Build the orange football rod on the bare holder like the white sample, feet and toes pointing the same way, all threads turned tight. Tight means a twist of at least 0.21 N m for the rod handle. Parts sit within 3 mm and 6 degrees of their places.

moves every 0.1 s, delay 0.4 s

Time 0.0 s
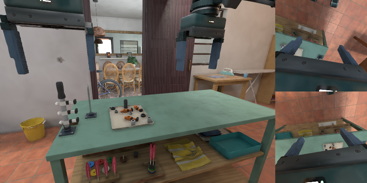C517 R542511341500600499407500463110e584490289 L460509316500600500407500463110e440483249 E478516

hold
R500498500 L500499500
R500494500e500494500 L500494500e500494500
R500489500e500488500 L500489500e500488500
R500484500e501482500 L500483500e500482500
R500479500e500480500 L500479500e500480501
R500474500e497477500 L500474500e502479502
R500474500e497477500 L500474500e502480502
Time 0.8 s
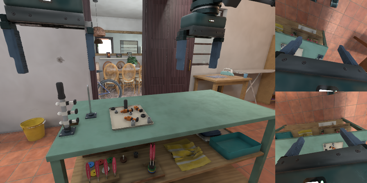C517 R542511341500600499407500463110e584489288 L460509316500600500407500463110e440483250 E478516

R500477500e499478500 L500477500e501479501
R500479500e500479501 L500479500e500479500
R500479500e500479500 L500479500e500479500
R500479500e501479500 L500479500e500479500
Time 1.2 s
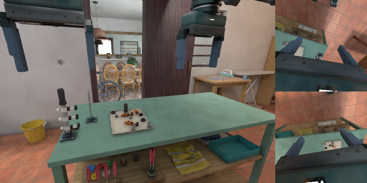C517 R542509341500600499407500463110e583489288 L460507316500600500407500463110e441483250 E478516

R500479500e500479500 L500479500e500479500
R500478500e500478500 L500478500e500479501
R500479500e500479500 L500479500e500479500
R500479500e500479500 L500479500e500479500
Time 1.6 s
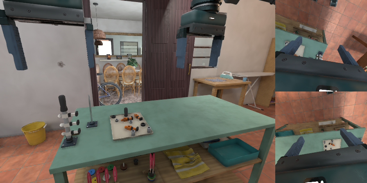C517 R542509341500600499407500463110e583489289 L460507316500600500407500463110e441483250 E478516

R500481500e501479500 L500480500e499478499
R500479500e500479500 L501479500e500478500
R500479500e501479500 L500479500e500478500
R500478500e500479500 L500479500e500479500
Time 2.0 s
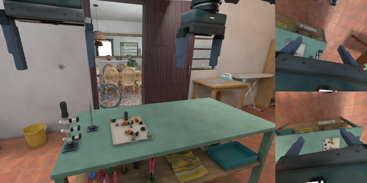C517 R542509341500600499407500463110e583489289 L460507316500600500407500463110e441483250 E478516

R500479500e500479500 L500479500e500479500
R500480500e500479500 L500479500e500479500
R500480500e501479500 L500480500e500479500
R500482500e502480500 L500482500e499478499
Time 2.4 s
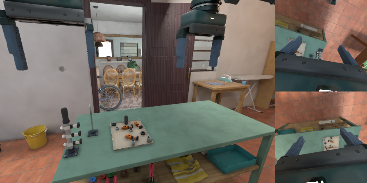C517 R542509341500600499407500463110e583489289 L460507316500600500407500463110e441483250 E478516

R500486500e504481500 L500486500e497478497
R500492500e503488500 L500492500e498486498
hold
hold
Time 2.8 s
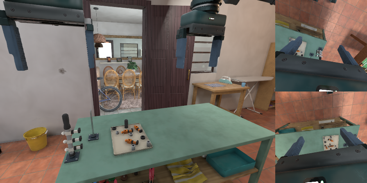C517 R542510341500600499407500463110e584489289 L460508316500600500407500463110e441483250 E478516

hold
B505498504
B514496511
B526492520
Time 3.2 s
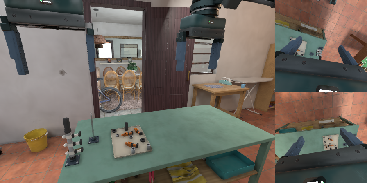C517 R542511341500600499407500463110e585490289 L460509316500600500407500463110e440483249 E478516

B538489529
B548486537
R500501503 B555485543
B561484548
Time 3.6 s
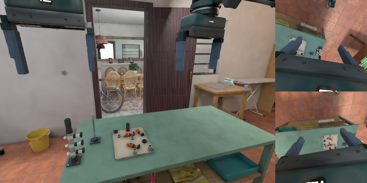C516 R542511341500600500407500463110e584490289 L460509316500600500407500463110e440483250 E478516

B565483551
B567482552
B566482551
B563483550
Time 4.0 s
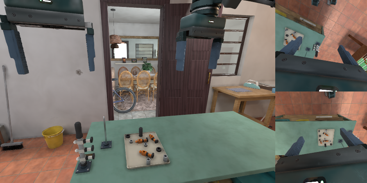C517 R542511341500600499407500463110e584490289 L460509316500600500407500463110e440483250 E478516

B559484546
B553485542
B544487535
B535490528
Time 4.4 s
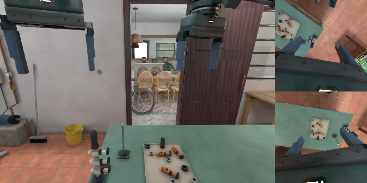C517 R542511341500600499407500463110e584490288 L460509316500600500407500463110e440483249 E478516

B524493519
B512497510
hold
hold
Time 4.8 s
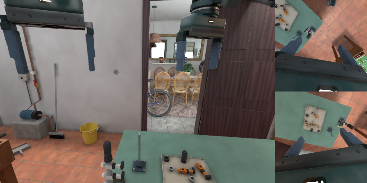C517 R542511341500600499407500463110e584490288 L460509316500600500407500463110e440483249 E478516

hold
hold
hold
hold
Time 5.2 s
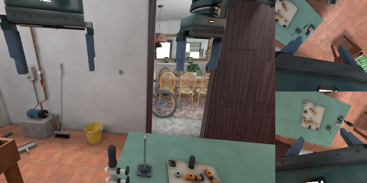C517 R542511341500600499407500463110e584490289 L460509316500600500407500463110e440483250 E478516

hold
E498503
E487520
E470547
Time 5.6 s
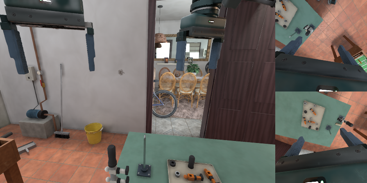C517 R542511341500600499407500463110e584490289 L460509316500600500407500463110e440483249 E478516

E454570
E451574
E463556
hold
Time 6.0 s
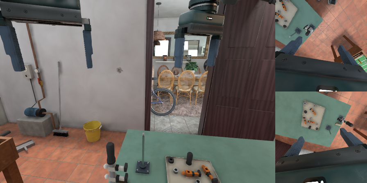C520 R538510343500600499409500460110e582488292 L457508314500600500409500459110e439481247 E476520

hold
hold
hold
hold
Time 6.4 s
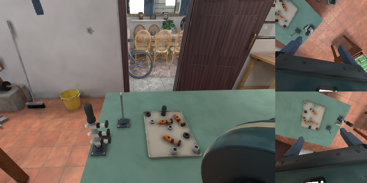C535 R517504349500600499417500445110e569482306 L442502307500600500417500444110e437475238 E466535

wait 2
R501500500500501500500
R502501501501503500500
R505502503502507500500
R508503505503511500500
R511503507504516500500
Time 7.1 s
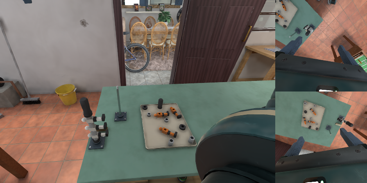C536 R516504349500600499417500444110e569482307 L442502306500600500418500443110e437475237 E466536

R515505508506520501500e511498489
R518506510507524501500e514498486
R522508511507527502500e516499486
R524509512507530503500e518501487
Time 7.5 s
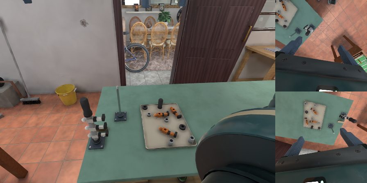C536 R519505351501600503410502457110e571482306 L442502306500600500418500443110e437475237 E466536

R528512512508533504500e520502485
R530514512508535505500e521503483
R533517512508538507500e523505482
R534519512508539509500e524507482
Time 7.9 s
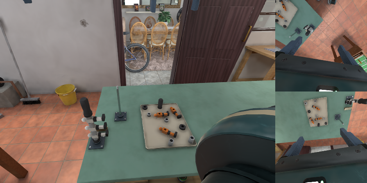C536 R528508355501599513400502495110e578482300 L442502306500600500418500443110e437475237 E466536

R534522511508539510500e524509481
R533525509507539512500e524511481
R532528506507539513500
R529531504506538515500
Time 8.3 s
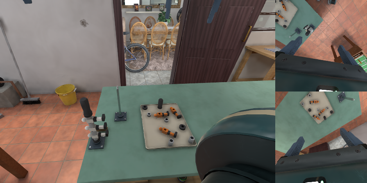C536 R541515360502597524412491546110e587484293 L442502306500600500418500443110e437475237 E466536

R525534503504537516500
R521535501503535517500
R516536499502534518500e520519485
R511537496502533519500e520521486
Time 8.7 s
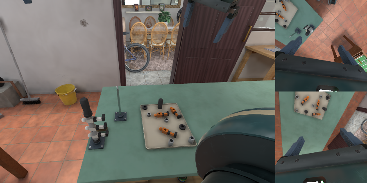C536 R555526363500594533452471583110e597489285 L442502306500600500418500443110e437475237 E466536

R507538494500531519500e518521488
R503537493499528519500e516520488
R499535492498526519500e515520489
R496532490498523518500e513518489
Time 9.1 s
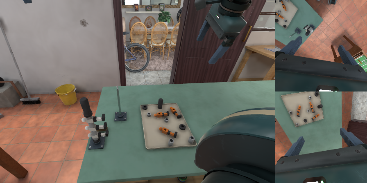C536 R562541363493592538506463593110e606497279 L442501306500600500418500443110e437475237 E466536

R494531488497521517500e511517489
R492528488497519516500e509516490
R491524488496517515500e508515492
R491519489496514513500e507513493
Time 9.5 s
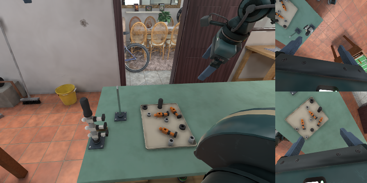C536 R562556359483590541549472583110e612506274 L442502306500600500418500443110e437475237 E466536

R491517490496511512500e506512494
R491513492497508510500e504509495
R493509494498506507500e503507497
R496506496499504504500e502504498
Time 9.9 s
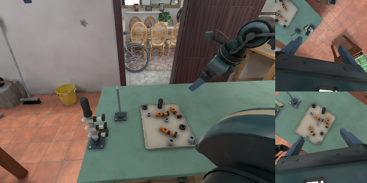C536 R558567354474587542572489568110e615512271 L442502306500600500418500443110e437475237 E466536

R498503498499502502500e501502499
hold
hold
hold
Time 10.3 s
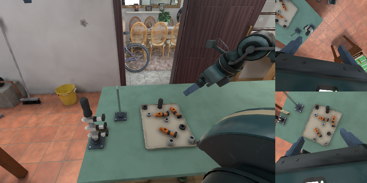C536 R555571352468585542579499561110e617515269 L442502306500600500418500443110e437475237 E466536

hold
R500504500500498500460
R500509501501495501460
R501517503502490502460
R502523504502486503460
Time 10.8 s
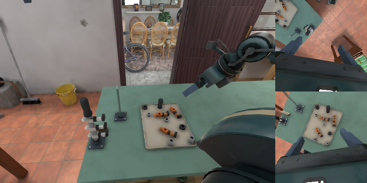C536 R555571352468585541579500561110e617515269 L442501306500600500418500443110e437475237 E466536

R503528505502483503461
R503530505503482503500
R502530505503482503500
R502530505502482503500
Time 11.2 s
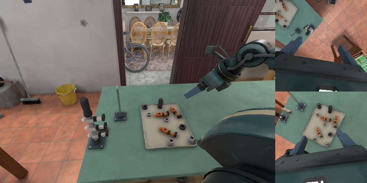C536 R555577353461584539571501570081e618519270 L442501306500600500418500443110e437475237 E466536

R503530505502481503500
R503531505502481503500
R503530505502481503500
R503530505501482504500
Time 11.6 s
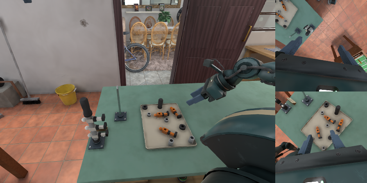C536 R556590355448580530551501586051e620527275 L442501306500600500418500443110e437475237 E466536

R503530505501482504500
R503530505501482504500
R503530505501481504500
R503530505501481503500
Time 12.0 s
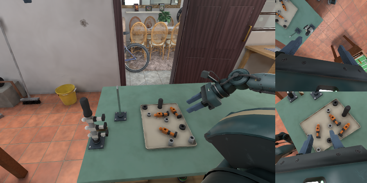C536 R558602357437576516526501597051e620536283 L442501306500600500418500443110e437475237 E466536

R502530505500481503500
R502530504500482504500
R503529504499483504500
R503527503499484503500
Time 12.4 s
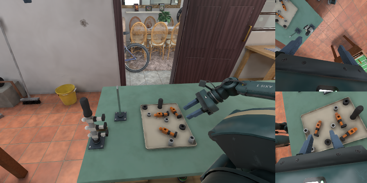C536 R559615359430572499499501600051e616541296 L442501306500600500418500443110e437475237 E466536

R501520502500488502500
R500513501500492502500
hold
R500502500
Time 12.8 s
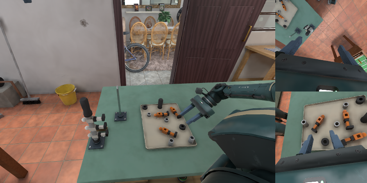C536 R560627361429568481475501597051e607545311 L442501306500600500418500443110e437475237 E466536

hold
hold
R501507500
R502514501
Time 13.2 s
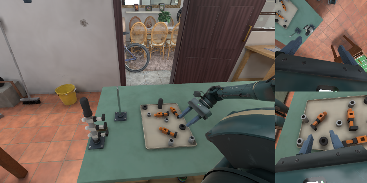C536 R560630361429566476468500595051e603547316 L442501306500600500418500443110e437475237 E466536

R501520500
R500521500
R500519500501500499500
R501514500
R500508500
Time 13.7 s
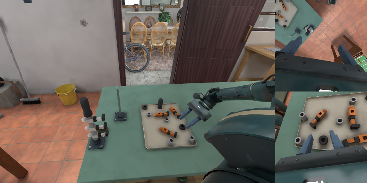C536 R560635361429566476468501595051e601549318 L442501306500600500418500443110e437475237 E466536

hold
R500501500
R501501500500500500475
hold
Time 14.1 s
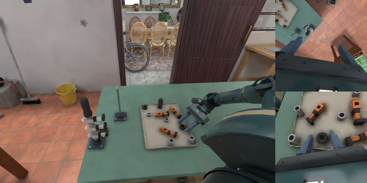C536 R561641361430567476468500595051e598552320 L442501306500600500418500443110e437475237 E466536

R500500500
hold
hold
hold
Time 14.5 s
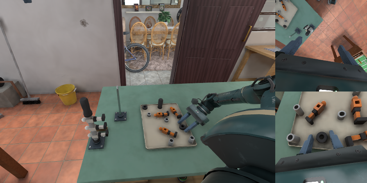C536 R561641361430567476468500595040e598552321 L442501306500600500418500443110e437475237 E466536

R500500500500500500492
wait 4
R500492500
R500483500
R499468501
R495457501
R486452504500501501500
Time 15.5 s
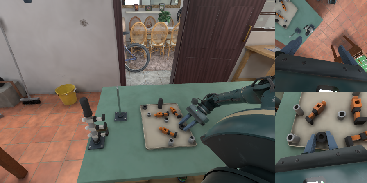C536 R561641361430567476468500595032e598552320 L442501306500600500418500443110e437475237 E466536

R475453508500503501500
R465459512499504500500
R458464514499505500500
R456467514500505500500
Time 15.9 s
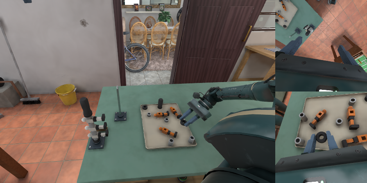C536 R559627362430567477468500595032e605546313 L442501306500600500418500443110e437475237 E466536

R456467514500505500500
R456467514500505501500
R456468514500505501500
R456468514500504500500
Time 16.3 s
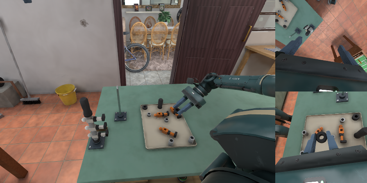C536 R544611367428567480474501597032e606544312 L442501306500600500418500443110e437475237 E466536

R456468514500504500500e484495518
R455468514500505500500e481492519
R455470515501505500500e478491519 Le500500500
R452475515501505501500e474492521
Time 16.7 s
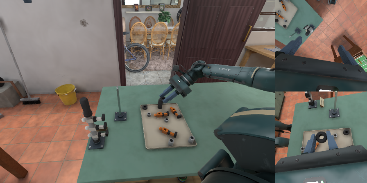C536 R526597372427567485480501598032e601544318 L442501306500600500418500443110e437475237 E466536

R450483516500505501500
R450491516500505500500
R453498515500504500500
R465501511500503500500
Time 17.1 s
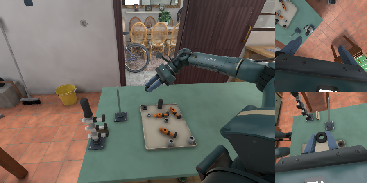C536 R507585379427567490486500599032e592541326 L442502306500600500418500443110e437475237 E466536

R477502508
R489500504
R497500501500501500500
hold
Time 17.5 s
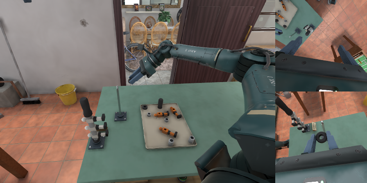C536 R488581385426567494492501600032e579539335 L442501306500600500418500443110e437475237 E466536

hold
hold
hold
R490502498
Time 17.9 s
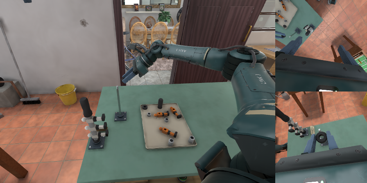C536 R483581386426567495494501600032e576539336 L442501306500600500418500443110e437475237 E466536

R481504495
R478506494
R482506496
R487507497
R491508498500500501500
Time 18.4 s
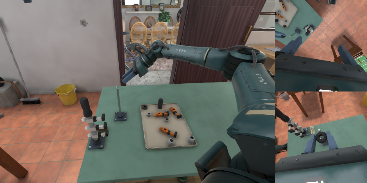C536 R481582386426567495494501600032e574539337 L442501306500600500418500443110e437475237 E466536

R496509499
R499508500
R500510500
R500513500
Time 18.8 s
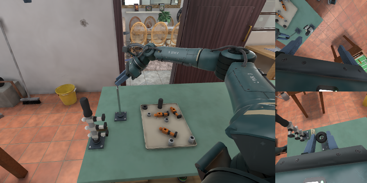C536 R474584384426567495494501600032e571540338 L442501306500600500418500443110e437475237 E466536

R500518500
R500524500
R500533500e496510501
R500540500
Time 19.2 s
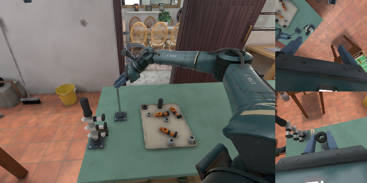C536 R473589384426567495494501600032e570542338 L442501306500600500418500443110e437475237 E466536

R500543500
R500543500
R500543501
R500543500
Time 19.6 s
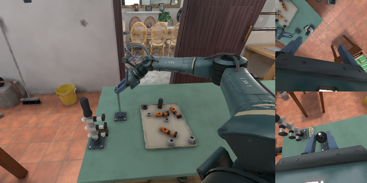C536 R473600384426567495494501600032e569546339 L442501306500600500418500443110e437475237 E466536

R500543500
R500541500
R500535500
R500526500
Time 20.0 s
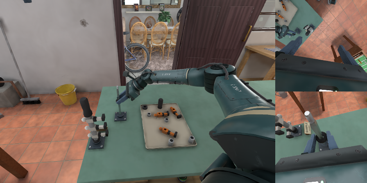C536 R473618384426567495494501600032e565556339 L442501306500600500418500443110e437475237 E466536

R500516500
R500509500
R500505500
R500503500500500500518
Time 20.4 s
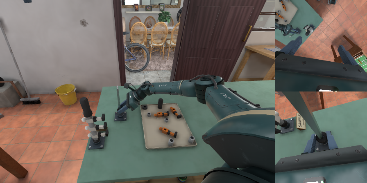C536 R473634384426567495494501600032e560565338 L442501306500600500418500443110e437475237 E466536

hold
hold
hold
hold
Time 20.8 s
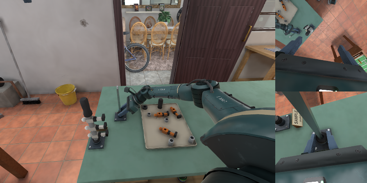C536 R473637384426567495494501600032e559566337 L442501306500600500418500443110e437475237 E466536

hold
R506495501
R513490501500500500486
R524481501
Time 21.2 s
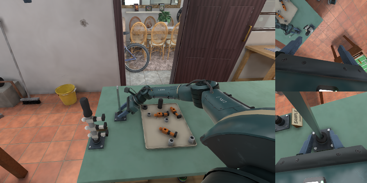C536 R473638384426567495494501600050e559566337 L442501306500600500418500443110e437475237 E466536

R533475500500501500500e533478496
R541470499500503500500
R543469496500504500500
R546470494500505500500
R547474492500505500500
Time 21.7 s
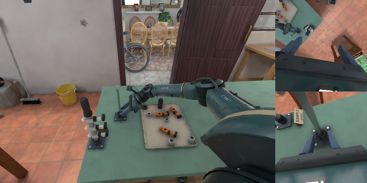C536 R480632384426567496494500600036e568561337 L442501306500600500418500443110e437475237 E466536

R550481491500505500500
R552488491499505500500
R553497491499505500500
R553502491500505500500
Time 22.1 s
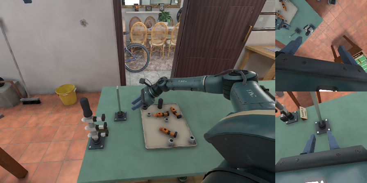C536 R499620382426567501501500600036e587552329 L442502306500600500418500443110e437475237 E466536

R552507491500505500500
R551512491500505500500
R541523493500505500500
R527531496500505500500
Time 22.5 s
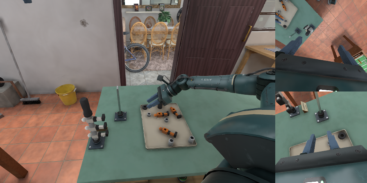C536 R520616379426567506509500600036e601547318 L442501306500600500418500443110e437475237 E466536

R513530498499504500500
R504522499500503500500
R500511500
R500504500
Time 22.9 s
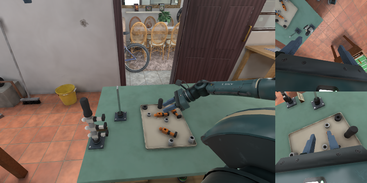C536 R539622375426567512516500599036e606545312 L442501306500600500418500443110e437475237 E466536

hold
hold
R500507500
R499514500499500500500
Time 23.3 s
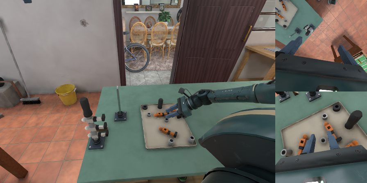C536 R541630375427567515520500598036e605547313 L442501306500600500418500443110e437475237 E466536

R499520499
R500521499
R501518499
R500514500
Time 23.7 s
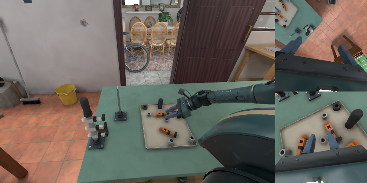C536 R541633375427567514520501598036e604548315 L442501306500600500418500443110e437475237 E466536

R500508500
R500504501
hold
hold
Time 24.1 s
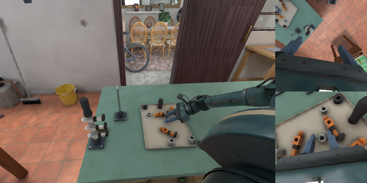C536 R541640375427567514520501598036e601551317 L442501306500600500418500443110e437475237 E466536

hold
R500500500500500500480
hold
hold
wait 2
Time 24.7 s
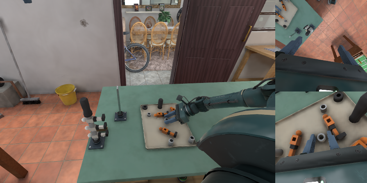C536 R541641375427567514520501598036e601552318 L442501306500600500418500443110e437475237 E466536

hold
hold
R500500499500500500492
hold
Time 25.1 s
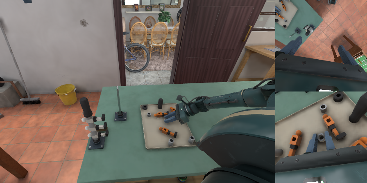C536 R541641375427567514520501598023e601552318 L442501306500600500418500443110e437475237 E466536

R500500500
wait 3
R500493500
R500484500
R500471500
R498459501500499500500
R490452502500498500500
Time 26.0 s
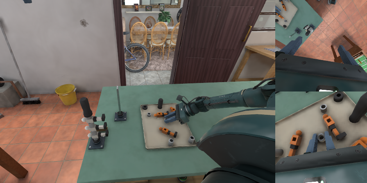C536 R541641375427567514520501598023e601551317 L442501306500600500418500443110e437475237 E466536

R482452502500497500500
R473455504500496500500
R467459505500495500500
R463461505500495500500
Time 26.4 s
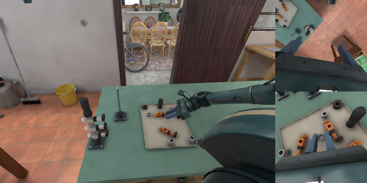C536 R540628375427567514519501598023e606546312 L442501306500600500418500443110e437475237 E466536

R463461505500495500500
R462460505500495501500
R462461506500495501500e484499518
R462463506500495500500e481497520 Le500500500
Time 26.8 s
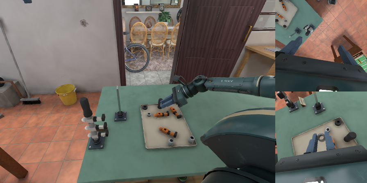C536 R528610377426567509513500599023e605545313 L442501306500600500418500443110e437475237 E466536

R460465506500495500500
R456472506500495500500
R453481507500495500500
R451491507500495500500
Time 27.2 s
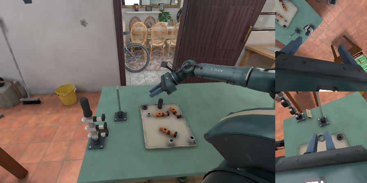C536 R513594379426567504506501600023e599545320 L442502306500600500418500443110e437475237 E466536

R454497507500496501500
R465501505500497501500
R479501503
R490500501
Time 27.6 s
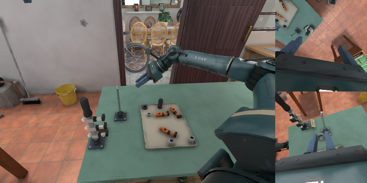C536 R494583382426567498498501600023e586544331 L442501306500600500418500443110e437475237 E466536

hold
hold
hold
R493502501
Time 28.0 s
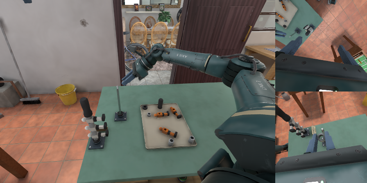C536 R482583383426567495494501600023e577545335 L442501306500600500418500443110e437475237 E466536

R485503501
R482503500
R485503501
R490504501
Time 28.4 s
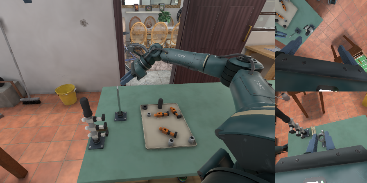C536 R480583384425566495494501600023e576545336 L442501306500600500418500443110e437475237 E466536

R494505500
R497506500
R499507500
R500510500
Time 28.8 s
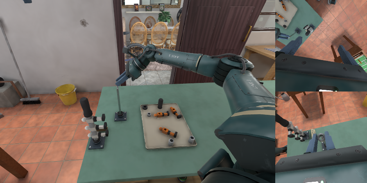C536 R474585384426567495494501600023e572546338 L442501306500600500418500443110e437475237 E466536

R500513500
R500518500
R500524500
R500532500e497509500
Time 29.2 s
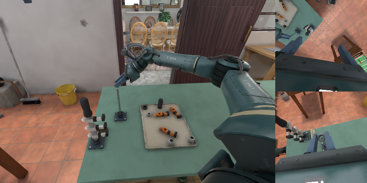C536 R473588384426567495494501600023e571547338 L442501306500600500418500443110e437475237 E466536

R500536500
R500538500
R501540500
R500539500
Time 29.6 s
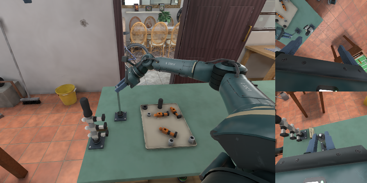C536 R473598384425567495494501600023e570550338 L442502306500600500418500443110e437475237 E466536

R500539500
R500539500
R500538500
R500532500
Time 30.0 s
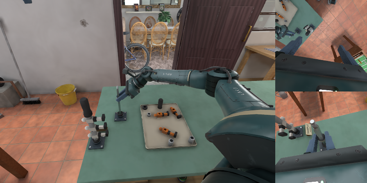C536 R473614384425566495494501600023e567557338 L442502306500600500418500443110e437475237 E466536

R501524500
R500516500
R500510500
R500505500
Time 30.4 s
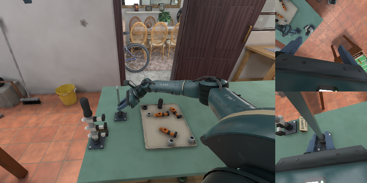C536 R473629384425566495494501600023e563565337 L442502306500600500418500443110e437475237 E466536

R500502500500500500518
hold
hold
hold
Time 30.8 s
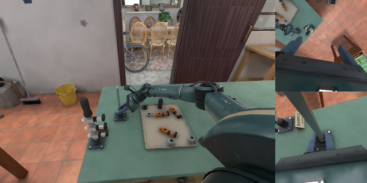C536 R473634384425567495494501600023e562568336 L442502306500600500418500443110e437475237 E466536

hold
hold
R506496501
R513490501500500500497
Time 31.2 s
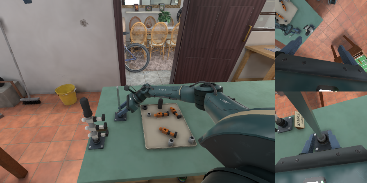C536 R473634384425566495494501600041e562568336 L442502306500600500418500443110e437475237 E466536

R524481502
R534474502500499500500
R542470502
R546471500500499500500e536477491
R549475499500499500500e535480488
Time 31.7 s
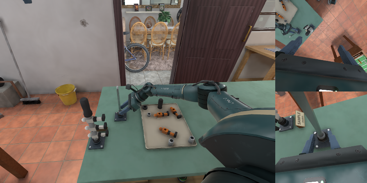C536 R478630384425567495494501600038e567566336 L442502306500600500418500443110e437475237 E466536

R551481499500498500500
R552490499
R554497500
R554505499499498500500
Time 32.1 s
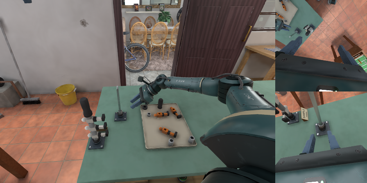C536 R497618385426567495494500600038e582557332 L442501306500600500418500443110e437475237 E466536

R552511500
R541523500500498500500
R528532500
R512530499
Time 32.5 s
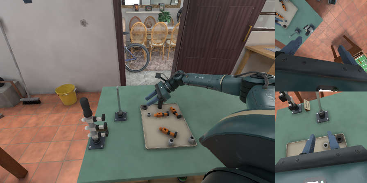C536 R519616384426567493491500600038e592554325 L442502306500600500418500443110e437475237 E466536

R504522500
R500511500
hold
hold
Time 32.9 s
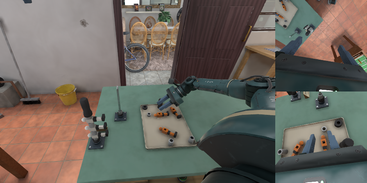C536 R532627384426566492490500599038e593557324 L442502306500600500418500443110e437475237 E466536

hold
R499506500
R499514500500499500500
R499520500
R500521500
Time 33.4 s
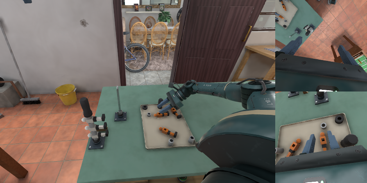C536 R532630384426567492490500599038e592558325 L442502306500600500418500443110e437475237 E466536

R500518500
R500513500
R500508500
R500504500
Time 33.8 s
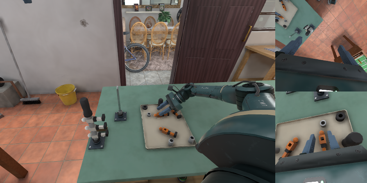C536 R532637384426566491489500599038e588563326 L442502306500600500418500443110e437475237 E466536

hold
hold
R500500500500500499475
hold
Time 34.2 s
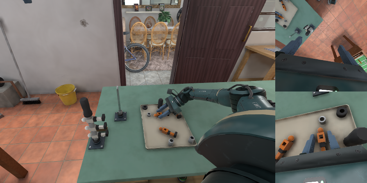C536 R532641384426566492489500599038e587565326 L442502306500600500418500443110e437475237 E466536

hold
hold
hold
hold
hold
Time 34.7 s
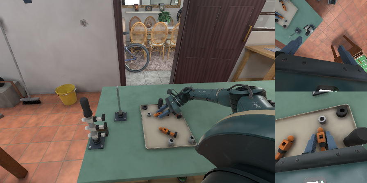C536 R532641384426567492489500599021e587565326 L442502306500600500418500443110e437475237 E466536

R500500500500500500490
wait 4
R500493500
R500484500
R500468501
R497456500
R491449499
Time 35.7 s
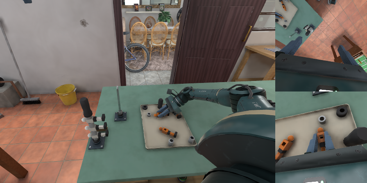C536 R532640384426567491489500599020e587564326 L442502306500600500418500443110e437475237 E466536

R484448498500501501500
R476449498e508481497
R471452498e503484500
R468453498499501500500
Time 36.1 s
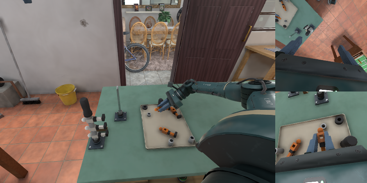C536 R530624384426567492489500599020e593556324 L442502306500600500418500443110e437475237 E466536

R469455498
R468454498500501500500
R465456497
R459463497500501500500
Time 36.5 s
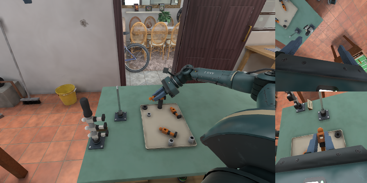C536 R519603383426567493491501600020e595549323 L442501306500600500418500443110e437475237 E466536

R454473497500501500500
R450485497500501501500
R452495497500501501500
R463501497
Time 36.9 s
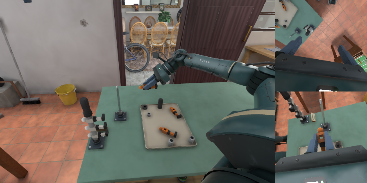C536 R504586382426567493492501600020e591547327 L442501306500600500418500443110e437475237 E466536

R476501499500501500500
R489501500
R497500500
hold
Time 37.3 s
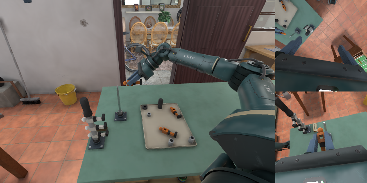C536 R486582381426567494493501600020e581548333 L442501306500600500418500443110e437475237 E466536

hold
R490501503
R481502506
R478503506
R483503505
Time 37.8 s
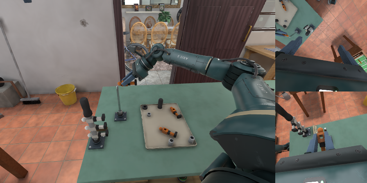C536 R483583381426567494493501600020e580548334 L442501306500600500418500443110e437475237 E466536

R488503504
R492504503
R496506501
R499508501
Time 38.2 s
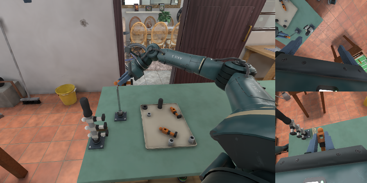C536 R476583383426567494493501600020e573549337 L442501306500600500418500443110e437475237 E466536

R501509500
R501510500e500501500
R500510500e500500500
R500510500
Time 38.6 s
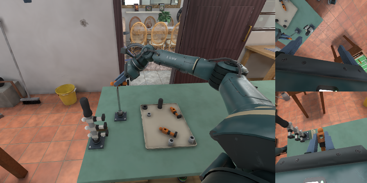C536 R473585384426567494493501600020e571550338 L442501306500600500418500443110e437475237 E466536

R500512500
R500513500
R500517500
R500523500
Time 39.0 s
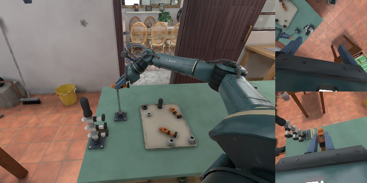C536 R473590384426567494493501600020e570551338 L442502306500600500418500443110e437475237 E466536

R500530500
R500536500
R500539500
R500540500
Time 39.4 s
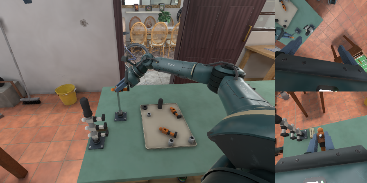C536 R473596384426567494493501600020e570554338 L442502306500600500418500443110e437475237 E466536

R500539500
R500538500
R501532500
R500524500
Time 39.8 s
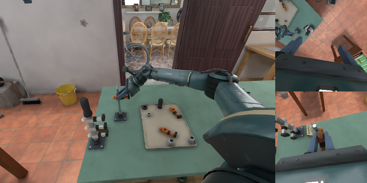C536 R473611384426567494493501600020e567560337 L442502306500600500418500443110e437475237 E466536

R500516500
R500510500
R501506500
R500503500500500500517
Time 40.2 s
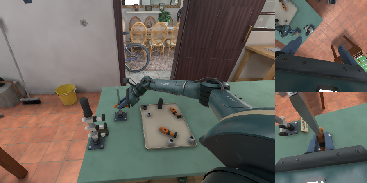C536 R473625384426567494494501600020e564567336 L442502306500600500418500443110e437475237 E466536

hold
hold
hold
hold
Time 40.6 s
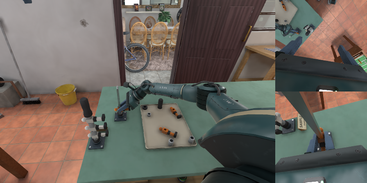C536 R473629384426567495494501600020e563568336 L442502306500600500418500443110e437475237 E466536

hold
R505495501
R512490501500500500503
R524482500
R534477496500498501500
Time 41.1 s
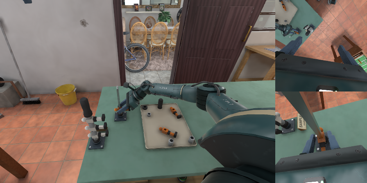C536 R473630384426567495494501600037e563569336 L442502306500600500418500443110e437475237 E466536

R541477487500495501500e539480490
R542482476500492500500e540482486
R542486468500491500500e540483483
R541490465500490500500
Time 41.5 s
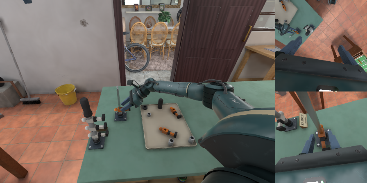C536 R482623383426567494493501600040e572565334 L442502306500600500418500443110e437475237 E466536

R541493464500489500500
R541495464500489500500
R542498463499490500500
R542500464499490500500
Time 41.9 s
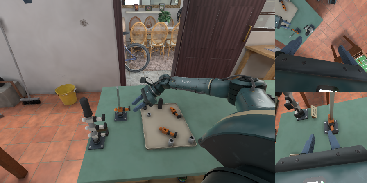C536 R499617372427567486481500598040e588557327 L442501306500600500418500443110e437475237 E466536

R541502465500490500500
R541503464500490500500
R541504463499490499500
R539507466499490499500
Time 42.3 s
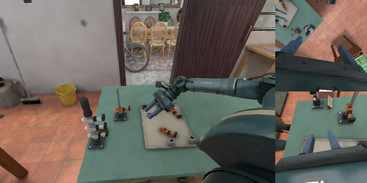C536 R516615357429566476468500595040e601550318 L442501306500600500418500443110e437475237 E466536

R533519472500489500500
R523529481500490500500
R512528490499492500500
R504521497500495500500
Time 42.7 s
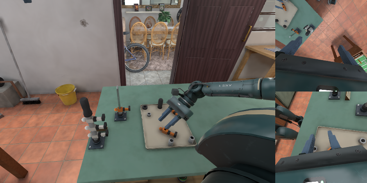C536 R533617342434567466455500589040e608542309 L442501306500600500418500443110e437475237 E466536

R500511500
hold
hold
hold
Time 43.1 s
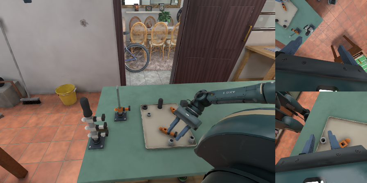C536 R540627336438566459445500583040e607544311 L442501306500600500418500443110e437475237 E466536

R500506500
R500514500
R500520499
R500521499
R500518500
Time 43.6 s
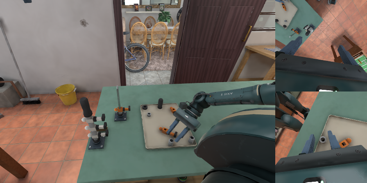C536 R539629337438567459445500583040e607545311 L442501306500600500418500443110e437475237 E466536

R499513500
R500508500
R500504500
hold
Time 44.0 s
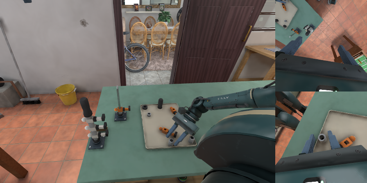C536 R539637336438567459445500583040e605549314 L442501306500600500418500443110e437475237 E466536

hold
R500500500500500500475
hold
hold
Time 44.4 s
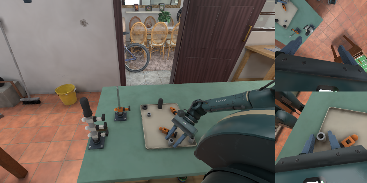C536 R539639336438567459445500583040e604550314 L442501306500600500418500443110e437475237 E466536

hold
hold
hold
R500500500500500500492
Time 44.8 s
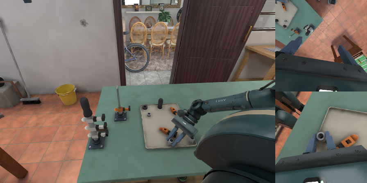C536 R539639336438567459445500583023e604550314 L442501306500600500418500443110e437475237 E466536

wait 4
R500492500
R500482500
R499467501500501500500
R496455503499502500500
R487450510499505500500
R478451516500509500500
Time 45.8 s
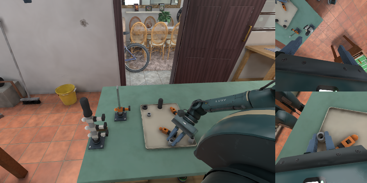C536 R539637336438567459445500583022e605549313 L442501306500600500418500443110e437475237 E466536

R470457522500513500500
R465461526500515501500
R463463528500516501500
R462463528500516500500
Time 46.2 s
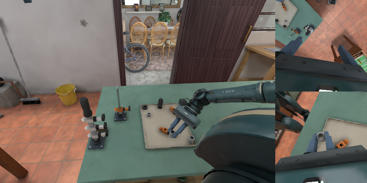C536 R536619339436567462449501586022e608541309 L442501306500600500418500443110e437475237 E466536

R462464528500516500500
R463464528500516500500
R463464528500516501500
R462466528500515501500e483508521
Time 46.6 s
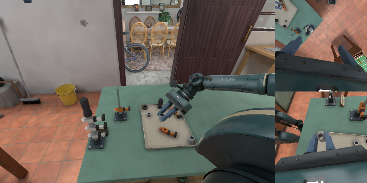C536 R522603350430567476468501595022e607542311 L442501306500600500418500443110e437475237 E466536

R459471531500516500500
R457479532500516500500
R457490532500516500500
R459497531500514500500
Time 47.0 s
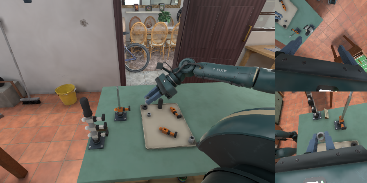C536 R506588361426567492490501599022e602546317 L442501306500600500418500443110e437475237 E466536

R469501524500511500500
R479502516500507501500
R491502508500504500500
hold
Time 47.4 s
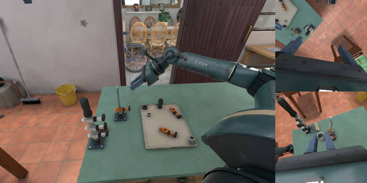C536 R489581374426567508511501599022e589551328 L442502306500600500418500443110e437475237 E466536

hold
hold
hold
hold
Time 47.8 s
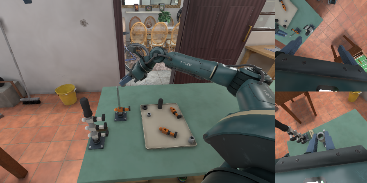C536 R481581380427567514520501598022e583552332 L442502306500600500418500443110e437475237 E466536

hold
R501501499
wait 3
R491501504
R484501508
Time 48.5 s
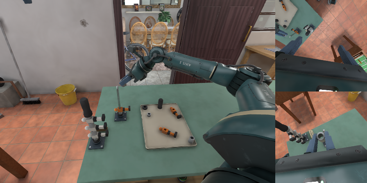C536 R482582380427567514520501598022e584552331 L442502306500600500418500443110e437475237 E466536

R481502509
R485503508
R490504505
R494504503
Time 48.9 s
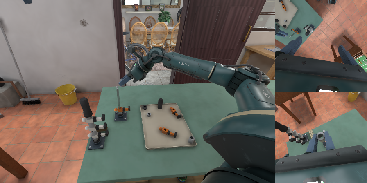C536 R478582382427567514520501598022e580553333 L442502306500600500418500443110e437475237 E466536

R496506502500500501500
R498508501
R500510500
R501512500
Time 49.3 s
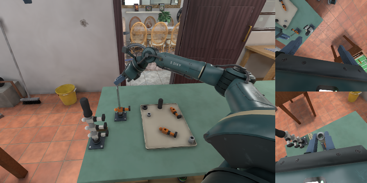C536 R474583384427567514520501598022e576554335 L442502306500600500418500443110e437475237 E466536

R501519500
R500524500
R500531500
R500534500e497508500
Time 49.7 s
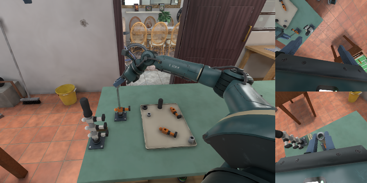C536 R473587384427567514520501598022e576555335 L442502306500600500418500443110e437475237 E466536

R500537500
R500536500
R500537500
R500536500
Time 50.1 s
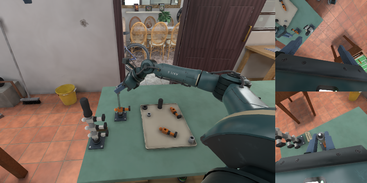C536 R473599384427567514520501598022e575559334 L442502306500600500418500443110e437475237 E466536

R500531500
R500524500
R500515500
R500509500
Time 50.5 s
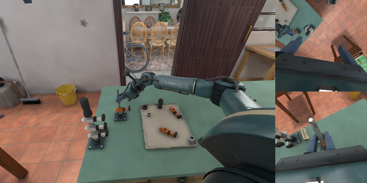C536 R473614384427567514520501598022e573564334 L442502306500600500418500443110e437475237 E466536

R500505500
R500503500500500500518
hold
hold
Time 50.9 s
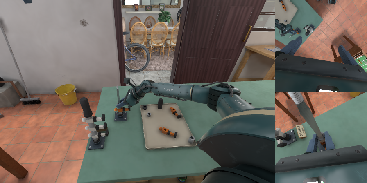C536 R473622384427567514520501598022e572568333 L442502306500600500418500443110e437475237 E466536

hold
hold
hold
hold
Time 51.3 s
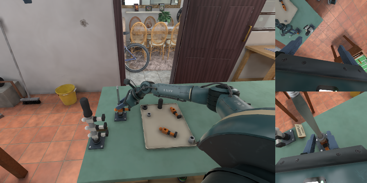C536 R473623384427567514520501598040e572568333 L442502306500600500418500443110e437475237 E466536

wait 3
R506495499
R514489498500500500497
R528481497500502499500
R540478496500504499500
R548485501499510497500
R552495505498516496500
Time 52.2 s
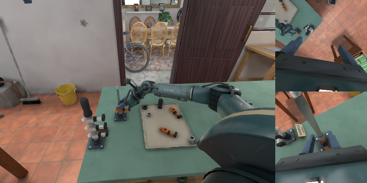C536 R476620384427567514520501598038e575567332 L442502306500600500418500443110e437475237 E466536

R551501508498518496500
R552503509498519495500
R552503510497519495500
R552502510497519496500
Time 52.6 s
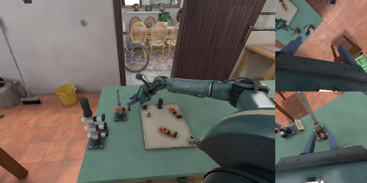C536 R494614384432570523533501594037e589558327 L442502306500600500418500443110e437475237 E466536

R554502510497519496500
R555502510497520496500
R555503510496520496500
R553505509496519496500
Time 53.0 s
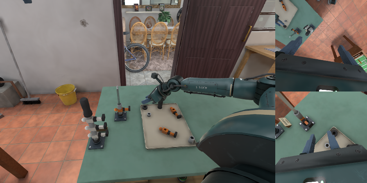C536 R516615388445575538558501582037e599551319 L442502306500600500418500443110e437475237 E466536

R553508510496519496500
R549512509496519497500
R539521507495519497500
R525528504496517498500
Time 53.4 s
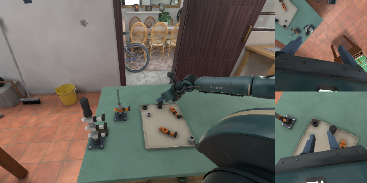C536 R539617392462580547578501562037e605545313 L442502306500600500418500443110e437475237 E466536

R512528502497513498500
R503521501498509499500
R500511500
hold
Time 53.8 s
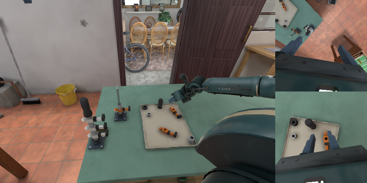C536 R555625395478584550592501540037e606545312 L442502306500600500418500443110e437475237 E466536

R500500500
R500500500500500500500
R499501500
R500507500
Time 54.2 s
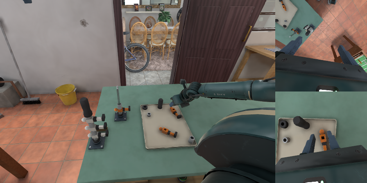C536 R556630395483585550595501532037e604548314 L442502306500600500418500443110e437475237 E466536

R500514500
R500520500
R500522500
R500519499
R500513499
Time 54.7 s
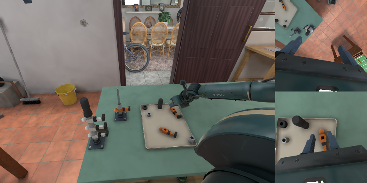C536 R556633395483585550595501532037e604549315 L442502306500600500418500443110e437475237 E466536

R500507500
R500504500
hold
hold
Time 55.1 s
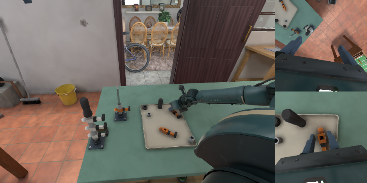C536 R556641394483585550595501532037e602552317 L442502306500600500418500443110e437475237 E466536

R500500501500500500476
hold
hold
hold
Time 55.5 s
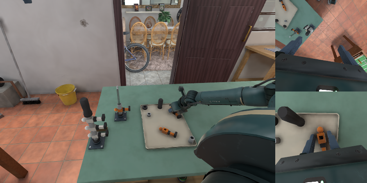C536 R556642394483585550595501532037e601553317 L442502306500600500418500443110e437475237 E466536

hold
hold
hold
R500499500500500500490
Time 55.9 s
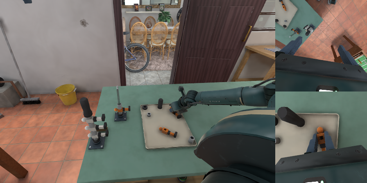C536 R556642395483585550595501532020e601553317 L442502306500600500418500443110e437475237 E466536

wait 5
R500493499
R500483499
R499467500500499500500
R496455500500497500500
R486451499500492500500
R476455497500487500500
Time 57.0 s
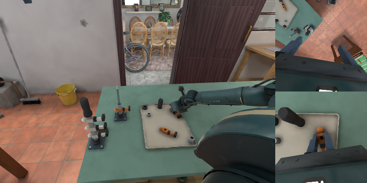C536 R556640395483585550595501532020e602551316 L442502306500600500418500443110e437475237 E466536

R469464496499483500500
R467469496500481500500
R466473496500480500500
R466473496500480500500
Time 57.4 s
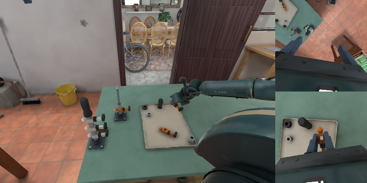C536 R552622394479585548592501539020e605545313 L442502306500600500418500443110e437475237 E466536

R465473497500480500500
R465473497500480500500
R464472496500480500500e486503516
R464471496500480500500
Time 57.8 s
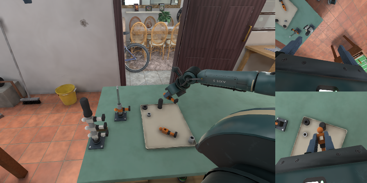C536 R539609393467585541578500563020e604546315 L442502306500600500418500443110e437475237 E466536

R463471496500481500500
R464473495500481500500
R462474495500480501500
R461477496500480500500
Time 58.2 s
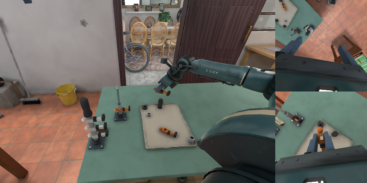C536 R524597391456585530557501582020e598548321 L442502306500600500418500443110e437475237 E466536

R459484496500480500500
R457491495500481500500
R457497495500482500500
R460500495500483500500
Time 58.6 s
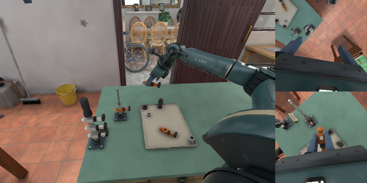C536 R509586389449585516531501595020e587550329 L442501306500600500418500443110e437475237 E466536

R469501496500487500500
R480501498500492500500
R491500499500496500500
R497500500
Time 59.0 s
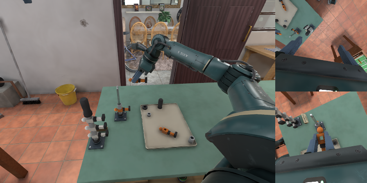C536 R491583387447585502504501600020e572552337 L442502306500600500418500443110e437475237 E466536

hold
hold
R490501497
R480502494
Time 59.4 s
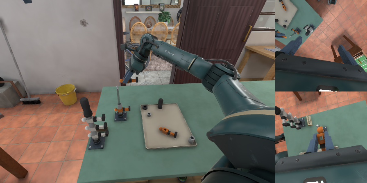C536 R484583387447585496493501600020e566552339 L442502306500600500418500443110e437475237 E466536

R476503493
R480503495
R486504497501500501500
R492504498
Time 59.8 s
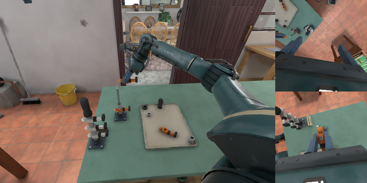C536 R481583386447585496493501600020e564552340 L442501306500600500418500443110e437475237 E466536

R496506499
R498507500
R500509500
R500510500
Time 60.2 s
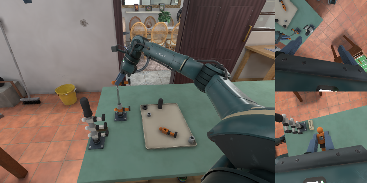C536 R474585384447585496493500600020e560553340 L442502306500600500418500443110e437475237 E466536

R500510500
R500511500
R500512500
R500514500
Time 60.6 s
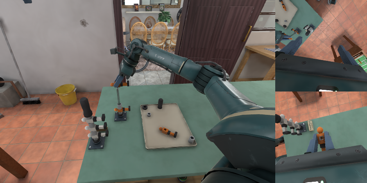C536 R473588384447585496493500600020e560554340 L442502306500600500418500443110e437475237 E466536

R500517500
R500521500
R500525500
R500527500
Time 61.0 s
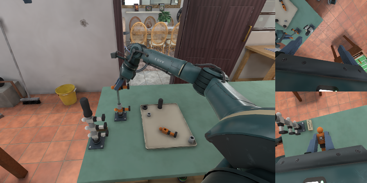C536 R473593384447585496493500600020e560556340 L442502306500600500418500443110e437475237 E466536

R500527500
R500526500
R501524500
R501522500
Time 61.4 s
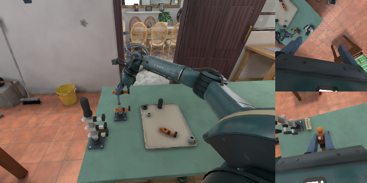C536 R473602384447584496493500600020e560560339 L442502306500600500418500443110e437475237 E466536

R500516500
R500510500
R500505500
R500502500500500500517
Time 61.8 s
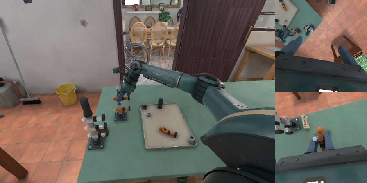C536 R473613384447584496493500600020e560564338 L442502306500600500418500443110e437475237 E466536

R500501500
hold
hold
hold
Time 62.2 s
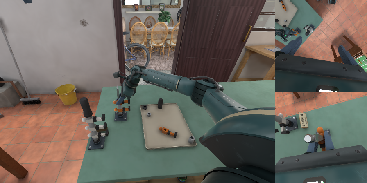C536 R473617384447584496493500600020e559565338 L442502306500600500418500443110e437475237 E466536

hold
R506495500
R514489501500500500503
R528482500
R539479497
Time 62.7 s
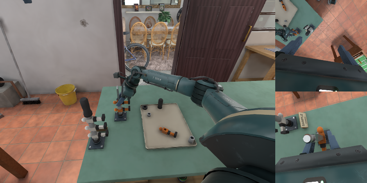C536 R473617384447584496493500600037e559566338 L442502306500600500418500443110e437475237 E466536

R548486488
R550496479
R552504474
R551506473
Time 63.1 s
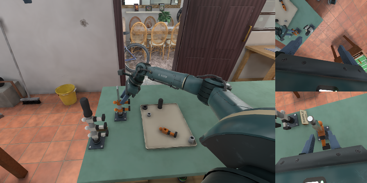C536 R483610383447584497493500600040e569562336 L442502306500600500418500443110e437475237 E466536

R551507473
R550506473
R551506472
R551507472
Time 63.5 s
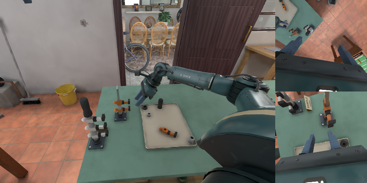C536 R504610374447584497494500600040e590557326 L442502306500600500418500443110e437475237 E466536

R551507473
R551506473e521468469
R550506473
R549506473
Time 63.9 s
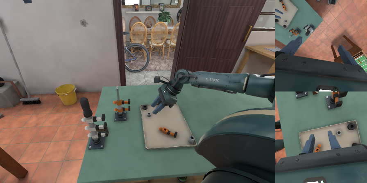C536 R525613362447584497494500600040e605545313 L442502306500600500418500443110e437475237 E466536

R551508473
R549510474
R541520479
R530529484
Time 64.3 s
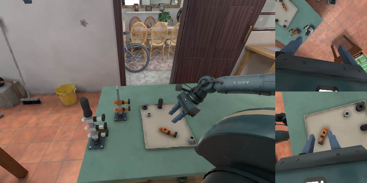C536 R546615351446584497494500600040e613532299 L442502306500600500418500443110e437475237 E466536

R515529492
R506522497
R501512499
hold
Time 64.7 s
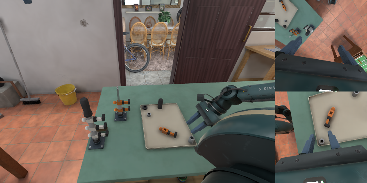C536 R563623342446584497494500600040e615527292 L442502306500600500418500443110e437475237 E466536

hold
hold
R500507501
R499514501500500499500
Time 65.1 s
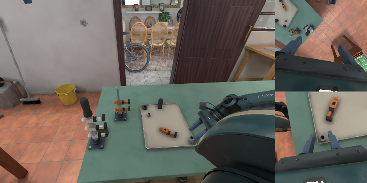C536 R565629341446584497494500600040e615529294 L442502306500600500418500443110e437475237 E466536

R499520500
R500521500
R500518500
R500513500
R500507500
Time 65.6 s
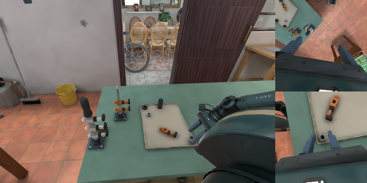C536 R564633341447585497494500600040e614532297 L442502306500600500418500443110e437475237 E466536

R500503500
hold
hold
R500500500500500500475
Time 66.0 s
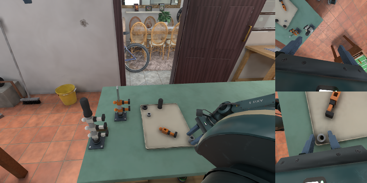C536 R565640341447585497494500600040e613535300 L442502306500600500418500443110e437475237 E466536

hold
hold
hold
hold
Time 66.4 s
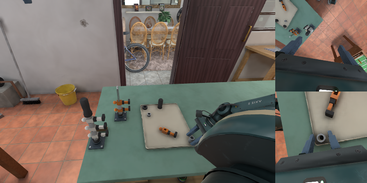C536 R565640341447585497494500600040e613535300 L442502306500600500418500443110e437475237 E466536

hold
R500500500500500500492
hold
hold
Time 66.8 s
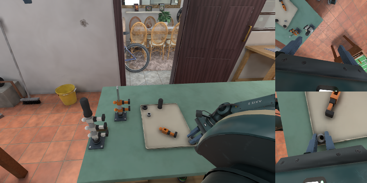C536 R565640341447585497494500600022e613535300 L442502306500600500418500443110e437475237 E466536

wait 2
R500493500
R500483500
R499468500
R495456502
R485451507499501500500e504483483
R473455512499503500500
R463461516500504501500
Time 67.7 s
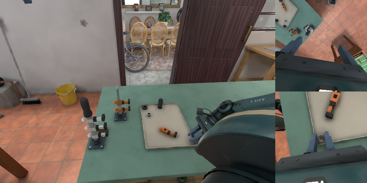C536 R564633341447585497494500600022e614531297 L442502306500600500418500443110e437475237 E466536

R458467518500504501500
R456469519500505501500
R455469520500505500500
R455469520500505500500
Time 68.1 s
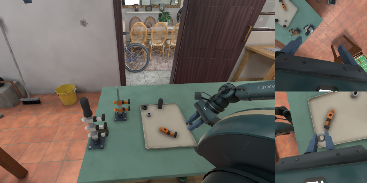C536 R555614345447585498497500600022e615526293 L442502306500600500418500443110e437475237 E466536

R455469519500505500500
R455469520500505501500
R456470520500505501500
R455470520500505501500
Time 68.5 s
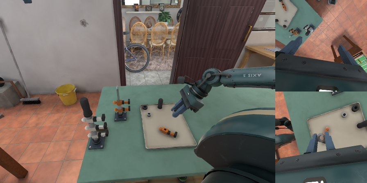C536 R536602353447585501503501600022e612530300 L442502306500600500418500443110e437475237 E466536

R455471520500505500500
R452476521500505500500
R450483522500505500500e454529538
R450492522500504500500
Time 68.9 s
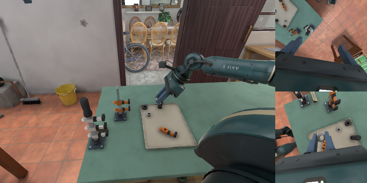C536 R518589361447585504510501600022e606542313 L442502306500600500418500443110e437475237 E466536

R453498520501504500500
R464502515
R477501510501502501500
R490501504
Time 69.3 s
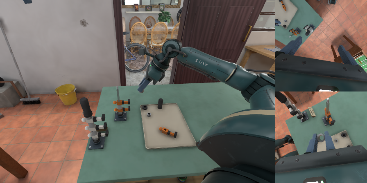C536 R498582371448585507516501599022e587556328 L442502306500600500418500443110e437475237 E466536

R497500501500501500500
hold
hold
R489501507
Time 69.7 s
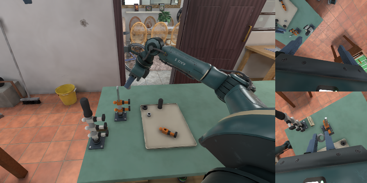C536 R487582375448585510519500598022e577559334 L442502306500600500418500443110e437475237 E466536

R479502514
R474503515
R478502513
R482502511
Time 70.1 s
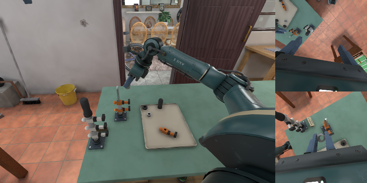C536 R485582376448585510520501598022e575559335 L442502306500600500418500443110e437475237 E466536

R486502510
R490503507
R493504505
R496505502
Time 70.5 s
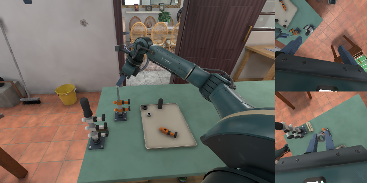C536 R476583382448585510519501598022e564560338 L442502306500600500418500443110e437475237 E466536

R499507500
R500510500
R501513500
R500518500
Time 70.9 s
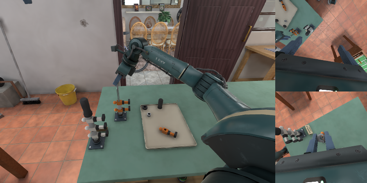C536 R473585384448585510520500598022e560561339 L442502306500600500418500443110e437475237 E466536

R500522500
R500524500
R500524500
R500524500
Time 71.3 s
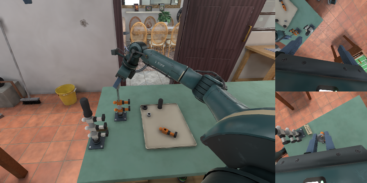C536 R473590384448585510520501598022e561563338 L442502306500600500418500443110e437475237 E466536

R500523500
R500523500
R500521500
R500516500
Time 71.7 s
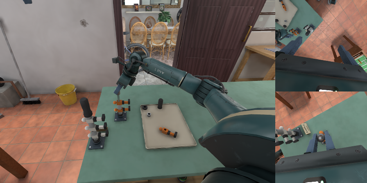C536 R473600384448585510520500598022e562566337 L442502306500600500418500443110e437475237 E466536

R500510500
R500506500
R500503500500500500518
hold
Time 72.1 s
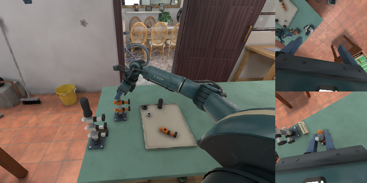C536 R473608384448585510520501598022e562569336 L442502306500600500418500443110e437475237 E466536

hold
hold
hold
hold
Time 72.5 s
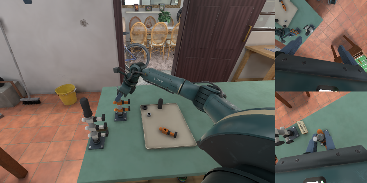C536 R473610384448585510520501598033e562570336 L442502306500600500418500443110e437475237 E466536

R505496499
R512491497
R525484495500500500497
R535481491500501499500
R543490486499504497500
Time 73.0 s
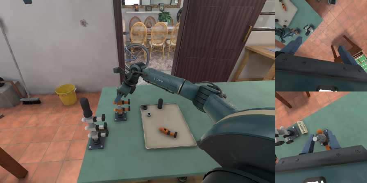C536 R473609384448585510520501598040e563570335 L442502306500600500418500443110e437475237 E466536

R546502480498506496500
R547512477498507495500
R547515477498508494500
R547517477498508494500
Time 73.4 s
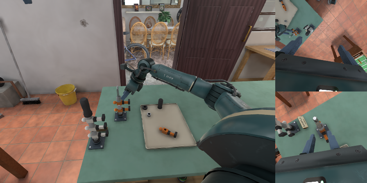C536 R487603380450586511522500597037e576566332 L442502306500600500418500443110e437475237 E466536

R546517477498507494500
R546517477497507494500
R546518477497508494500
R545519477497508494500
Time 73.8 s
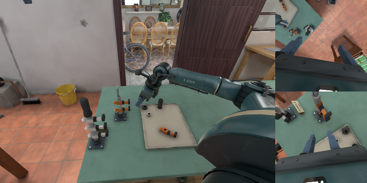C536 R506609371458590514533500594037e593559324 L442502306500600500418500443110e437475237 E466536

R544521478497507494500
R534528483497507495500
R522534489497507495500
R511531495498506496500
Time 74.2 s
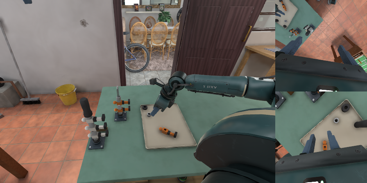C536 R525617361468593515544501590037e604547314 L442502306500600500418500443110e437475237 E466536

R504522499
R500510500499501499500
hold
hold
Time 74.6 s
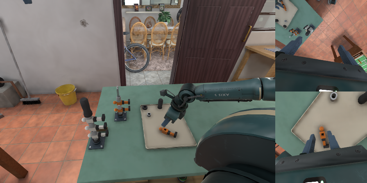C536 R536629356476596514552501585037e606544312 L442502306500600500418500443110e437475237 E466536

R500500500
R500501500
R500507500
R500514500
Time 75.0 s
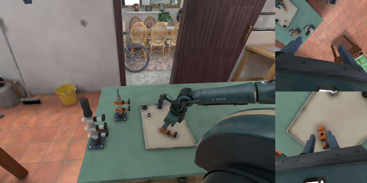C536 R536631356476596514553501585037e606546312 L442502306500600500418500443110e437475237 E466536

R501519499500501500500
R500520499
R500518500
R500514500
R500508500
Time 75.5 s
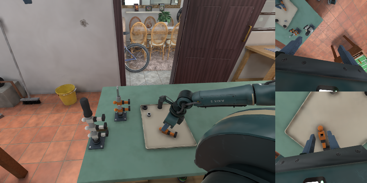C536 R536636356477596514553501585037e605548313 L442502306500600500418500443110e437475237 E466536

hold
R500501500
R500500500500500500475
hold
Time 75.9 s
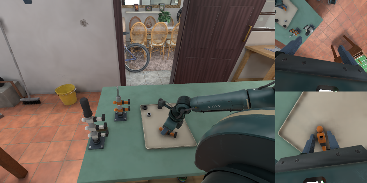C536 R536642355477596514554501584037e604551314 L442502306500600500418500443110e437475237 E466536

hold
hold
hold
hold
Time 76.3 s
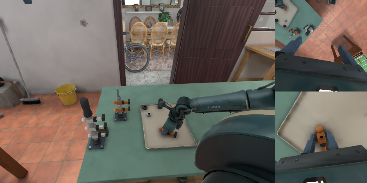C536 R536642355477596514554501584025e604551314 L442502306500600500418500443110e437475237 E466536

hold
R500500500500500500490
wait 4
R500493500
R500483500
R499468501
R497457502500498500500
R489450507500495500500
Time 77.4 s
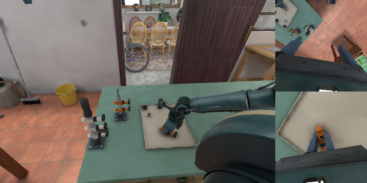C536 R536642355477596514554501584020e604551314 L442502306500600500418500443110e437475237 E466536

R480452512500493500500
R471456516500490500500
R466461520500488500500
R463462522500487500500e471528526
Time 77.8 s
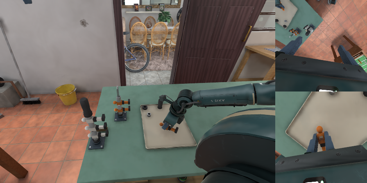C536 R535628356476596514552501585020e606545312 L442502306500600500418500443110e437475237 E466536

R463463522500488500500e466523528
R463462521500488500500
R464464521500488500500
R463464522501488500500
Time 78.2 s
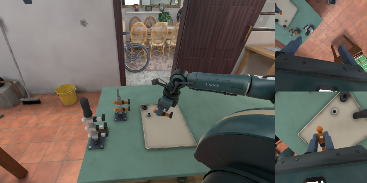C536 R523610363474596510539501592020e599553320 L442502306500600500418500443110e437475237 E466536

R462466522501488500500
R459473523500488500500
R456480526500488500500
R456490526501489500500
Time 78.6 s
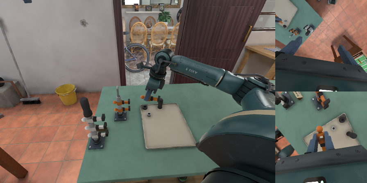C536 R507594372473596505521501598020e581559332 L442501306500600500418500443110e437475237 E466536

R458497525501489500500
R468501519501492500500
R479502513501495500500
R491502507
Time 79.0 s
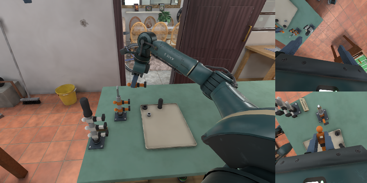C536 R490584383472596500504501600020e558556340 L442501306500600500418500443110e437475237 E466536

hold
hold
hold
hold
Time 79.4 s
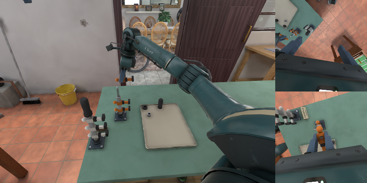C536 R478584390473596498493500600020e545554342 L442501306500600500418500443110e437475237 E466536

R496501494
R492502488
R491503486
R492503489
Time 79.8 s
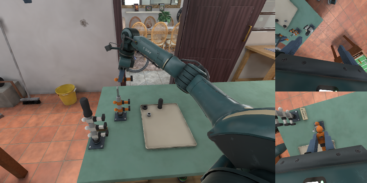C536 R478584390472596498493500600020e545554342 L442501306500600500418500443110e437475237 E466536

R495504492
R496505495
R498506498
R499507499
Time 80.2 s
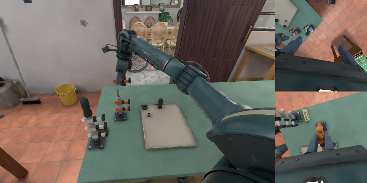C536 R475585385472596498494500600020e545555342 L442501306500600500418500443110e437475237 E466536

R500509500
R500509500
R500510500
R500511500
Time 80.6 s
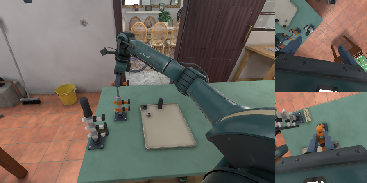C536 R474587384472596498494500600020e546557341 L442501306500600500418500443110e437475237 E466536

R500512500
R500513500
R500515500
R500516500
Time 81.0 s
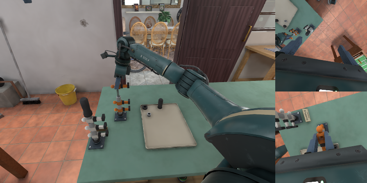C536 R474592384472596498494500600020e546559341 L442501306500600500418500443110e437475237 E466536

R500517500
R501517500
R500513500
R500509500
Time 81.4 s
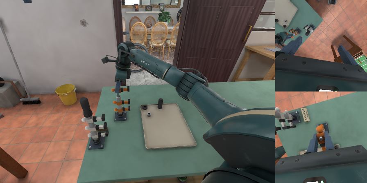C536 R474597384472596498494500600020e547561340 L442501306500600500418500443110e437475237 E466536

R500505500
R500502500500500500518
hold
hold
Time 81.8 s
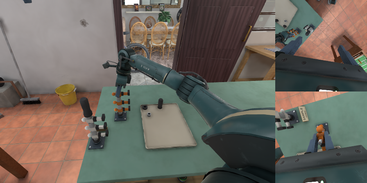C536 R474603384472596498494500600020e547563340 L442501306500600500418500443110e437475237 E466536

R500500500
hold
hold
R502494500
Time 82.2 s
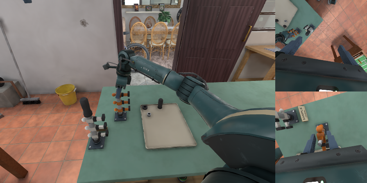C536 R474604384472596498494500600038e547564340 L442501306500600500418500443110e437475237 E466536

R504485500
R508470501
R513461501500500501503
R521462501500503502500
R528474501499506503500
R534500502499510505500
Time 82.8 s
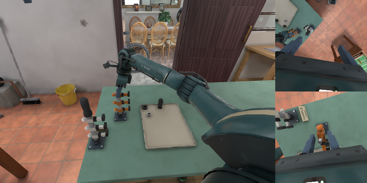C536 R475600384472596498493500600038e548561340 L442501306500600500418500443110e437475237 E466536

R536525502500512506500
R537538502500513507500
R537539501500512507500
R537539501501512506500
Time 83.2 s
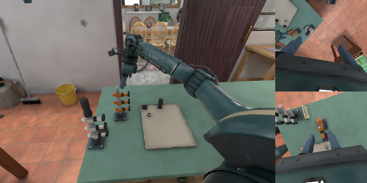C536 R484586385469595500499500600041e559559340 L442501306500600500418500443110e437475237 E466536

R536539502502512506500
R535540502501512506500
R534540502501512506500
R526543501502512506500
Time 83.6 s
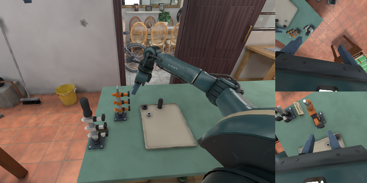C536 R500601385461592506517501598041e579564331 L442501306500600500418500443110e437475237 E466536

R516542501503511506500
R507534500502508504500
R502522500501505502500
R500511500
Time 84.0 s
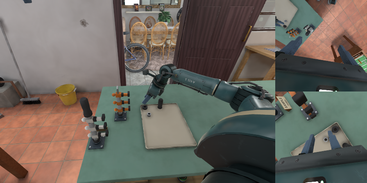C536 R514618386455588516534501594041e592564323 L442501306500600500418500443110e437475237 E466536

hold
hold
hold
R499507500
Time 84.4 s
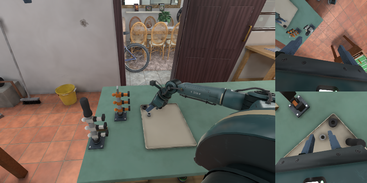C536 R517631386452585523544501590041e593566321 L442501306500600500418500443110e437475237 E466536

R498514500
R499520500
R500521500
R500519500
R500513500
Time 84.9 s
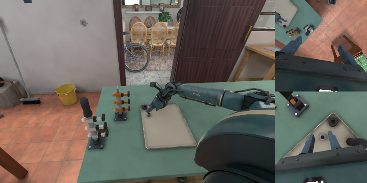C536 R516633386452585523544501590041e592568321 L442501306500600500418500443110e437475237 E466536

R500507500
R500504500
hold
hold
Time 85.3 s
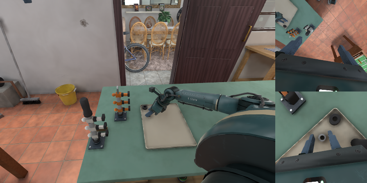C536 R516640386452585523544501590041e590571321 L442501306500600500418500443110e437475237 E466536

R501500500500500500474
hold
R500500500
hold
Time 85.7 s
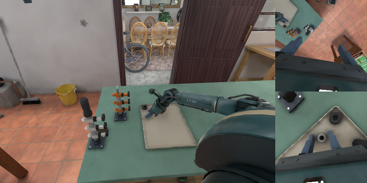C536 R516642386452585523544501590041e590572321 L442501306500600500418500443110e437475237 E466536

hold
hold
R500500500500500500491
hold
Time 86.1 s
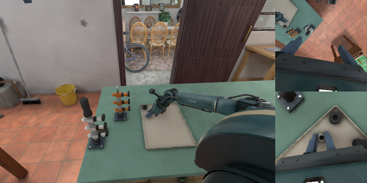C536 R516642386452585523544501590023e590572321 L442501306500600500418500443110e437475237 E466536

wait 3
R500493500
R500484500
R500469501
R498458500500499500500
R494450501500495500500
R489447501500490500500
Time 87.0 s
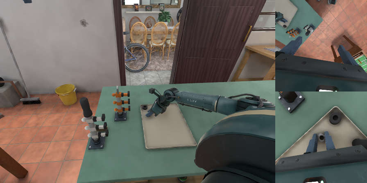C536 R516639386453585523544500590023e591570321 L442501306500600500418500443110e437475237 E466536

R484449502500486500500
R481452502500483501500
R478452502499481501500
R478451503500481500500
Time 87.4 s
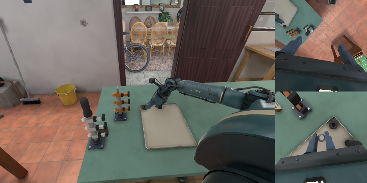C536 R514619386451585520538500593023e593564322 L442501306500600500418500443110e437475237 E466536

R476453503500482500500
R474455503500482500500
R468465504500481500500
R462477505500481499500
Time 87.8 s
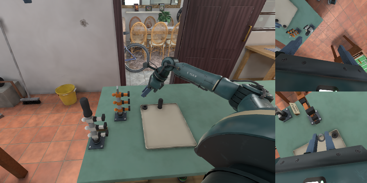C536 R506599387447585506513500599023e584563328 L442501306500600500418500443110e437475237 E466536

R456489506500483499500
R455496506500485500500
R465501505501488500500
R478501503501493500500
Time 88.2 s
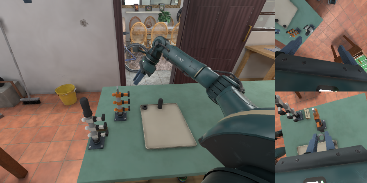C536 R493584389447585492486501599023e566560337 L442501306500600500418500443110e437475237 E466536

R490501502500497500500
hold
hold
R500500500
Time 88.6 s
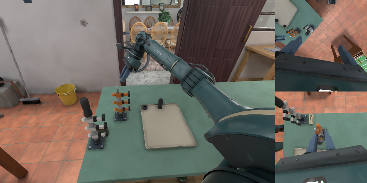C536 R478583391450585483468500595023e548556341 L442501306500600500418500443110e437475237 E466536

R499500499
R496501492
R492502486
R491503484
R493503486500500501500
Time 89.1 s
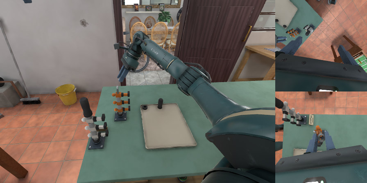C536 R477584391450585483468501595023e547556341 L442501306500600500418500443110e437475237 E466536

R495503490
R496504494
R498506497
R499508499
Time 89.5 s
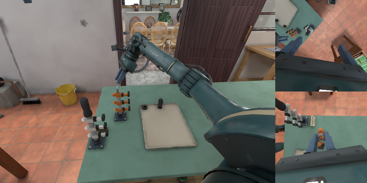C536 R474584386450585483468500595023e549559341 L442501306500600500418500443110e437475237 E466536

R500510500
R500512500
R500514500
R501514500
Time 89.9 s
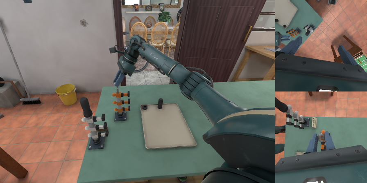C536 R473587384449584483468500595023e550561340 L442501306500600500418500443110e437475237 E466536

R501515500
R500514500
R500511500
R500508500
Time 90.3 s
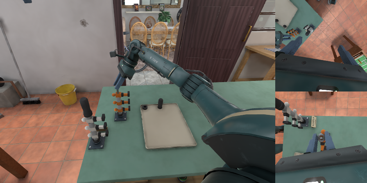C536 R473592383449584483468500595023e551563340 L442501306500600500418500443110e437475237 E466536

R500505500
R500503500500500500518
hold
hold
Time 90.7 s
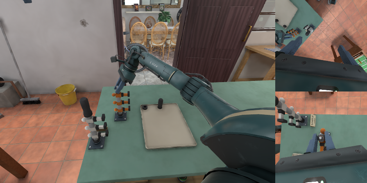C536 R473597383449584483468500595023e551565339 L442501306500600500418500443110e437475237 E466536

hold
hold
hold
R505495502
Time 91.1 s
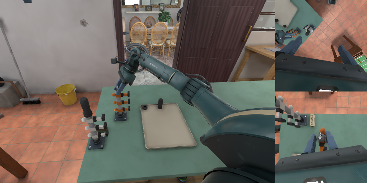C536 R473598383449584483468500595040e551565339 L442501306500600500418500443110e437475237 E466536

R512490505500500500510
R524482509501501499500
R535477512501503498500
R544478516501506497500
R547487518501510495500
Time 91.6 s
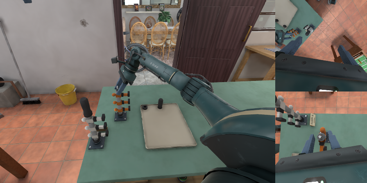C536 R475596384449584483468500595045e552564339 L442501306500600500418500443110e437475237 E466536

R544505520501514493500
R538524519501515492500
R530541517501514492500
R523548515501513493500
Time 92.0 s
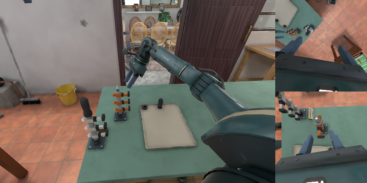C536 R492588391452587488476500597051e562560339 L442501306500600500418500443110e437475237 E466536

R519552513500513493500
R518552512500513493500
R514552509500513493500
R508548506500512494500
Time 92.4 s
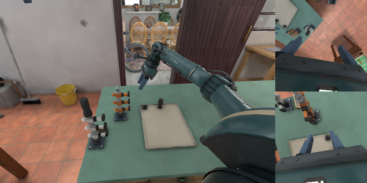C536 R505602398460592498496500600051e568562336 L442501306500600500418500443110e437475237 E466536

R503537503499509495500
R502524501500506497500
R500511500
R501504500500501499500
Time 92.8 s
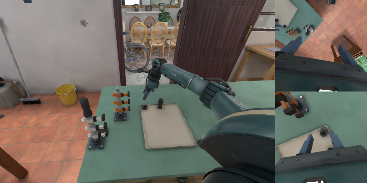C536 R511623401469595504514500599051e566568335 L442501306500600500418500443110e437475237 E466536

hold
hold
R499506500
R499514500500499500500
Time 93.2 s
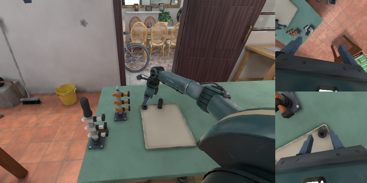C536 R511630402472596505520500598051e565570335 L442501306500600500418500443110e437475237 E466536

R500520500
R500522500
R500518500
R500513500
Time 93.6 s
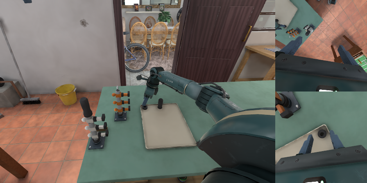C536 R511632402473596505520500598051e564571335 L442501306500600500418500443110e437475237 E466536

R500508500
hold
R500501500
R500500500500500500475
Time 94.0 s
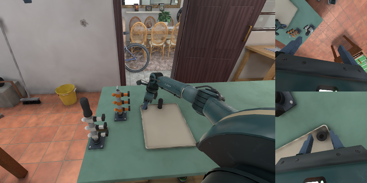C536 R511640402473596505519500598051e561573334 L442501306500600500418500443110e437475237 E466536

hold
hold
hold
hold
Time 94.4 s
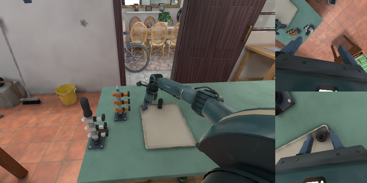C536 R511641402473596505519500598048e561574334 L442501306500600500418500443110e437475237 E466536

hold
R500500500500500500492
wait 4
R500492500
R500482500
R500466500
R498454500500499500500
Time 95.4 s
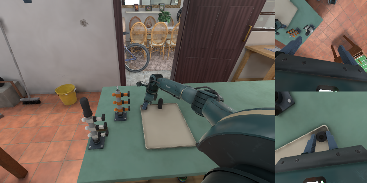C536 R511641402473596505519500598032e561574334 L442501306500600500418500443110e437475237 E466536

R495445499500495500500
R490444498500492500500
R486444497500489500500
R483445497500486500500
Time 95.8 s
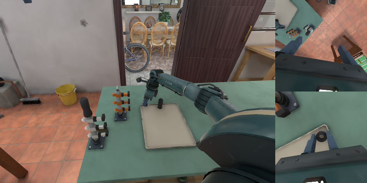C536 R511628402473596505519500598032e565569335 L442501306500600500418500443110e437475237 E466536

R482445497499485500500
R480446497499486500500
R473451495500486500500
R465459493500485500500
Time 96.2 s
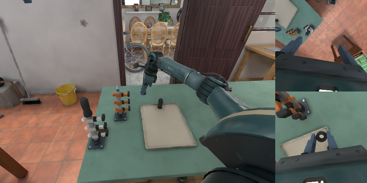C536 R506605401472596501504500600032e563561338 L442501306500600500418500443110e437475237 E466536

R457475492500485500500
R453491492500487500500
R461500494500490500500
R475501496501494500500
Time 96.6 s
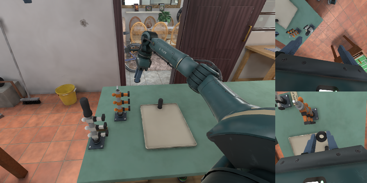C536 R495585399472596495483500598032e551551342 L442501306500600500418500443110e437475237 E466536

R489501498
hold
hold
hold
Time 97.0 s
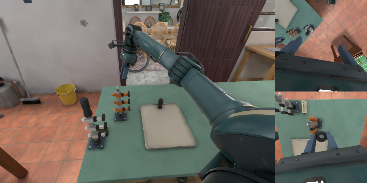C536 R480582396474596491468500595032e537547342 L442501306500600500418500443110e437475237 E466536

R496501491
R492501482
R492502478e510515500
R493502480
R494503484499500500500
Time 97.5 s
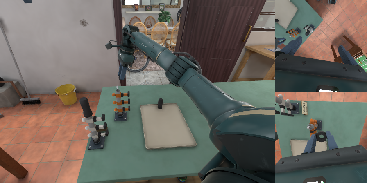C536 R479583396473596491468500595032e537548342 L442501306500600500418500443110e437475237 E466536

R495503487
R496503490
R497503493
R499504497
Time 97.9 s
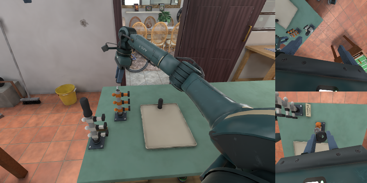C536 R475583388474596492468499595032e541553342 L442501306500600500418500443110e437475237 E466536

R500506499
R500508500
R500510500
R500513501
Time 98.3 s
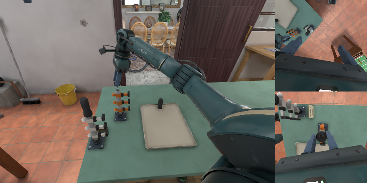C536 R474585384474596491468500595032e542555342 L442501306500600500418500443110e437475237 E466536

R500515501
R500512500
R500507500
R500504500
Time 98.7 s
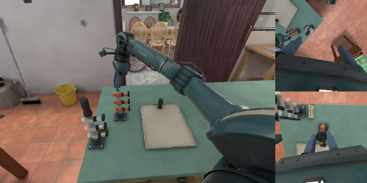C536 R474588384474596491468500595032e542556341 L442501306500600500418500443110e437475237 E466536

R500502500500500500519
hold
hold
R500500500
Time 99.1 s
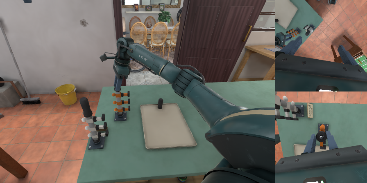C536 R474592384474596491468500595032e543558341 L442501306500600500418500443110e437475237 E466536

hold
hold
R502493501
R506485502500500500496
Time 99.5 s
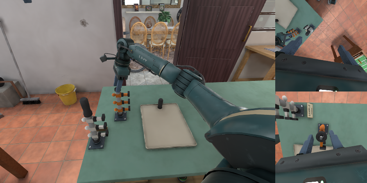C536 R474593384474596491468500595051e543558341 L442501306500600500418500443110e437475237 E466536

R517478505501497499500
R528479509501493498500
R539495512501489497500
R547515514502485495500
R550528516503484494500
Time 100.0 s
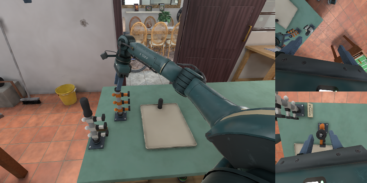C536 R477588385474596491466500594047e544556342 L442501306500600500418500443110e437475237 E466536

R550529516503484495500
R550528515503484495500
R549527515504484495500
R549528515504484495500
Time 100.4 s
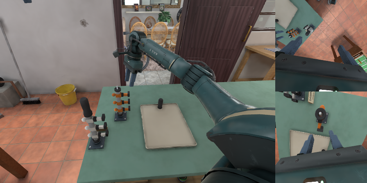C536 R495591390482598490449500586047e552555341 L442501306500600500418500443110e437475237 E466536

R548528515504484496500
R549529515504484496500
R547530515505484497500
R538535512505484497500
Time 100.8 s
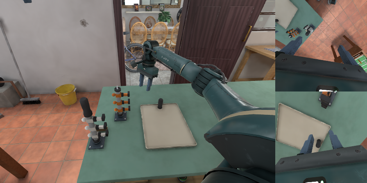C536 R515602397491599491431500572047e562557339 L442501306500600500418500443110e437475237 E466536

R526539509505485497500
R513534505503488497500
R504524502502493498500
R500512500
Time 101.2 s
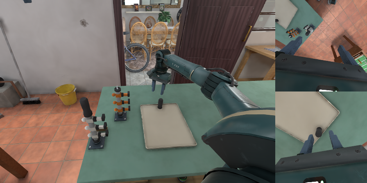C536 R534615402496600496416499555047e568559337 L442501306500600500418500443110e437475237 E466536

R500504499501499500500
R500500500
hold
R499501500
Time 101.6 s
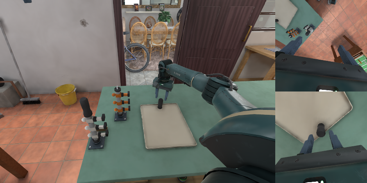C536 R537626403500600499410500544047e568563336 L442501306500600500418500443110e437475237 E466536

R499507500
R500513500
R500519500
R500521500
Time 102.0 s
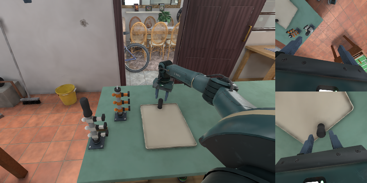C536 R537626404499600500410500544047e569563336 L442501306500600500418500443110e437475237 E466536

R500519500
R500513500
R500507500
R500504500
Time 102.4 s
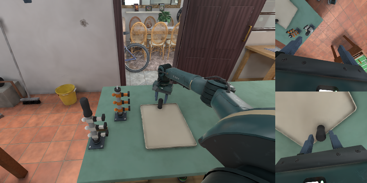C536 R537633403499600500410500544047e567565336 L442501306500600500418500443110e437475237 E466536

hold
hold
R500500500500500500474
hold
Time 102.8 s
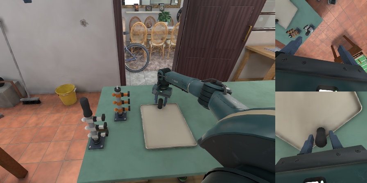C536 R537637404499600500410500544047e565567336 L442501306500600500418500443110e437475237 E466536

hold
hold
hold
hold
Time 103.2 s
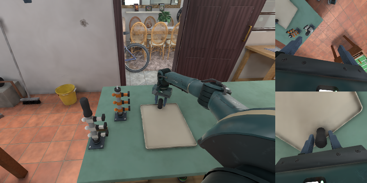C536 R537637404499600500410500544035e565567336 L442501306500600500418500443110e437475237 E466536

hold
R500499500500500500490
hold
hold
R500500500
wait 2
R500492500
R500482500
R499466500
R497454498500499500500
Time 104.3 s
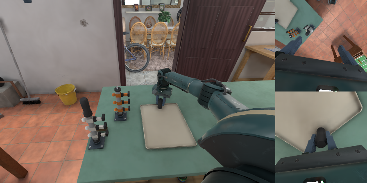C536 R537637404499600500410500544029e565567336 L442501306500600500418500443110e437475237 E466536

R489448495500496500500
R480448491500493500500
R472451488499490500500
R468453485499488500500
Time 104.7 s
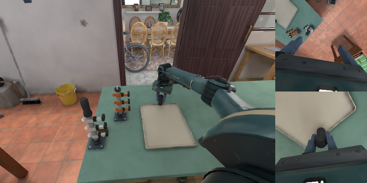C536 R537625403499600500410499544029e569562336 L442501306500600500418500443110e437475237 E466536

R465456484500488500500
R465456485500488500500
R465457485500488500500
R464458484499488500500
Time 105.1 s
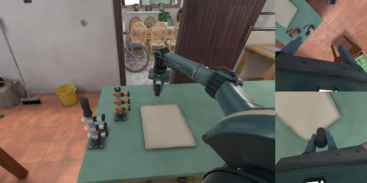C536 R526604399499600500405500531029e569556337 L442501306500600500418500443110e437475237 E466536

R460465482500488500500e477483507
R455472480500488500500e476480506
R452485479500489500500e474484505
R454495479500490500500
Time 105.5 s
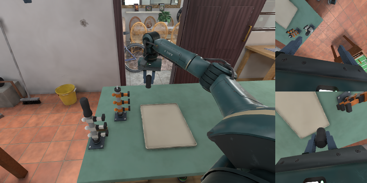C536 R512586392500600500401500514029e562550340 L442501306500600500418500443110e437475237 E466536

R463500484500492500500
R477501490500495501500e487494501 Le500500500
R489501495e495494501
Re499496500
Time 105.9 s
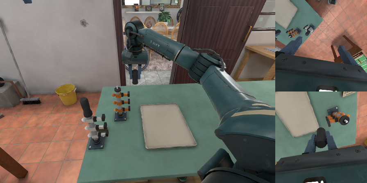C536 R493579384500600500400500498029e552544342 L442502306500600500418500443110e437475237 E466536

R500500500
hold
R499500501
R491501503
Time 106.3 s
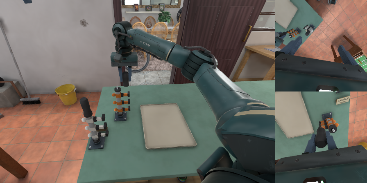C536 R486579381499600500400499494029e548543343 L442502306500600500418500443110e437475237 E466536

R483501505500499499500
R480502505
R481502505
R485502504
R488502503
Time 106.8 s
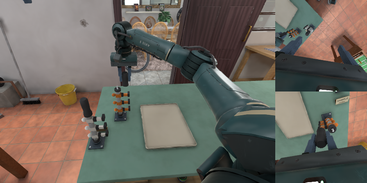C536 R484579382499600500400499494029e544542343 L442501306500600500418500443110e437475237 E466536

R492503502
R494503502
hold
hold
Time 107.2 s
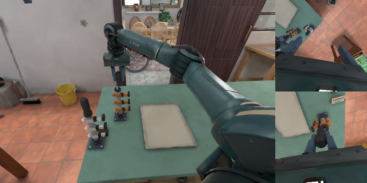C536 R477580384500600500400500493029e536542342 L442502306500600500418500443110e437475237 E466536

hold
R500501500
R500503500
R500504500
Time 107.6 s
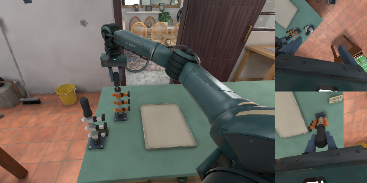C536 R475581384500600500400500493029e535542342 L442502306500600500418500443110e437475237 E466536

R500504500
R500504500
R500504500
R500505500
R500505500
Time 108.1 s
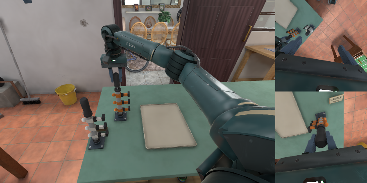C536 R475582384500600500400500493029e535542342 L442502306500600500418500443110e437475237 E466536

R500504500
hold
hold
R500500500500522500500
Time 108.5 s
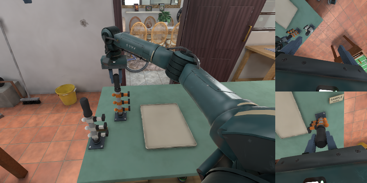C536 R475584384500600500400500493029e535543342 L442502306500600500418500443110e437475237 E466536

R500500500500544500500
R500500500500554500500
R500500500500554500500
R499500500500554500500
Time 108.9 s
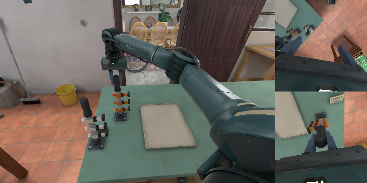C536 R475585384500600500400500495029e535544342 L442502306500600500418500443110e437475237 E466536

R499500501500554501500
R499500501500554501500
R499500501500555500500
R499500501501554500500
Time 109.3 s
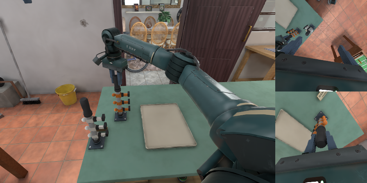C536 R475585384500600500424500565029e535544342 L442502306500600500418500443110e437475237 E466536

R499500501501554501500
R499500501501554501500
R499500501500554500500
R499500502501555501500
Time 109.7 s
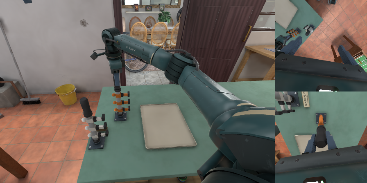C536 R475585384500600499491501600029e534545342 L442501306500600500418500443110e437475237 E466536

R500500502501554501500
R500500502501555500500
R500500502501555500500
R500500502501554501500
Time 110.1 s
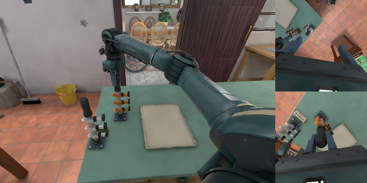C536 R475585384500600499563500578029e534546342 L442501306500600500418500443110e437475237 E466536

R500500502501555500500
R500500502501555500500
R500500502501554500500
R501500501501554500500
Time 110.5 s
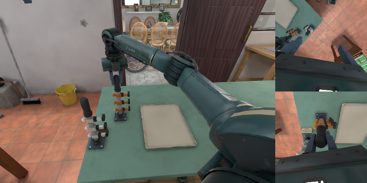C536 R475585384500600499599500511029e534547342 L442501306500600500418500443110e437475237 E466536

R501500501501554500500
R501500501500555500500
R501500501500555500500
R501501501500555500500
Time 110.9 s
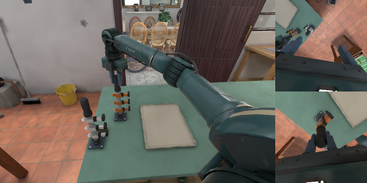C536 R475585384500600499579500438029e534548342 L442501306500600500418500443110e437475237 E466536

R501501501500552500500e498506499
R501501501500533500500
R501500500500513500500
hold
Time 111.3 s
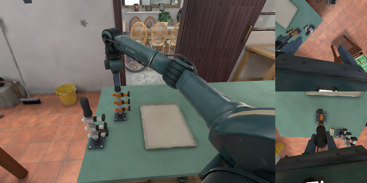C536 R475585384500600499513500401029e534549342 L442502306500600500418500443110e437475237 E466536

hold
R501501500500500500510
hold
R500500500
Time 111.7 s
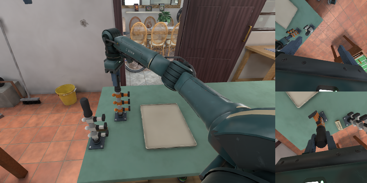C536 R475585384500600500474500404029e533551341 L442502306500600500418500443110e437475237 E466536

hold
R499500500500496500500
R500500500500477500500
R500500500500456500500
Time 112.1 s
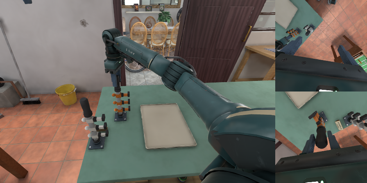C536 R475586384500600500473500404039e533551341 L442502306500600500418500443110e437475237 E466536

R500500501501445500500
R500500501501443500500
R500500500500443500500
R500499500500444500500
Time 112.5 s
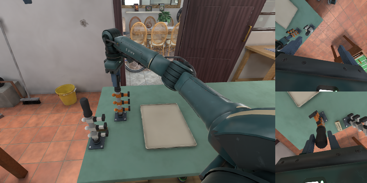C536 R475586384500600499494499400039e533550341 L442502306500600500418500443110e437475237 E466536

R500500500500444500500
R500500500500443500500
R500500500500443500500
R500499500501443500500
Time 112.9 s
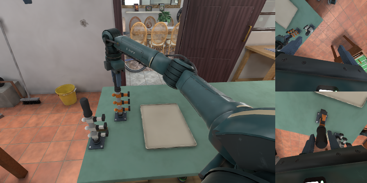C536 R475586384500600500568500427039e534548342 L442502306500600500418500443110e437475237 E466536

R500500500501443500500
R500500500500444500500
R500500500500444499500
R500500500500443500500
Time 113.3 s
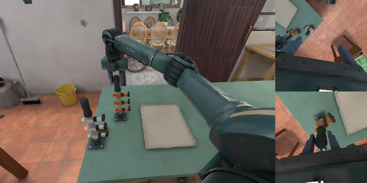C536 R475585384499600499600501500039e535547342 L442502306500600500418500443110e437475237 E466536

R499500500500443500500
R500500500500443500500
R500500500500443500500
R500500500500443500500
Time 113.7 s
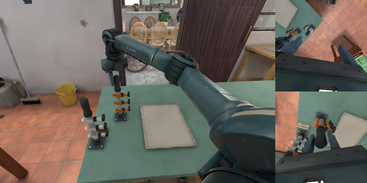C536 R475585384500600500569500572039e535545342 L442502306500600500418500443110e437475237 E466536

R500500500500443500500
R500500500500443500500
R500500500501443500500
R500500500501443500500
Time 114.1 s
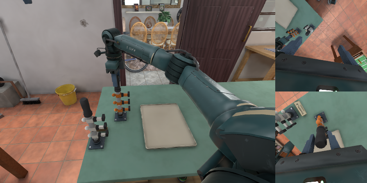C536 R475585384500600500495500600039e535544342 L442502306500600500418500443110e437475237 E466536

R500500500500443500500
R500500500500443499500
R500500500500444499500
R500500500500443500500
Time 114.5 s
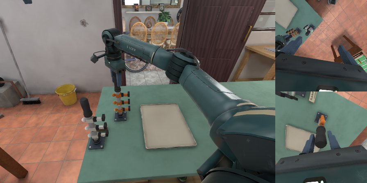C536 R475586384500600500424500565039e536544342 L442502306500600500418500443110e437475237 E466536

R500500500500443500500
R500500500500446500500
R500499500500465500500
hold
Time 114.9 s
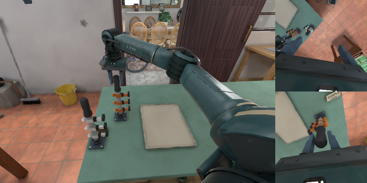C536 R475586384500600500401500490039e536543342 L442502306500600500418500443110e437475237 E466536

hold
hold
R500500500500500500483
hold
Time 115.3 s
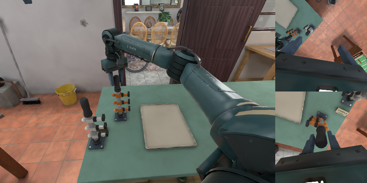C536 R475585384499600500425499434039e536542342 L442502306500600500418500443110e437475237 E466536

hold
hold
R500501501500512500500
R500501501500534500500
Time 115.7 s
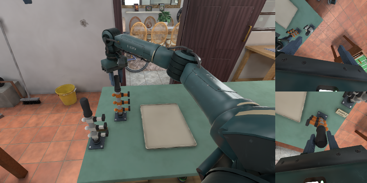C536 R475585384499600500425499434030e536542342 L442502306500600500418500443110e437475237 E466536

R500501501500551500490e498505499
R500501501500557500500
R500501500500557500500
R500501500500557500500
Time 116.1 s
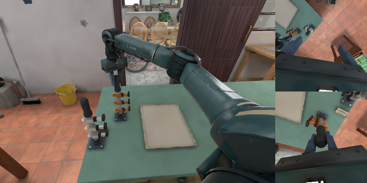C536 R475585384499600500413499450029e536542342 L442502306500600500418500443110e437475237 E466536

R500501500500556500500
R500501500500556501500
R500501501500558501500
R500501501500558501500
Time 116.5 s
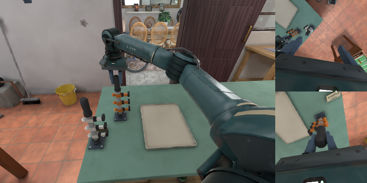C536 R475585384500600500404500529029e535544342 L442501306500600500418500443110e437475237 E466536

R499501501500557501500
R499501501500557501500
R499501501500557501500
R499501501500557501500
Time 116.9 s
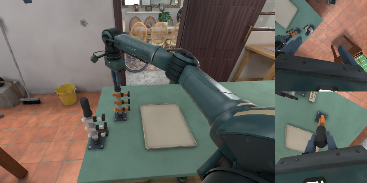C536 R475585384500600500455500589029e535544342 L442501306500600500418500443110e437475237 E466536

R499501501501557501500
R499501501501557501500
R499501501501557501500
R499501501501557501500
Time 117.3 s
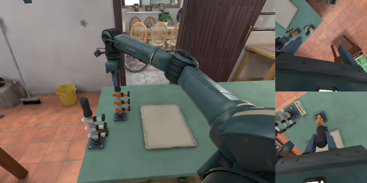C536 R475585384501600499534500594029e534545342 L442501306500600500418500443110e437475237 E466536

R500501502501557501500
R500501502501557501500
R500501502501557500500
R500501502501557500500
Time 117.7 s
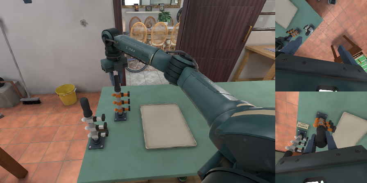C536 R475585384500600499592500540029e534546342 L442501306500600500418500443110e437475237 E466536

R500501502501557500500
R500501502501558500500
R500501502501557500500e499507499
R501501501501557500500
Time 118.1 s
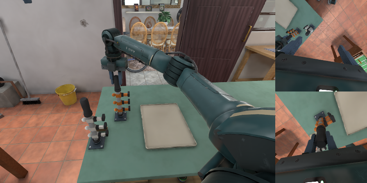C536 R475585384500600499592500462029e534547342 L442501306500600500418500443110e437475237 E466536

R501501501501557500500
R501501501501557500500
R501501501500545500500
R501501501500523499500
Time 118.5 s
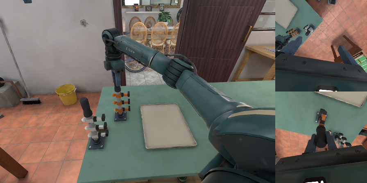C536 R475585384499600499535499406029e533549342 L442501306500600500418500443110e437475237 E466536

hold
hold
R501501501500500499510
hold
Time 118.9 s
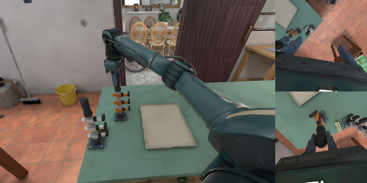C536 R475585384499600500475499403029e533550342 L442501306500600500418500443110e437475237 E466536

R500501500500500500500
hold
R500500499500496500500
R500500500500477500500
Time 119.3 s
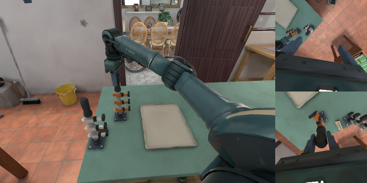C536 R475586385500600500474500403039e533550341 L442501306500600500418500443110e437475237 E466536

R500500500500457500500
R500499500500446500500
R500499500501443500500
R500500501501443500500
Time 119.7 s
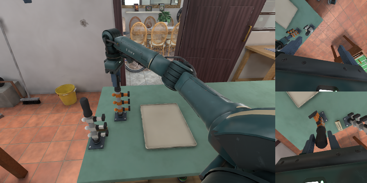C536 R475586384500600500487500401039e533550341 L442501306500600500418500443110e437475237 E466536

R500500500500442500500
R500500500500443500500
R500500500500443500500
R500500500500443500500
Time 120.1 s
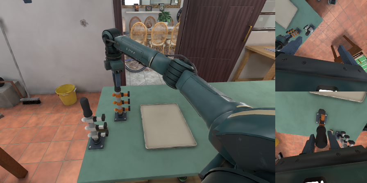C536 R475586384500600500561500421039e534549342 L442501306500600500418500443110e437475237 E466536

R500500500500443500500
R500500500501443500500
R500500500501443500500
R500500500500443500500
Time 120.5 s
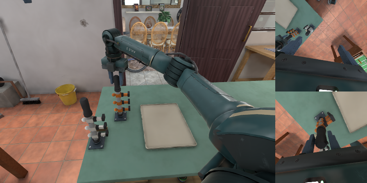C536 R475586384499600499599501489039e534547342 L442501306500600500418500443110e437475237 E466536

R500500500500443499500
R500499500500443500500
R500500500500444500500
R500500500500444500500
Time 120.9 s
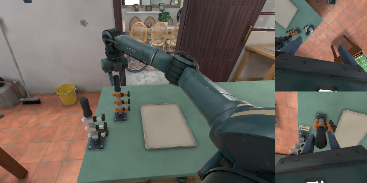C536 R475586384500600500576501565039e535546342 L442501306500600500418500443110e437475237 E466536

R500500500500443500500
R500500500500443500500
R500500500500443500500
R500500500500442500500
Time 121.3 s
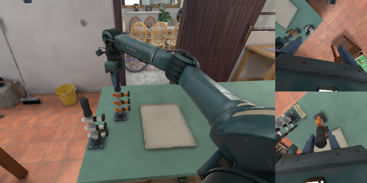C536 R475586384500600500506500600039e535545342 L442501306500600500418500443110e437475237 E466536

R500500501501443500500
R500500501500443500500
R500500500500443500500
R500500499500444500500
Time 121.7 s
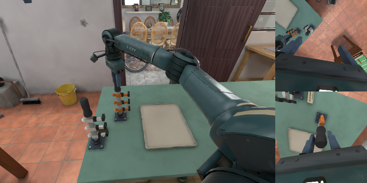C536 R475586384500600500431500572039e535544342 L442501306500600500418500443110e437475237 E466536

R500500500500444500500
R500500500500443499500
R500500500501447499500
R500500500500466500500
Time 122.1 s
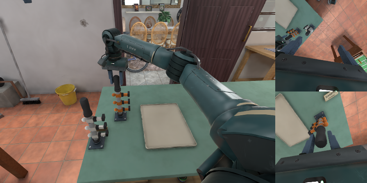C536 R475586384499600500400499499039e536543342 L442501306500600500418500443110e437475237 E466536

R500500500500486500500
hold
hold
R500500500500501500483
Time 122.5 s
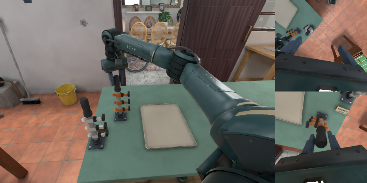C536 R475586384500600500423500436039e536542342 L442501306500600500418500443110e437475237 E466536

hold
hold
hold
R500500501500503500500
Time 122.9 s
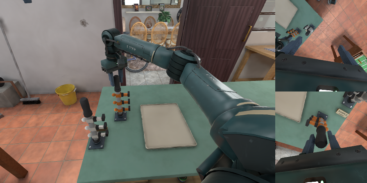C536 R475586384500600500425500434039e536542342 L442501306500600500418500443110e437475237 E466536

R500500501500522500500
R500500501500543500490
R500500500500555500500
R500500500500557501500
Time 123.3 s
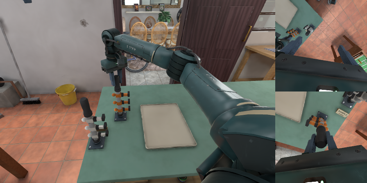C536 R475586384500600500424500436029e536542342 L442501306500600500418500443110e437475237 E466536

R500500500500557501500
R500500500500557501500
R500500500500557501500e499506500
R500500501500557501500
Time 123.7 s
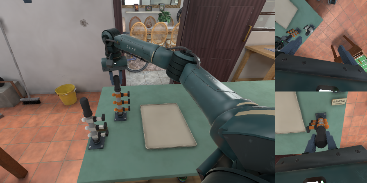C536 R475586384500600500400500499029e536543342 L442501306500600500418500443110e437475237 E466536

R500500501500557501500
R499500501500557501500
R499500501501557501500
R499500501501557501500
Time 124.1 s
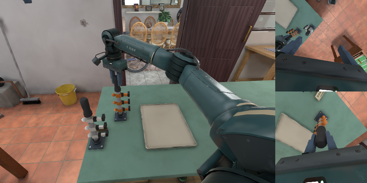C536 R475586384500600499431501572029e535545342 L442502306500600500418500443110e437475237 E466536

R499500501501557501500
R499500501501557501500
R499500501501557501500
R499500501501557500500
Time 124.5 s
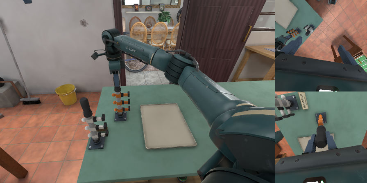C536 R475586384500600499505501600029e535545342 L442502306500600500418500443110e437475237 E466536

R500500502501557500500
R500500502501556500500
R500500502501557500500
R500500502501558500500
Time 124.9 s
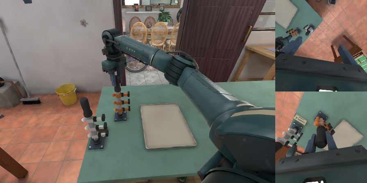C536 R475586384500600499576501565029e535546342 L442502306500600500418500443110e437475237 E466536

R500500502501557500500
R500500502501557500500
R500500502501558500500
R500500502500557500500
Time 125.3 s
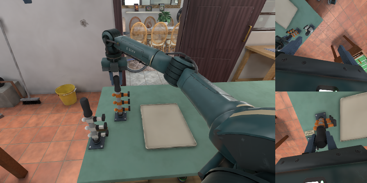C536 R475586384500600499600500490029e534547342 L442502306500600500418500443110e437475237 E466536

R501500501500557500500
R501500501500557500500
R501500501500558500500
R501500501500554500500
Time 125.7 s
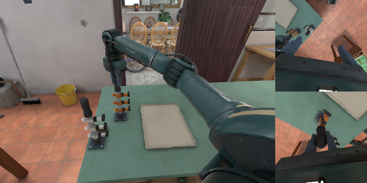C536 R475586384499600499561500421029e534549342 L442502306500600500418500443110e437475237 E466536

R501500501500534500500
R501500501500514500500
hold
hold
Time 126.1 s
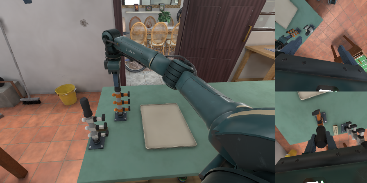C536 R475586384500600500487500401029e534550342 L442502306500600500418500443110e437475237 E466536

R501500501500500500510
hold
hold
hold
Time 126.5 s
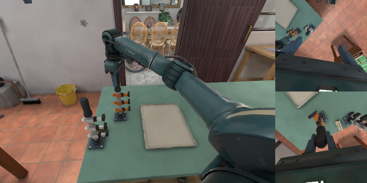C536 R475586384500600500474500403029e533550342 L442502306500600500418500443110e437475237 E466536

R499500499500496500500
R500500499500477500500
R500500500500456500500
R500500500500446500500
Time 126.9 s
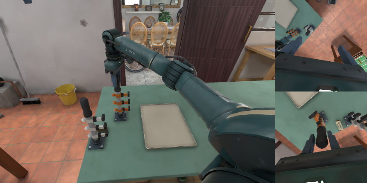C536 R475586385500600500474500403039e533550342 L442502306500600500418500443110e437475237 E466536

R500500500500443500500
R500500500500443500500
R500500501501443500500
R500500501501444500500
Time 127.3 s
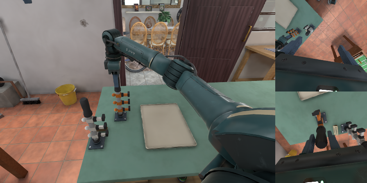C536 R475586384500600500525500403039e534549342 L442502306500600500418500443110e437475237 E466536

R500500500500443500500
R500500500500443500500
R500500500500443500500
R500500500500443500500
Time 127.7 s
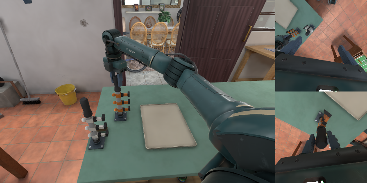C536 R475586384499600500587500451039e535548342 L442502306500600500418500443110e437475237 E466536

R500500500501444500500
R500500500501443500500
R500500500500443500500
R500500500500443499500
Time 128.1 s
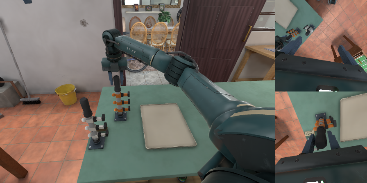C536 R475586384500600499595501530039e535546342 L442502306500600500418500443110e437475237 E466536

R499500500500443500500
R499500500500443500500
R500500500500442500500
R500499500500442500500
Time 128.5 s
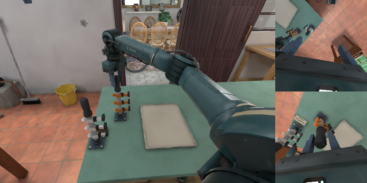C536 R475586385500600500544500590039e535545342 L442502306500600500418500443110e437475237 E466536

R500499500500443500500
R500500500501443500500
R500500500501443500500
R501500500500443500500
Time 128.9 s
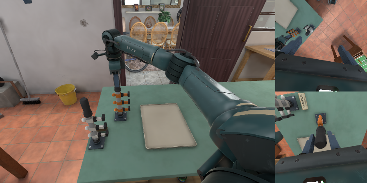C536 R475586384500600500465500594039e535544342 L442502306500600500418500443110e437475237 E466536

R500500500500443499500
R500501500500444499500
R500500500500443500500
R500500500500443500500
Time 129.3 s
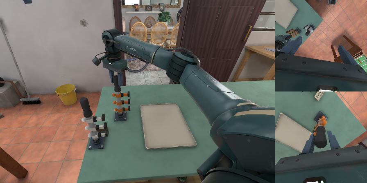C536 R475586384499600500407499538039e536543342 L442502306500600500418500443110e437475237 E466536

R500500500500446500500
R500500500500465500500
hold
hold
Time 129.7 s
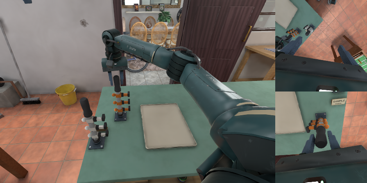C536 R475586384499600500409499459039e536543342 L442502306500600500418500443110e437475237 E466536

hold
R500500500500500499483
hold
R500500500500500500500
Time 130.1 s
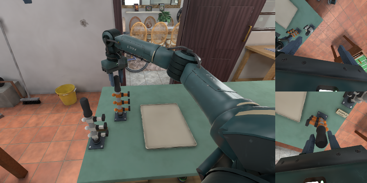C536 R475586384499600500425499434039e536542342 L442502306500600500418500443110e437475237 E466536

hold
hold
hold
R500500500500512500490
R500500500500534500500e500504500
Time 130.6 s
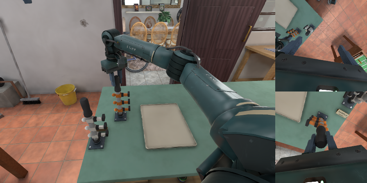C536 R475586384500600499425500433029e536542342 L442502306500600500418500443110e437475237 E466536

R500500500500550501500
R500500500500556501500
R500500500500558501500
R500500500500557501500
R500500500500557501500
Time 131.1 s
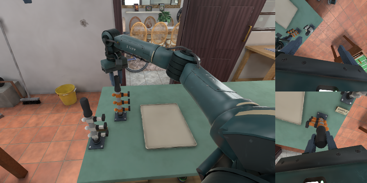C536 R475586384500600499409500459029e535543342 L442501306500600500418500443110e437475237 E466536

R500500500500557501500
R500500500501557500500
R499500501501558500500
R499500501501557500500
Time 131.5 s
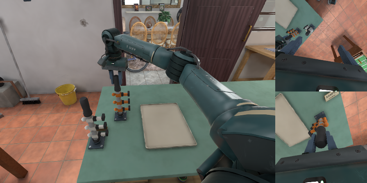C536 R475586384500600499407500538029e535543342 L442501306500600500418500443110e437475237 E466536

R499500501501557500500
R499500501501557500500
R499500501501557500500
R499500501501557500500
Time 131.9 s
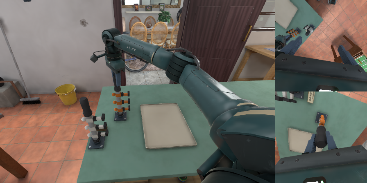C536 R475586384500600499464501593029e535544342 L442501306500600500418500443110e437475237 E466536

R499500501501557500500
R499500501501557500500
R499500502500557500500e498507498
R500500502500557500500
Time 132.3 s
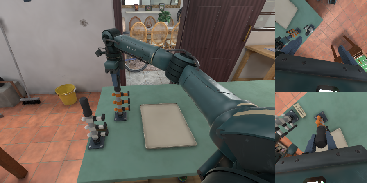C536 R475586384500600499543501590029e535545342 L442501306500600500418500443110e437475237 E466536

R500500502500558500500
R500500502500557500500
R500500502500557500500
R500500502500558500500
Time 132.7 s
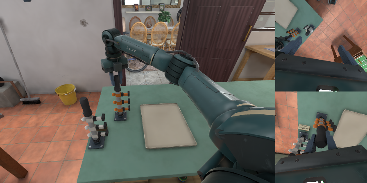C536 R475586384500600499595500530029e534547342 L442501306500600500418500443110e437475237 E466536

R500500502500558500500
R501500502500558500500
R501500501500558500500
R501500501500557500500
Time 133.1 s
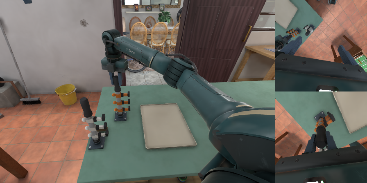C536 R475586384500600500588500452029e534549342 L442502306500600500418500443110e437475237 E466536

R501500501500557500500
R501500501500545500500
R501500501500524500500
hold
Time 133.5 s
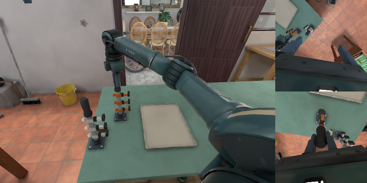C536 R475586384500600500525500403029e534550342 L442502306500600500418500443110e437475237 E466536

hold
hold
R501500501500500500510
hold
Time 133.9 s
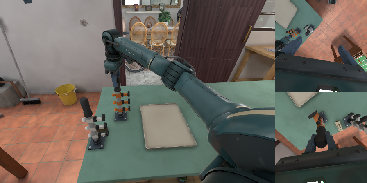C536 R475586384500600500474500403029e533551341 L442502306500600500418500443110e437475237 E466536

hold
hold
R499500499500488500500
R500500499500467500500
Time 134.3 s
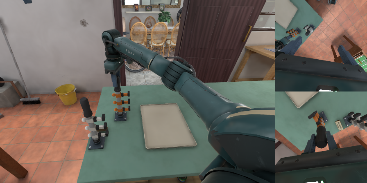C536 R475586385500600500474500404039e533551341 L442502306500600500418500443110e437475237 E466536

R500500500500452500500
R500500501500446500500
R500500500500446500500
R500500500500445500500
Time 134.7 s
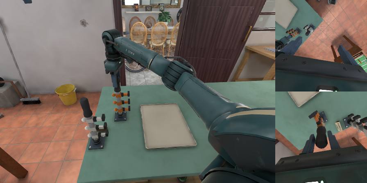C536 R475586384500600500494500400039e533550341 L442502306500600500418500443110e437475237 E466536

R500500500500446500500
R500500500500446500500
R500500500501446500500
R500500500500446500500
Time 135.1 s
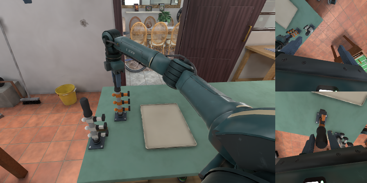C536 R475586384500600499565500424039e534549342 L442502306500600500418500443110e437475237 E466536

R500500500500445500500
R500500500500446500500
R500500500500446500500
R500500500500445500500
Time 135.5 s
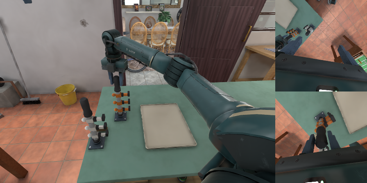C536 R475586384500600500600500491039e534547342 L442502306500600500418500443110e437475237 E466536

R500500500500445500500
R500500500500445500500
R500499500500446500500
R500499500500446500500
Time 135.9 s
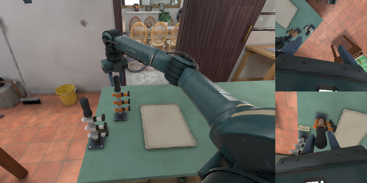C536 R475586384500600500577500563039e535546342 L442502306500600500418500443110e437475237 E466536

R500500500500445500500
R500501500500446500500
R500500500500447500500
R500500500500446500500
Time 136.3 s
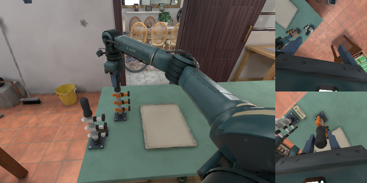C536 R475586384500600500510500599039e535545342 L442502306500600500418500443110e437475237 E466536

R500500501500445500500
R500500501500446500500
R500499500500457500500
R500500499500478500500
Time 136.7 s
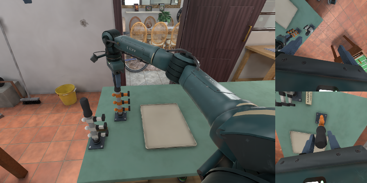C536 R475586384500600500438500579039e535544342 L442502306500600500418500443110e437475237 E466536

hold
hold
hold
R500500500500500500483
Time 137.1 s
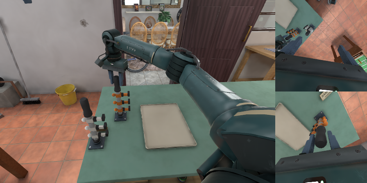C536 R475586384500600500405500532039e536543342 L442502306500600500418500443110e437475237 E466536

hold
hold
hold
R500500500500512500500
R500500500500533500500
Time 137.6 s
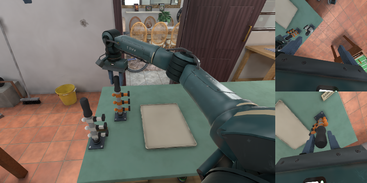C536 R475586384500600500405500531030e536544342 L442502306500600500418500443110e437475237 E466536

R500500500500548500490
R500500500500553500500
R500500501500554500500
R499500501500554500500
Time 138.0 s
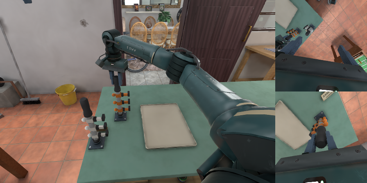C536 R475586384500600500409500542029e536544342 L442502306500600500418500443110e437475237 E466536

R499500501500555500500
R499500501500555500500e498506499
R499500501500554500500
R499500501500555500500
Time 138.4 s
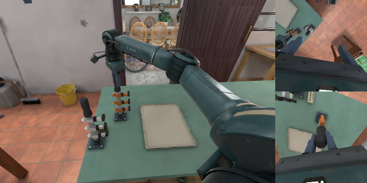C536 R475586384500600500462500593029e535544342 L442502306500600500418500443110e437475237 E466536

R499500501500555500500
R499500501500555500500
R499500501500547500500
R500500502500534500500
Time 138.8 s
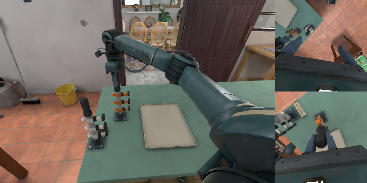C536 R475586384500600500538500592029e535546342 L442501306500600500418500443110e437475237 E466536

R500500502500523500500
R500500500500500500500
hold
hold
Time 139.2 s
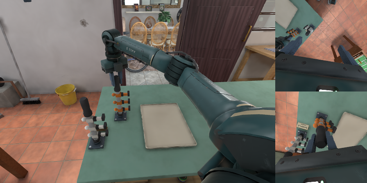C536 R475586384500600499589500546029e535547342 L442501306500600500418500443110e437475237 E466536

hold
hold
hold
hold
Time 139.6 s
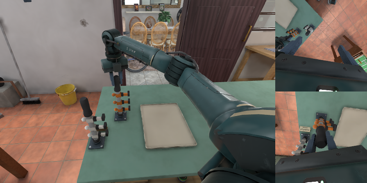C536 R475586384500600499591500542029e535547342 L442501306500600500418500443110e437475237 E466536

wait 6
R500500500500506500500
R500500500500512500500
R500500500500515500500
R500500500500515500500
R500500500500516500500
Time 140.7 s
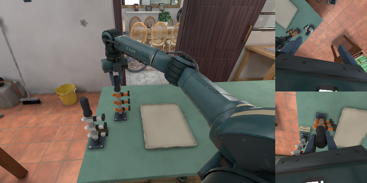C536 R475586384500600499592500540029e535547342 L442501306500600500418500443110e437475237 E466536

R500500500500515500500
R500500500500510500500
R500500500500505500500
hold
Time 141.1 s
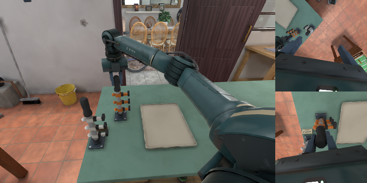C536 R475586384500600499598500520029e535547342 L442501306500600500418500443110e437475237 E466536

hold
R500500500500501500531
hold
hold
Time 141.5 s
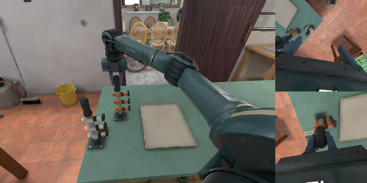C536 R475586384500600499599500512029e535547342 L442501306500600500418500443110e437475237 E466536

hold
hold
hold
R500499500
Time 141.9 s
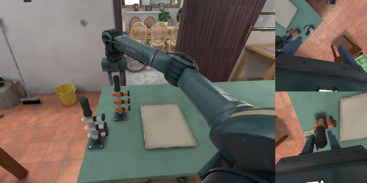C536 R475586384500600499599500512049e535547342 L442501306500600500418500443110e437475237 E466536

R500494500
R500488500
R500478500
R501471500
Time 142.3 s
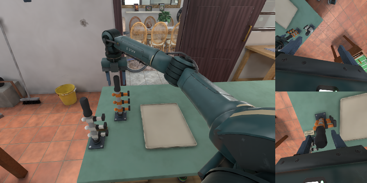C536 R475586384500600499599500511060e535547342 L442501306500600500418500443110e437475237 E466536

R505470501500500502500
R512475501500500504500e515486502
R523481503499500507500e530490503
R532487503499500509500
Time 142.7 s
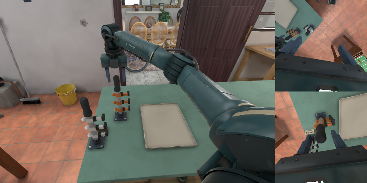C536 R475578384500600499599500511060e534543342 L442501306500600500418500443110e437475237 E466536

R537493504499500511500
R536497504499500511500
R528499503499500509500
R517499501499500505500
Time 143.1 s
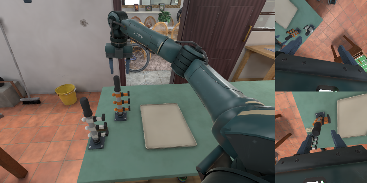C536 R483570385491600499599509511060e545540343 L442501306500600500418500443110e437475237 E466536

R508500500499500502500
hold
hold
hold
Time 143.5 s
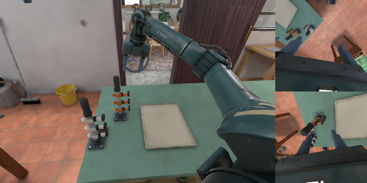C536 R495569386479598498597522511060e559543341 L442501306500600500418500443110e437475237 E466536

hold
hold
hold
hold
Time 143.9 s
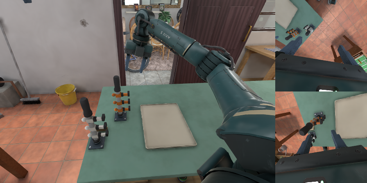C536 R496569386478598497597522511060e560543341 L442501306500600500418500443110e437475237 E466536

hold
hold
hold
hold
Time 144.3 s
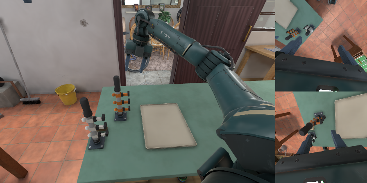C536 R496569386478598497597522511060e560543341 L442501306500600500418500443110e437475237 E466536

hold
hold
hold
hold
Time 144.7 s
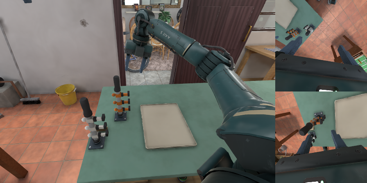C536 R496569386478598497597522511060e560543341 L442501306500600500418500443110e437475237 E466536

done
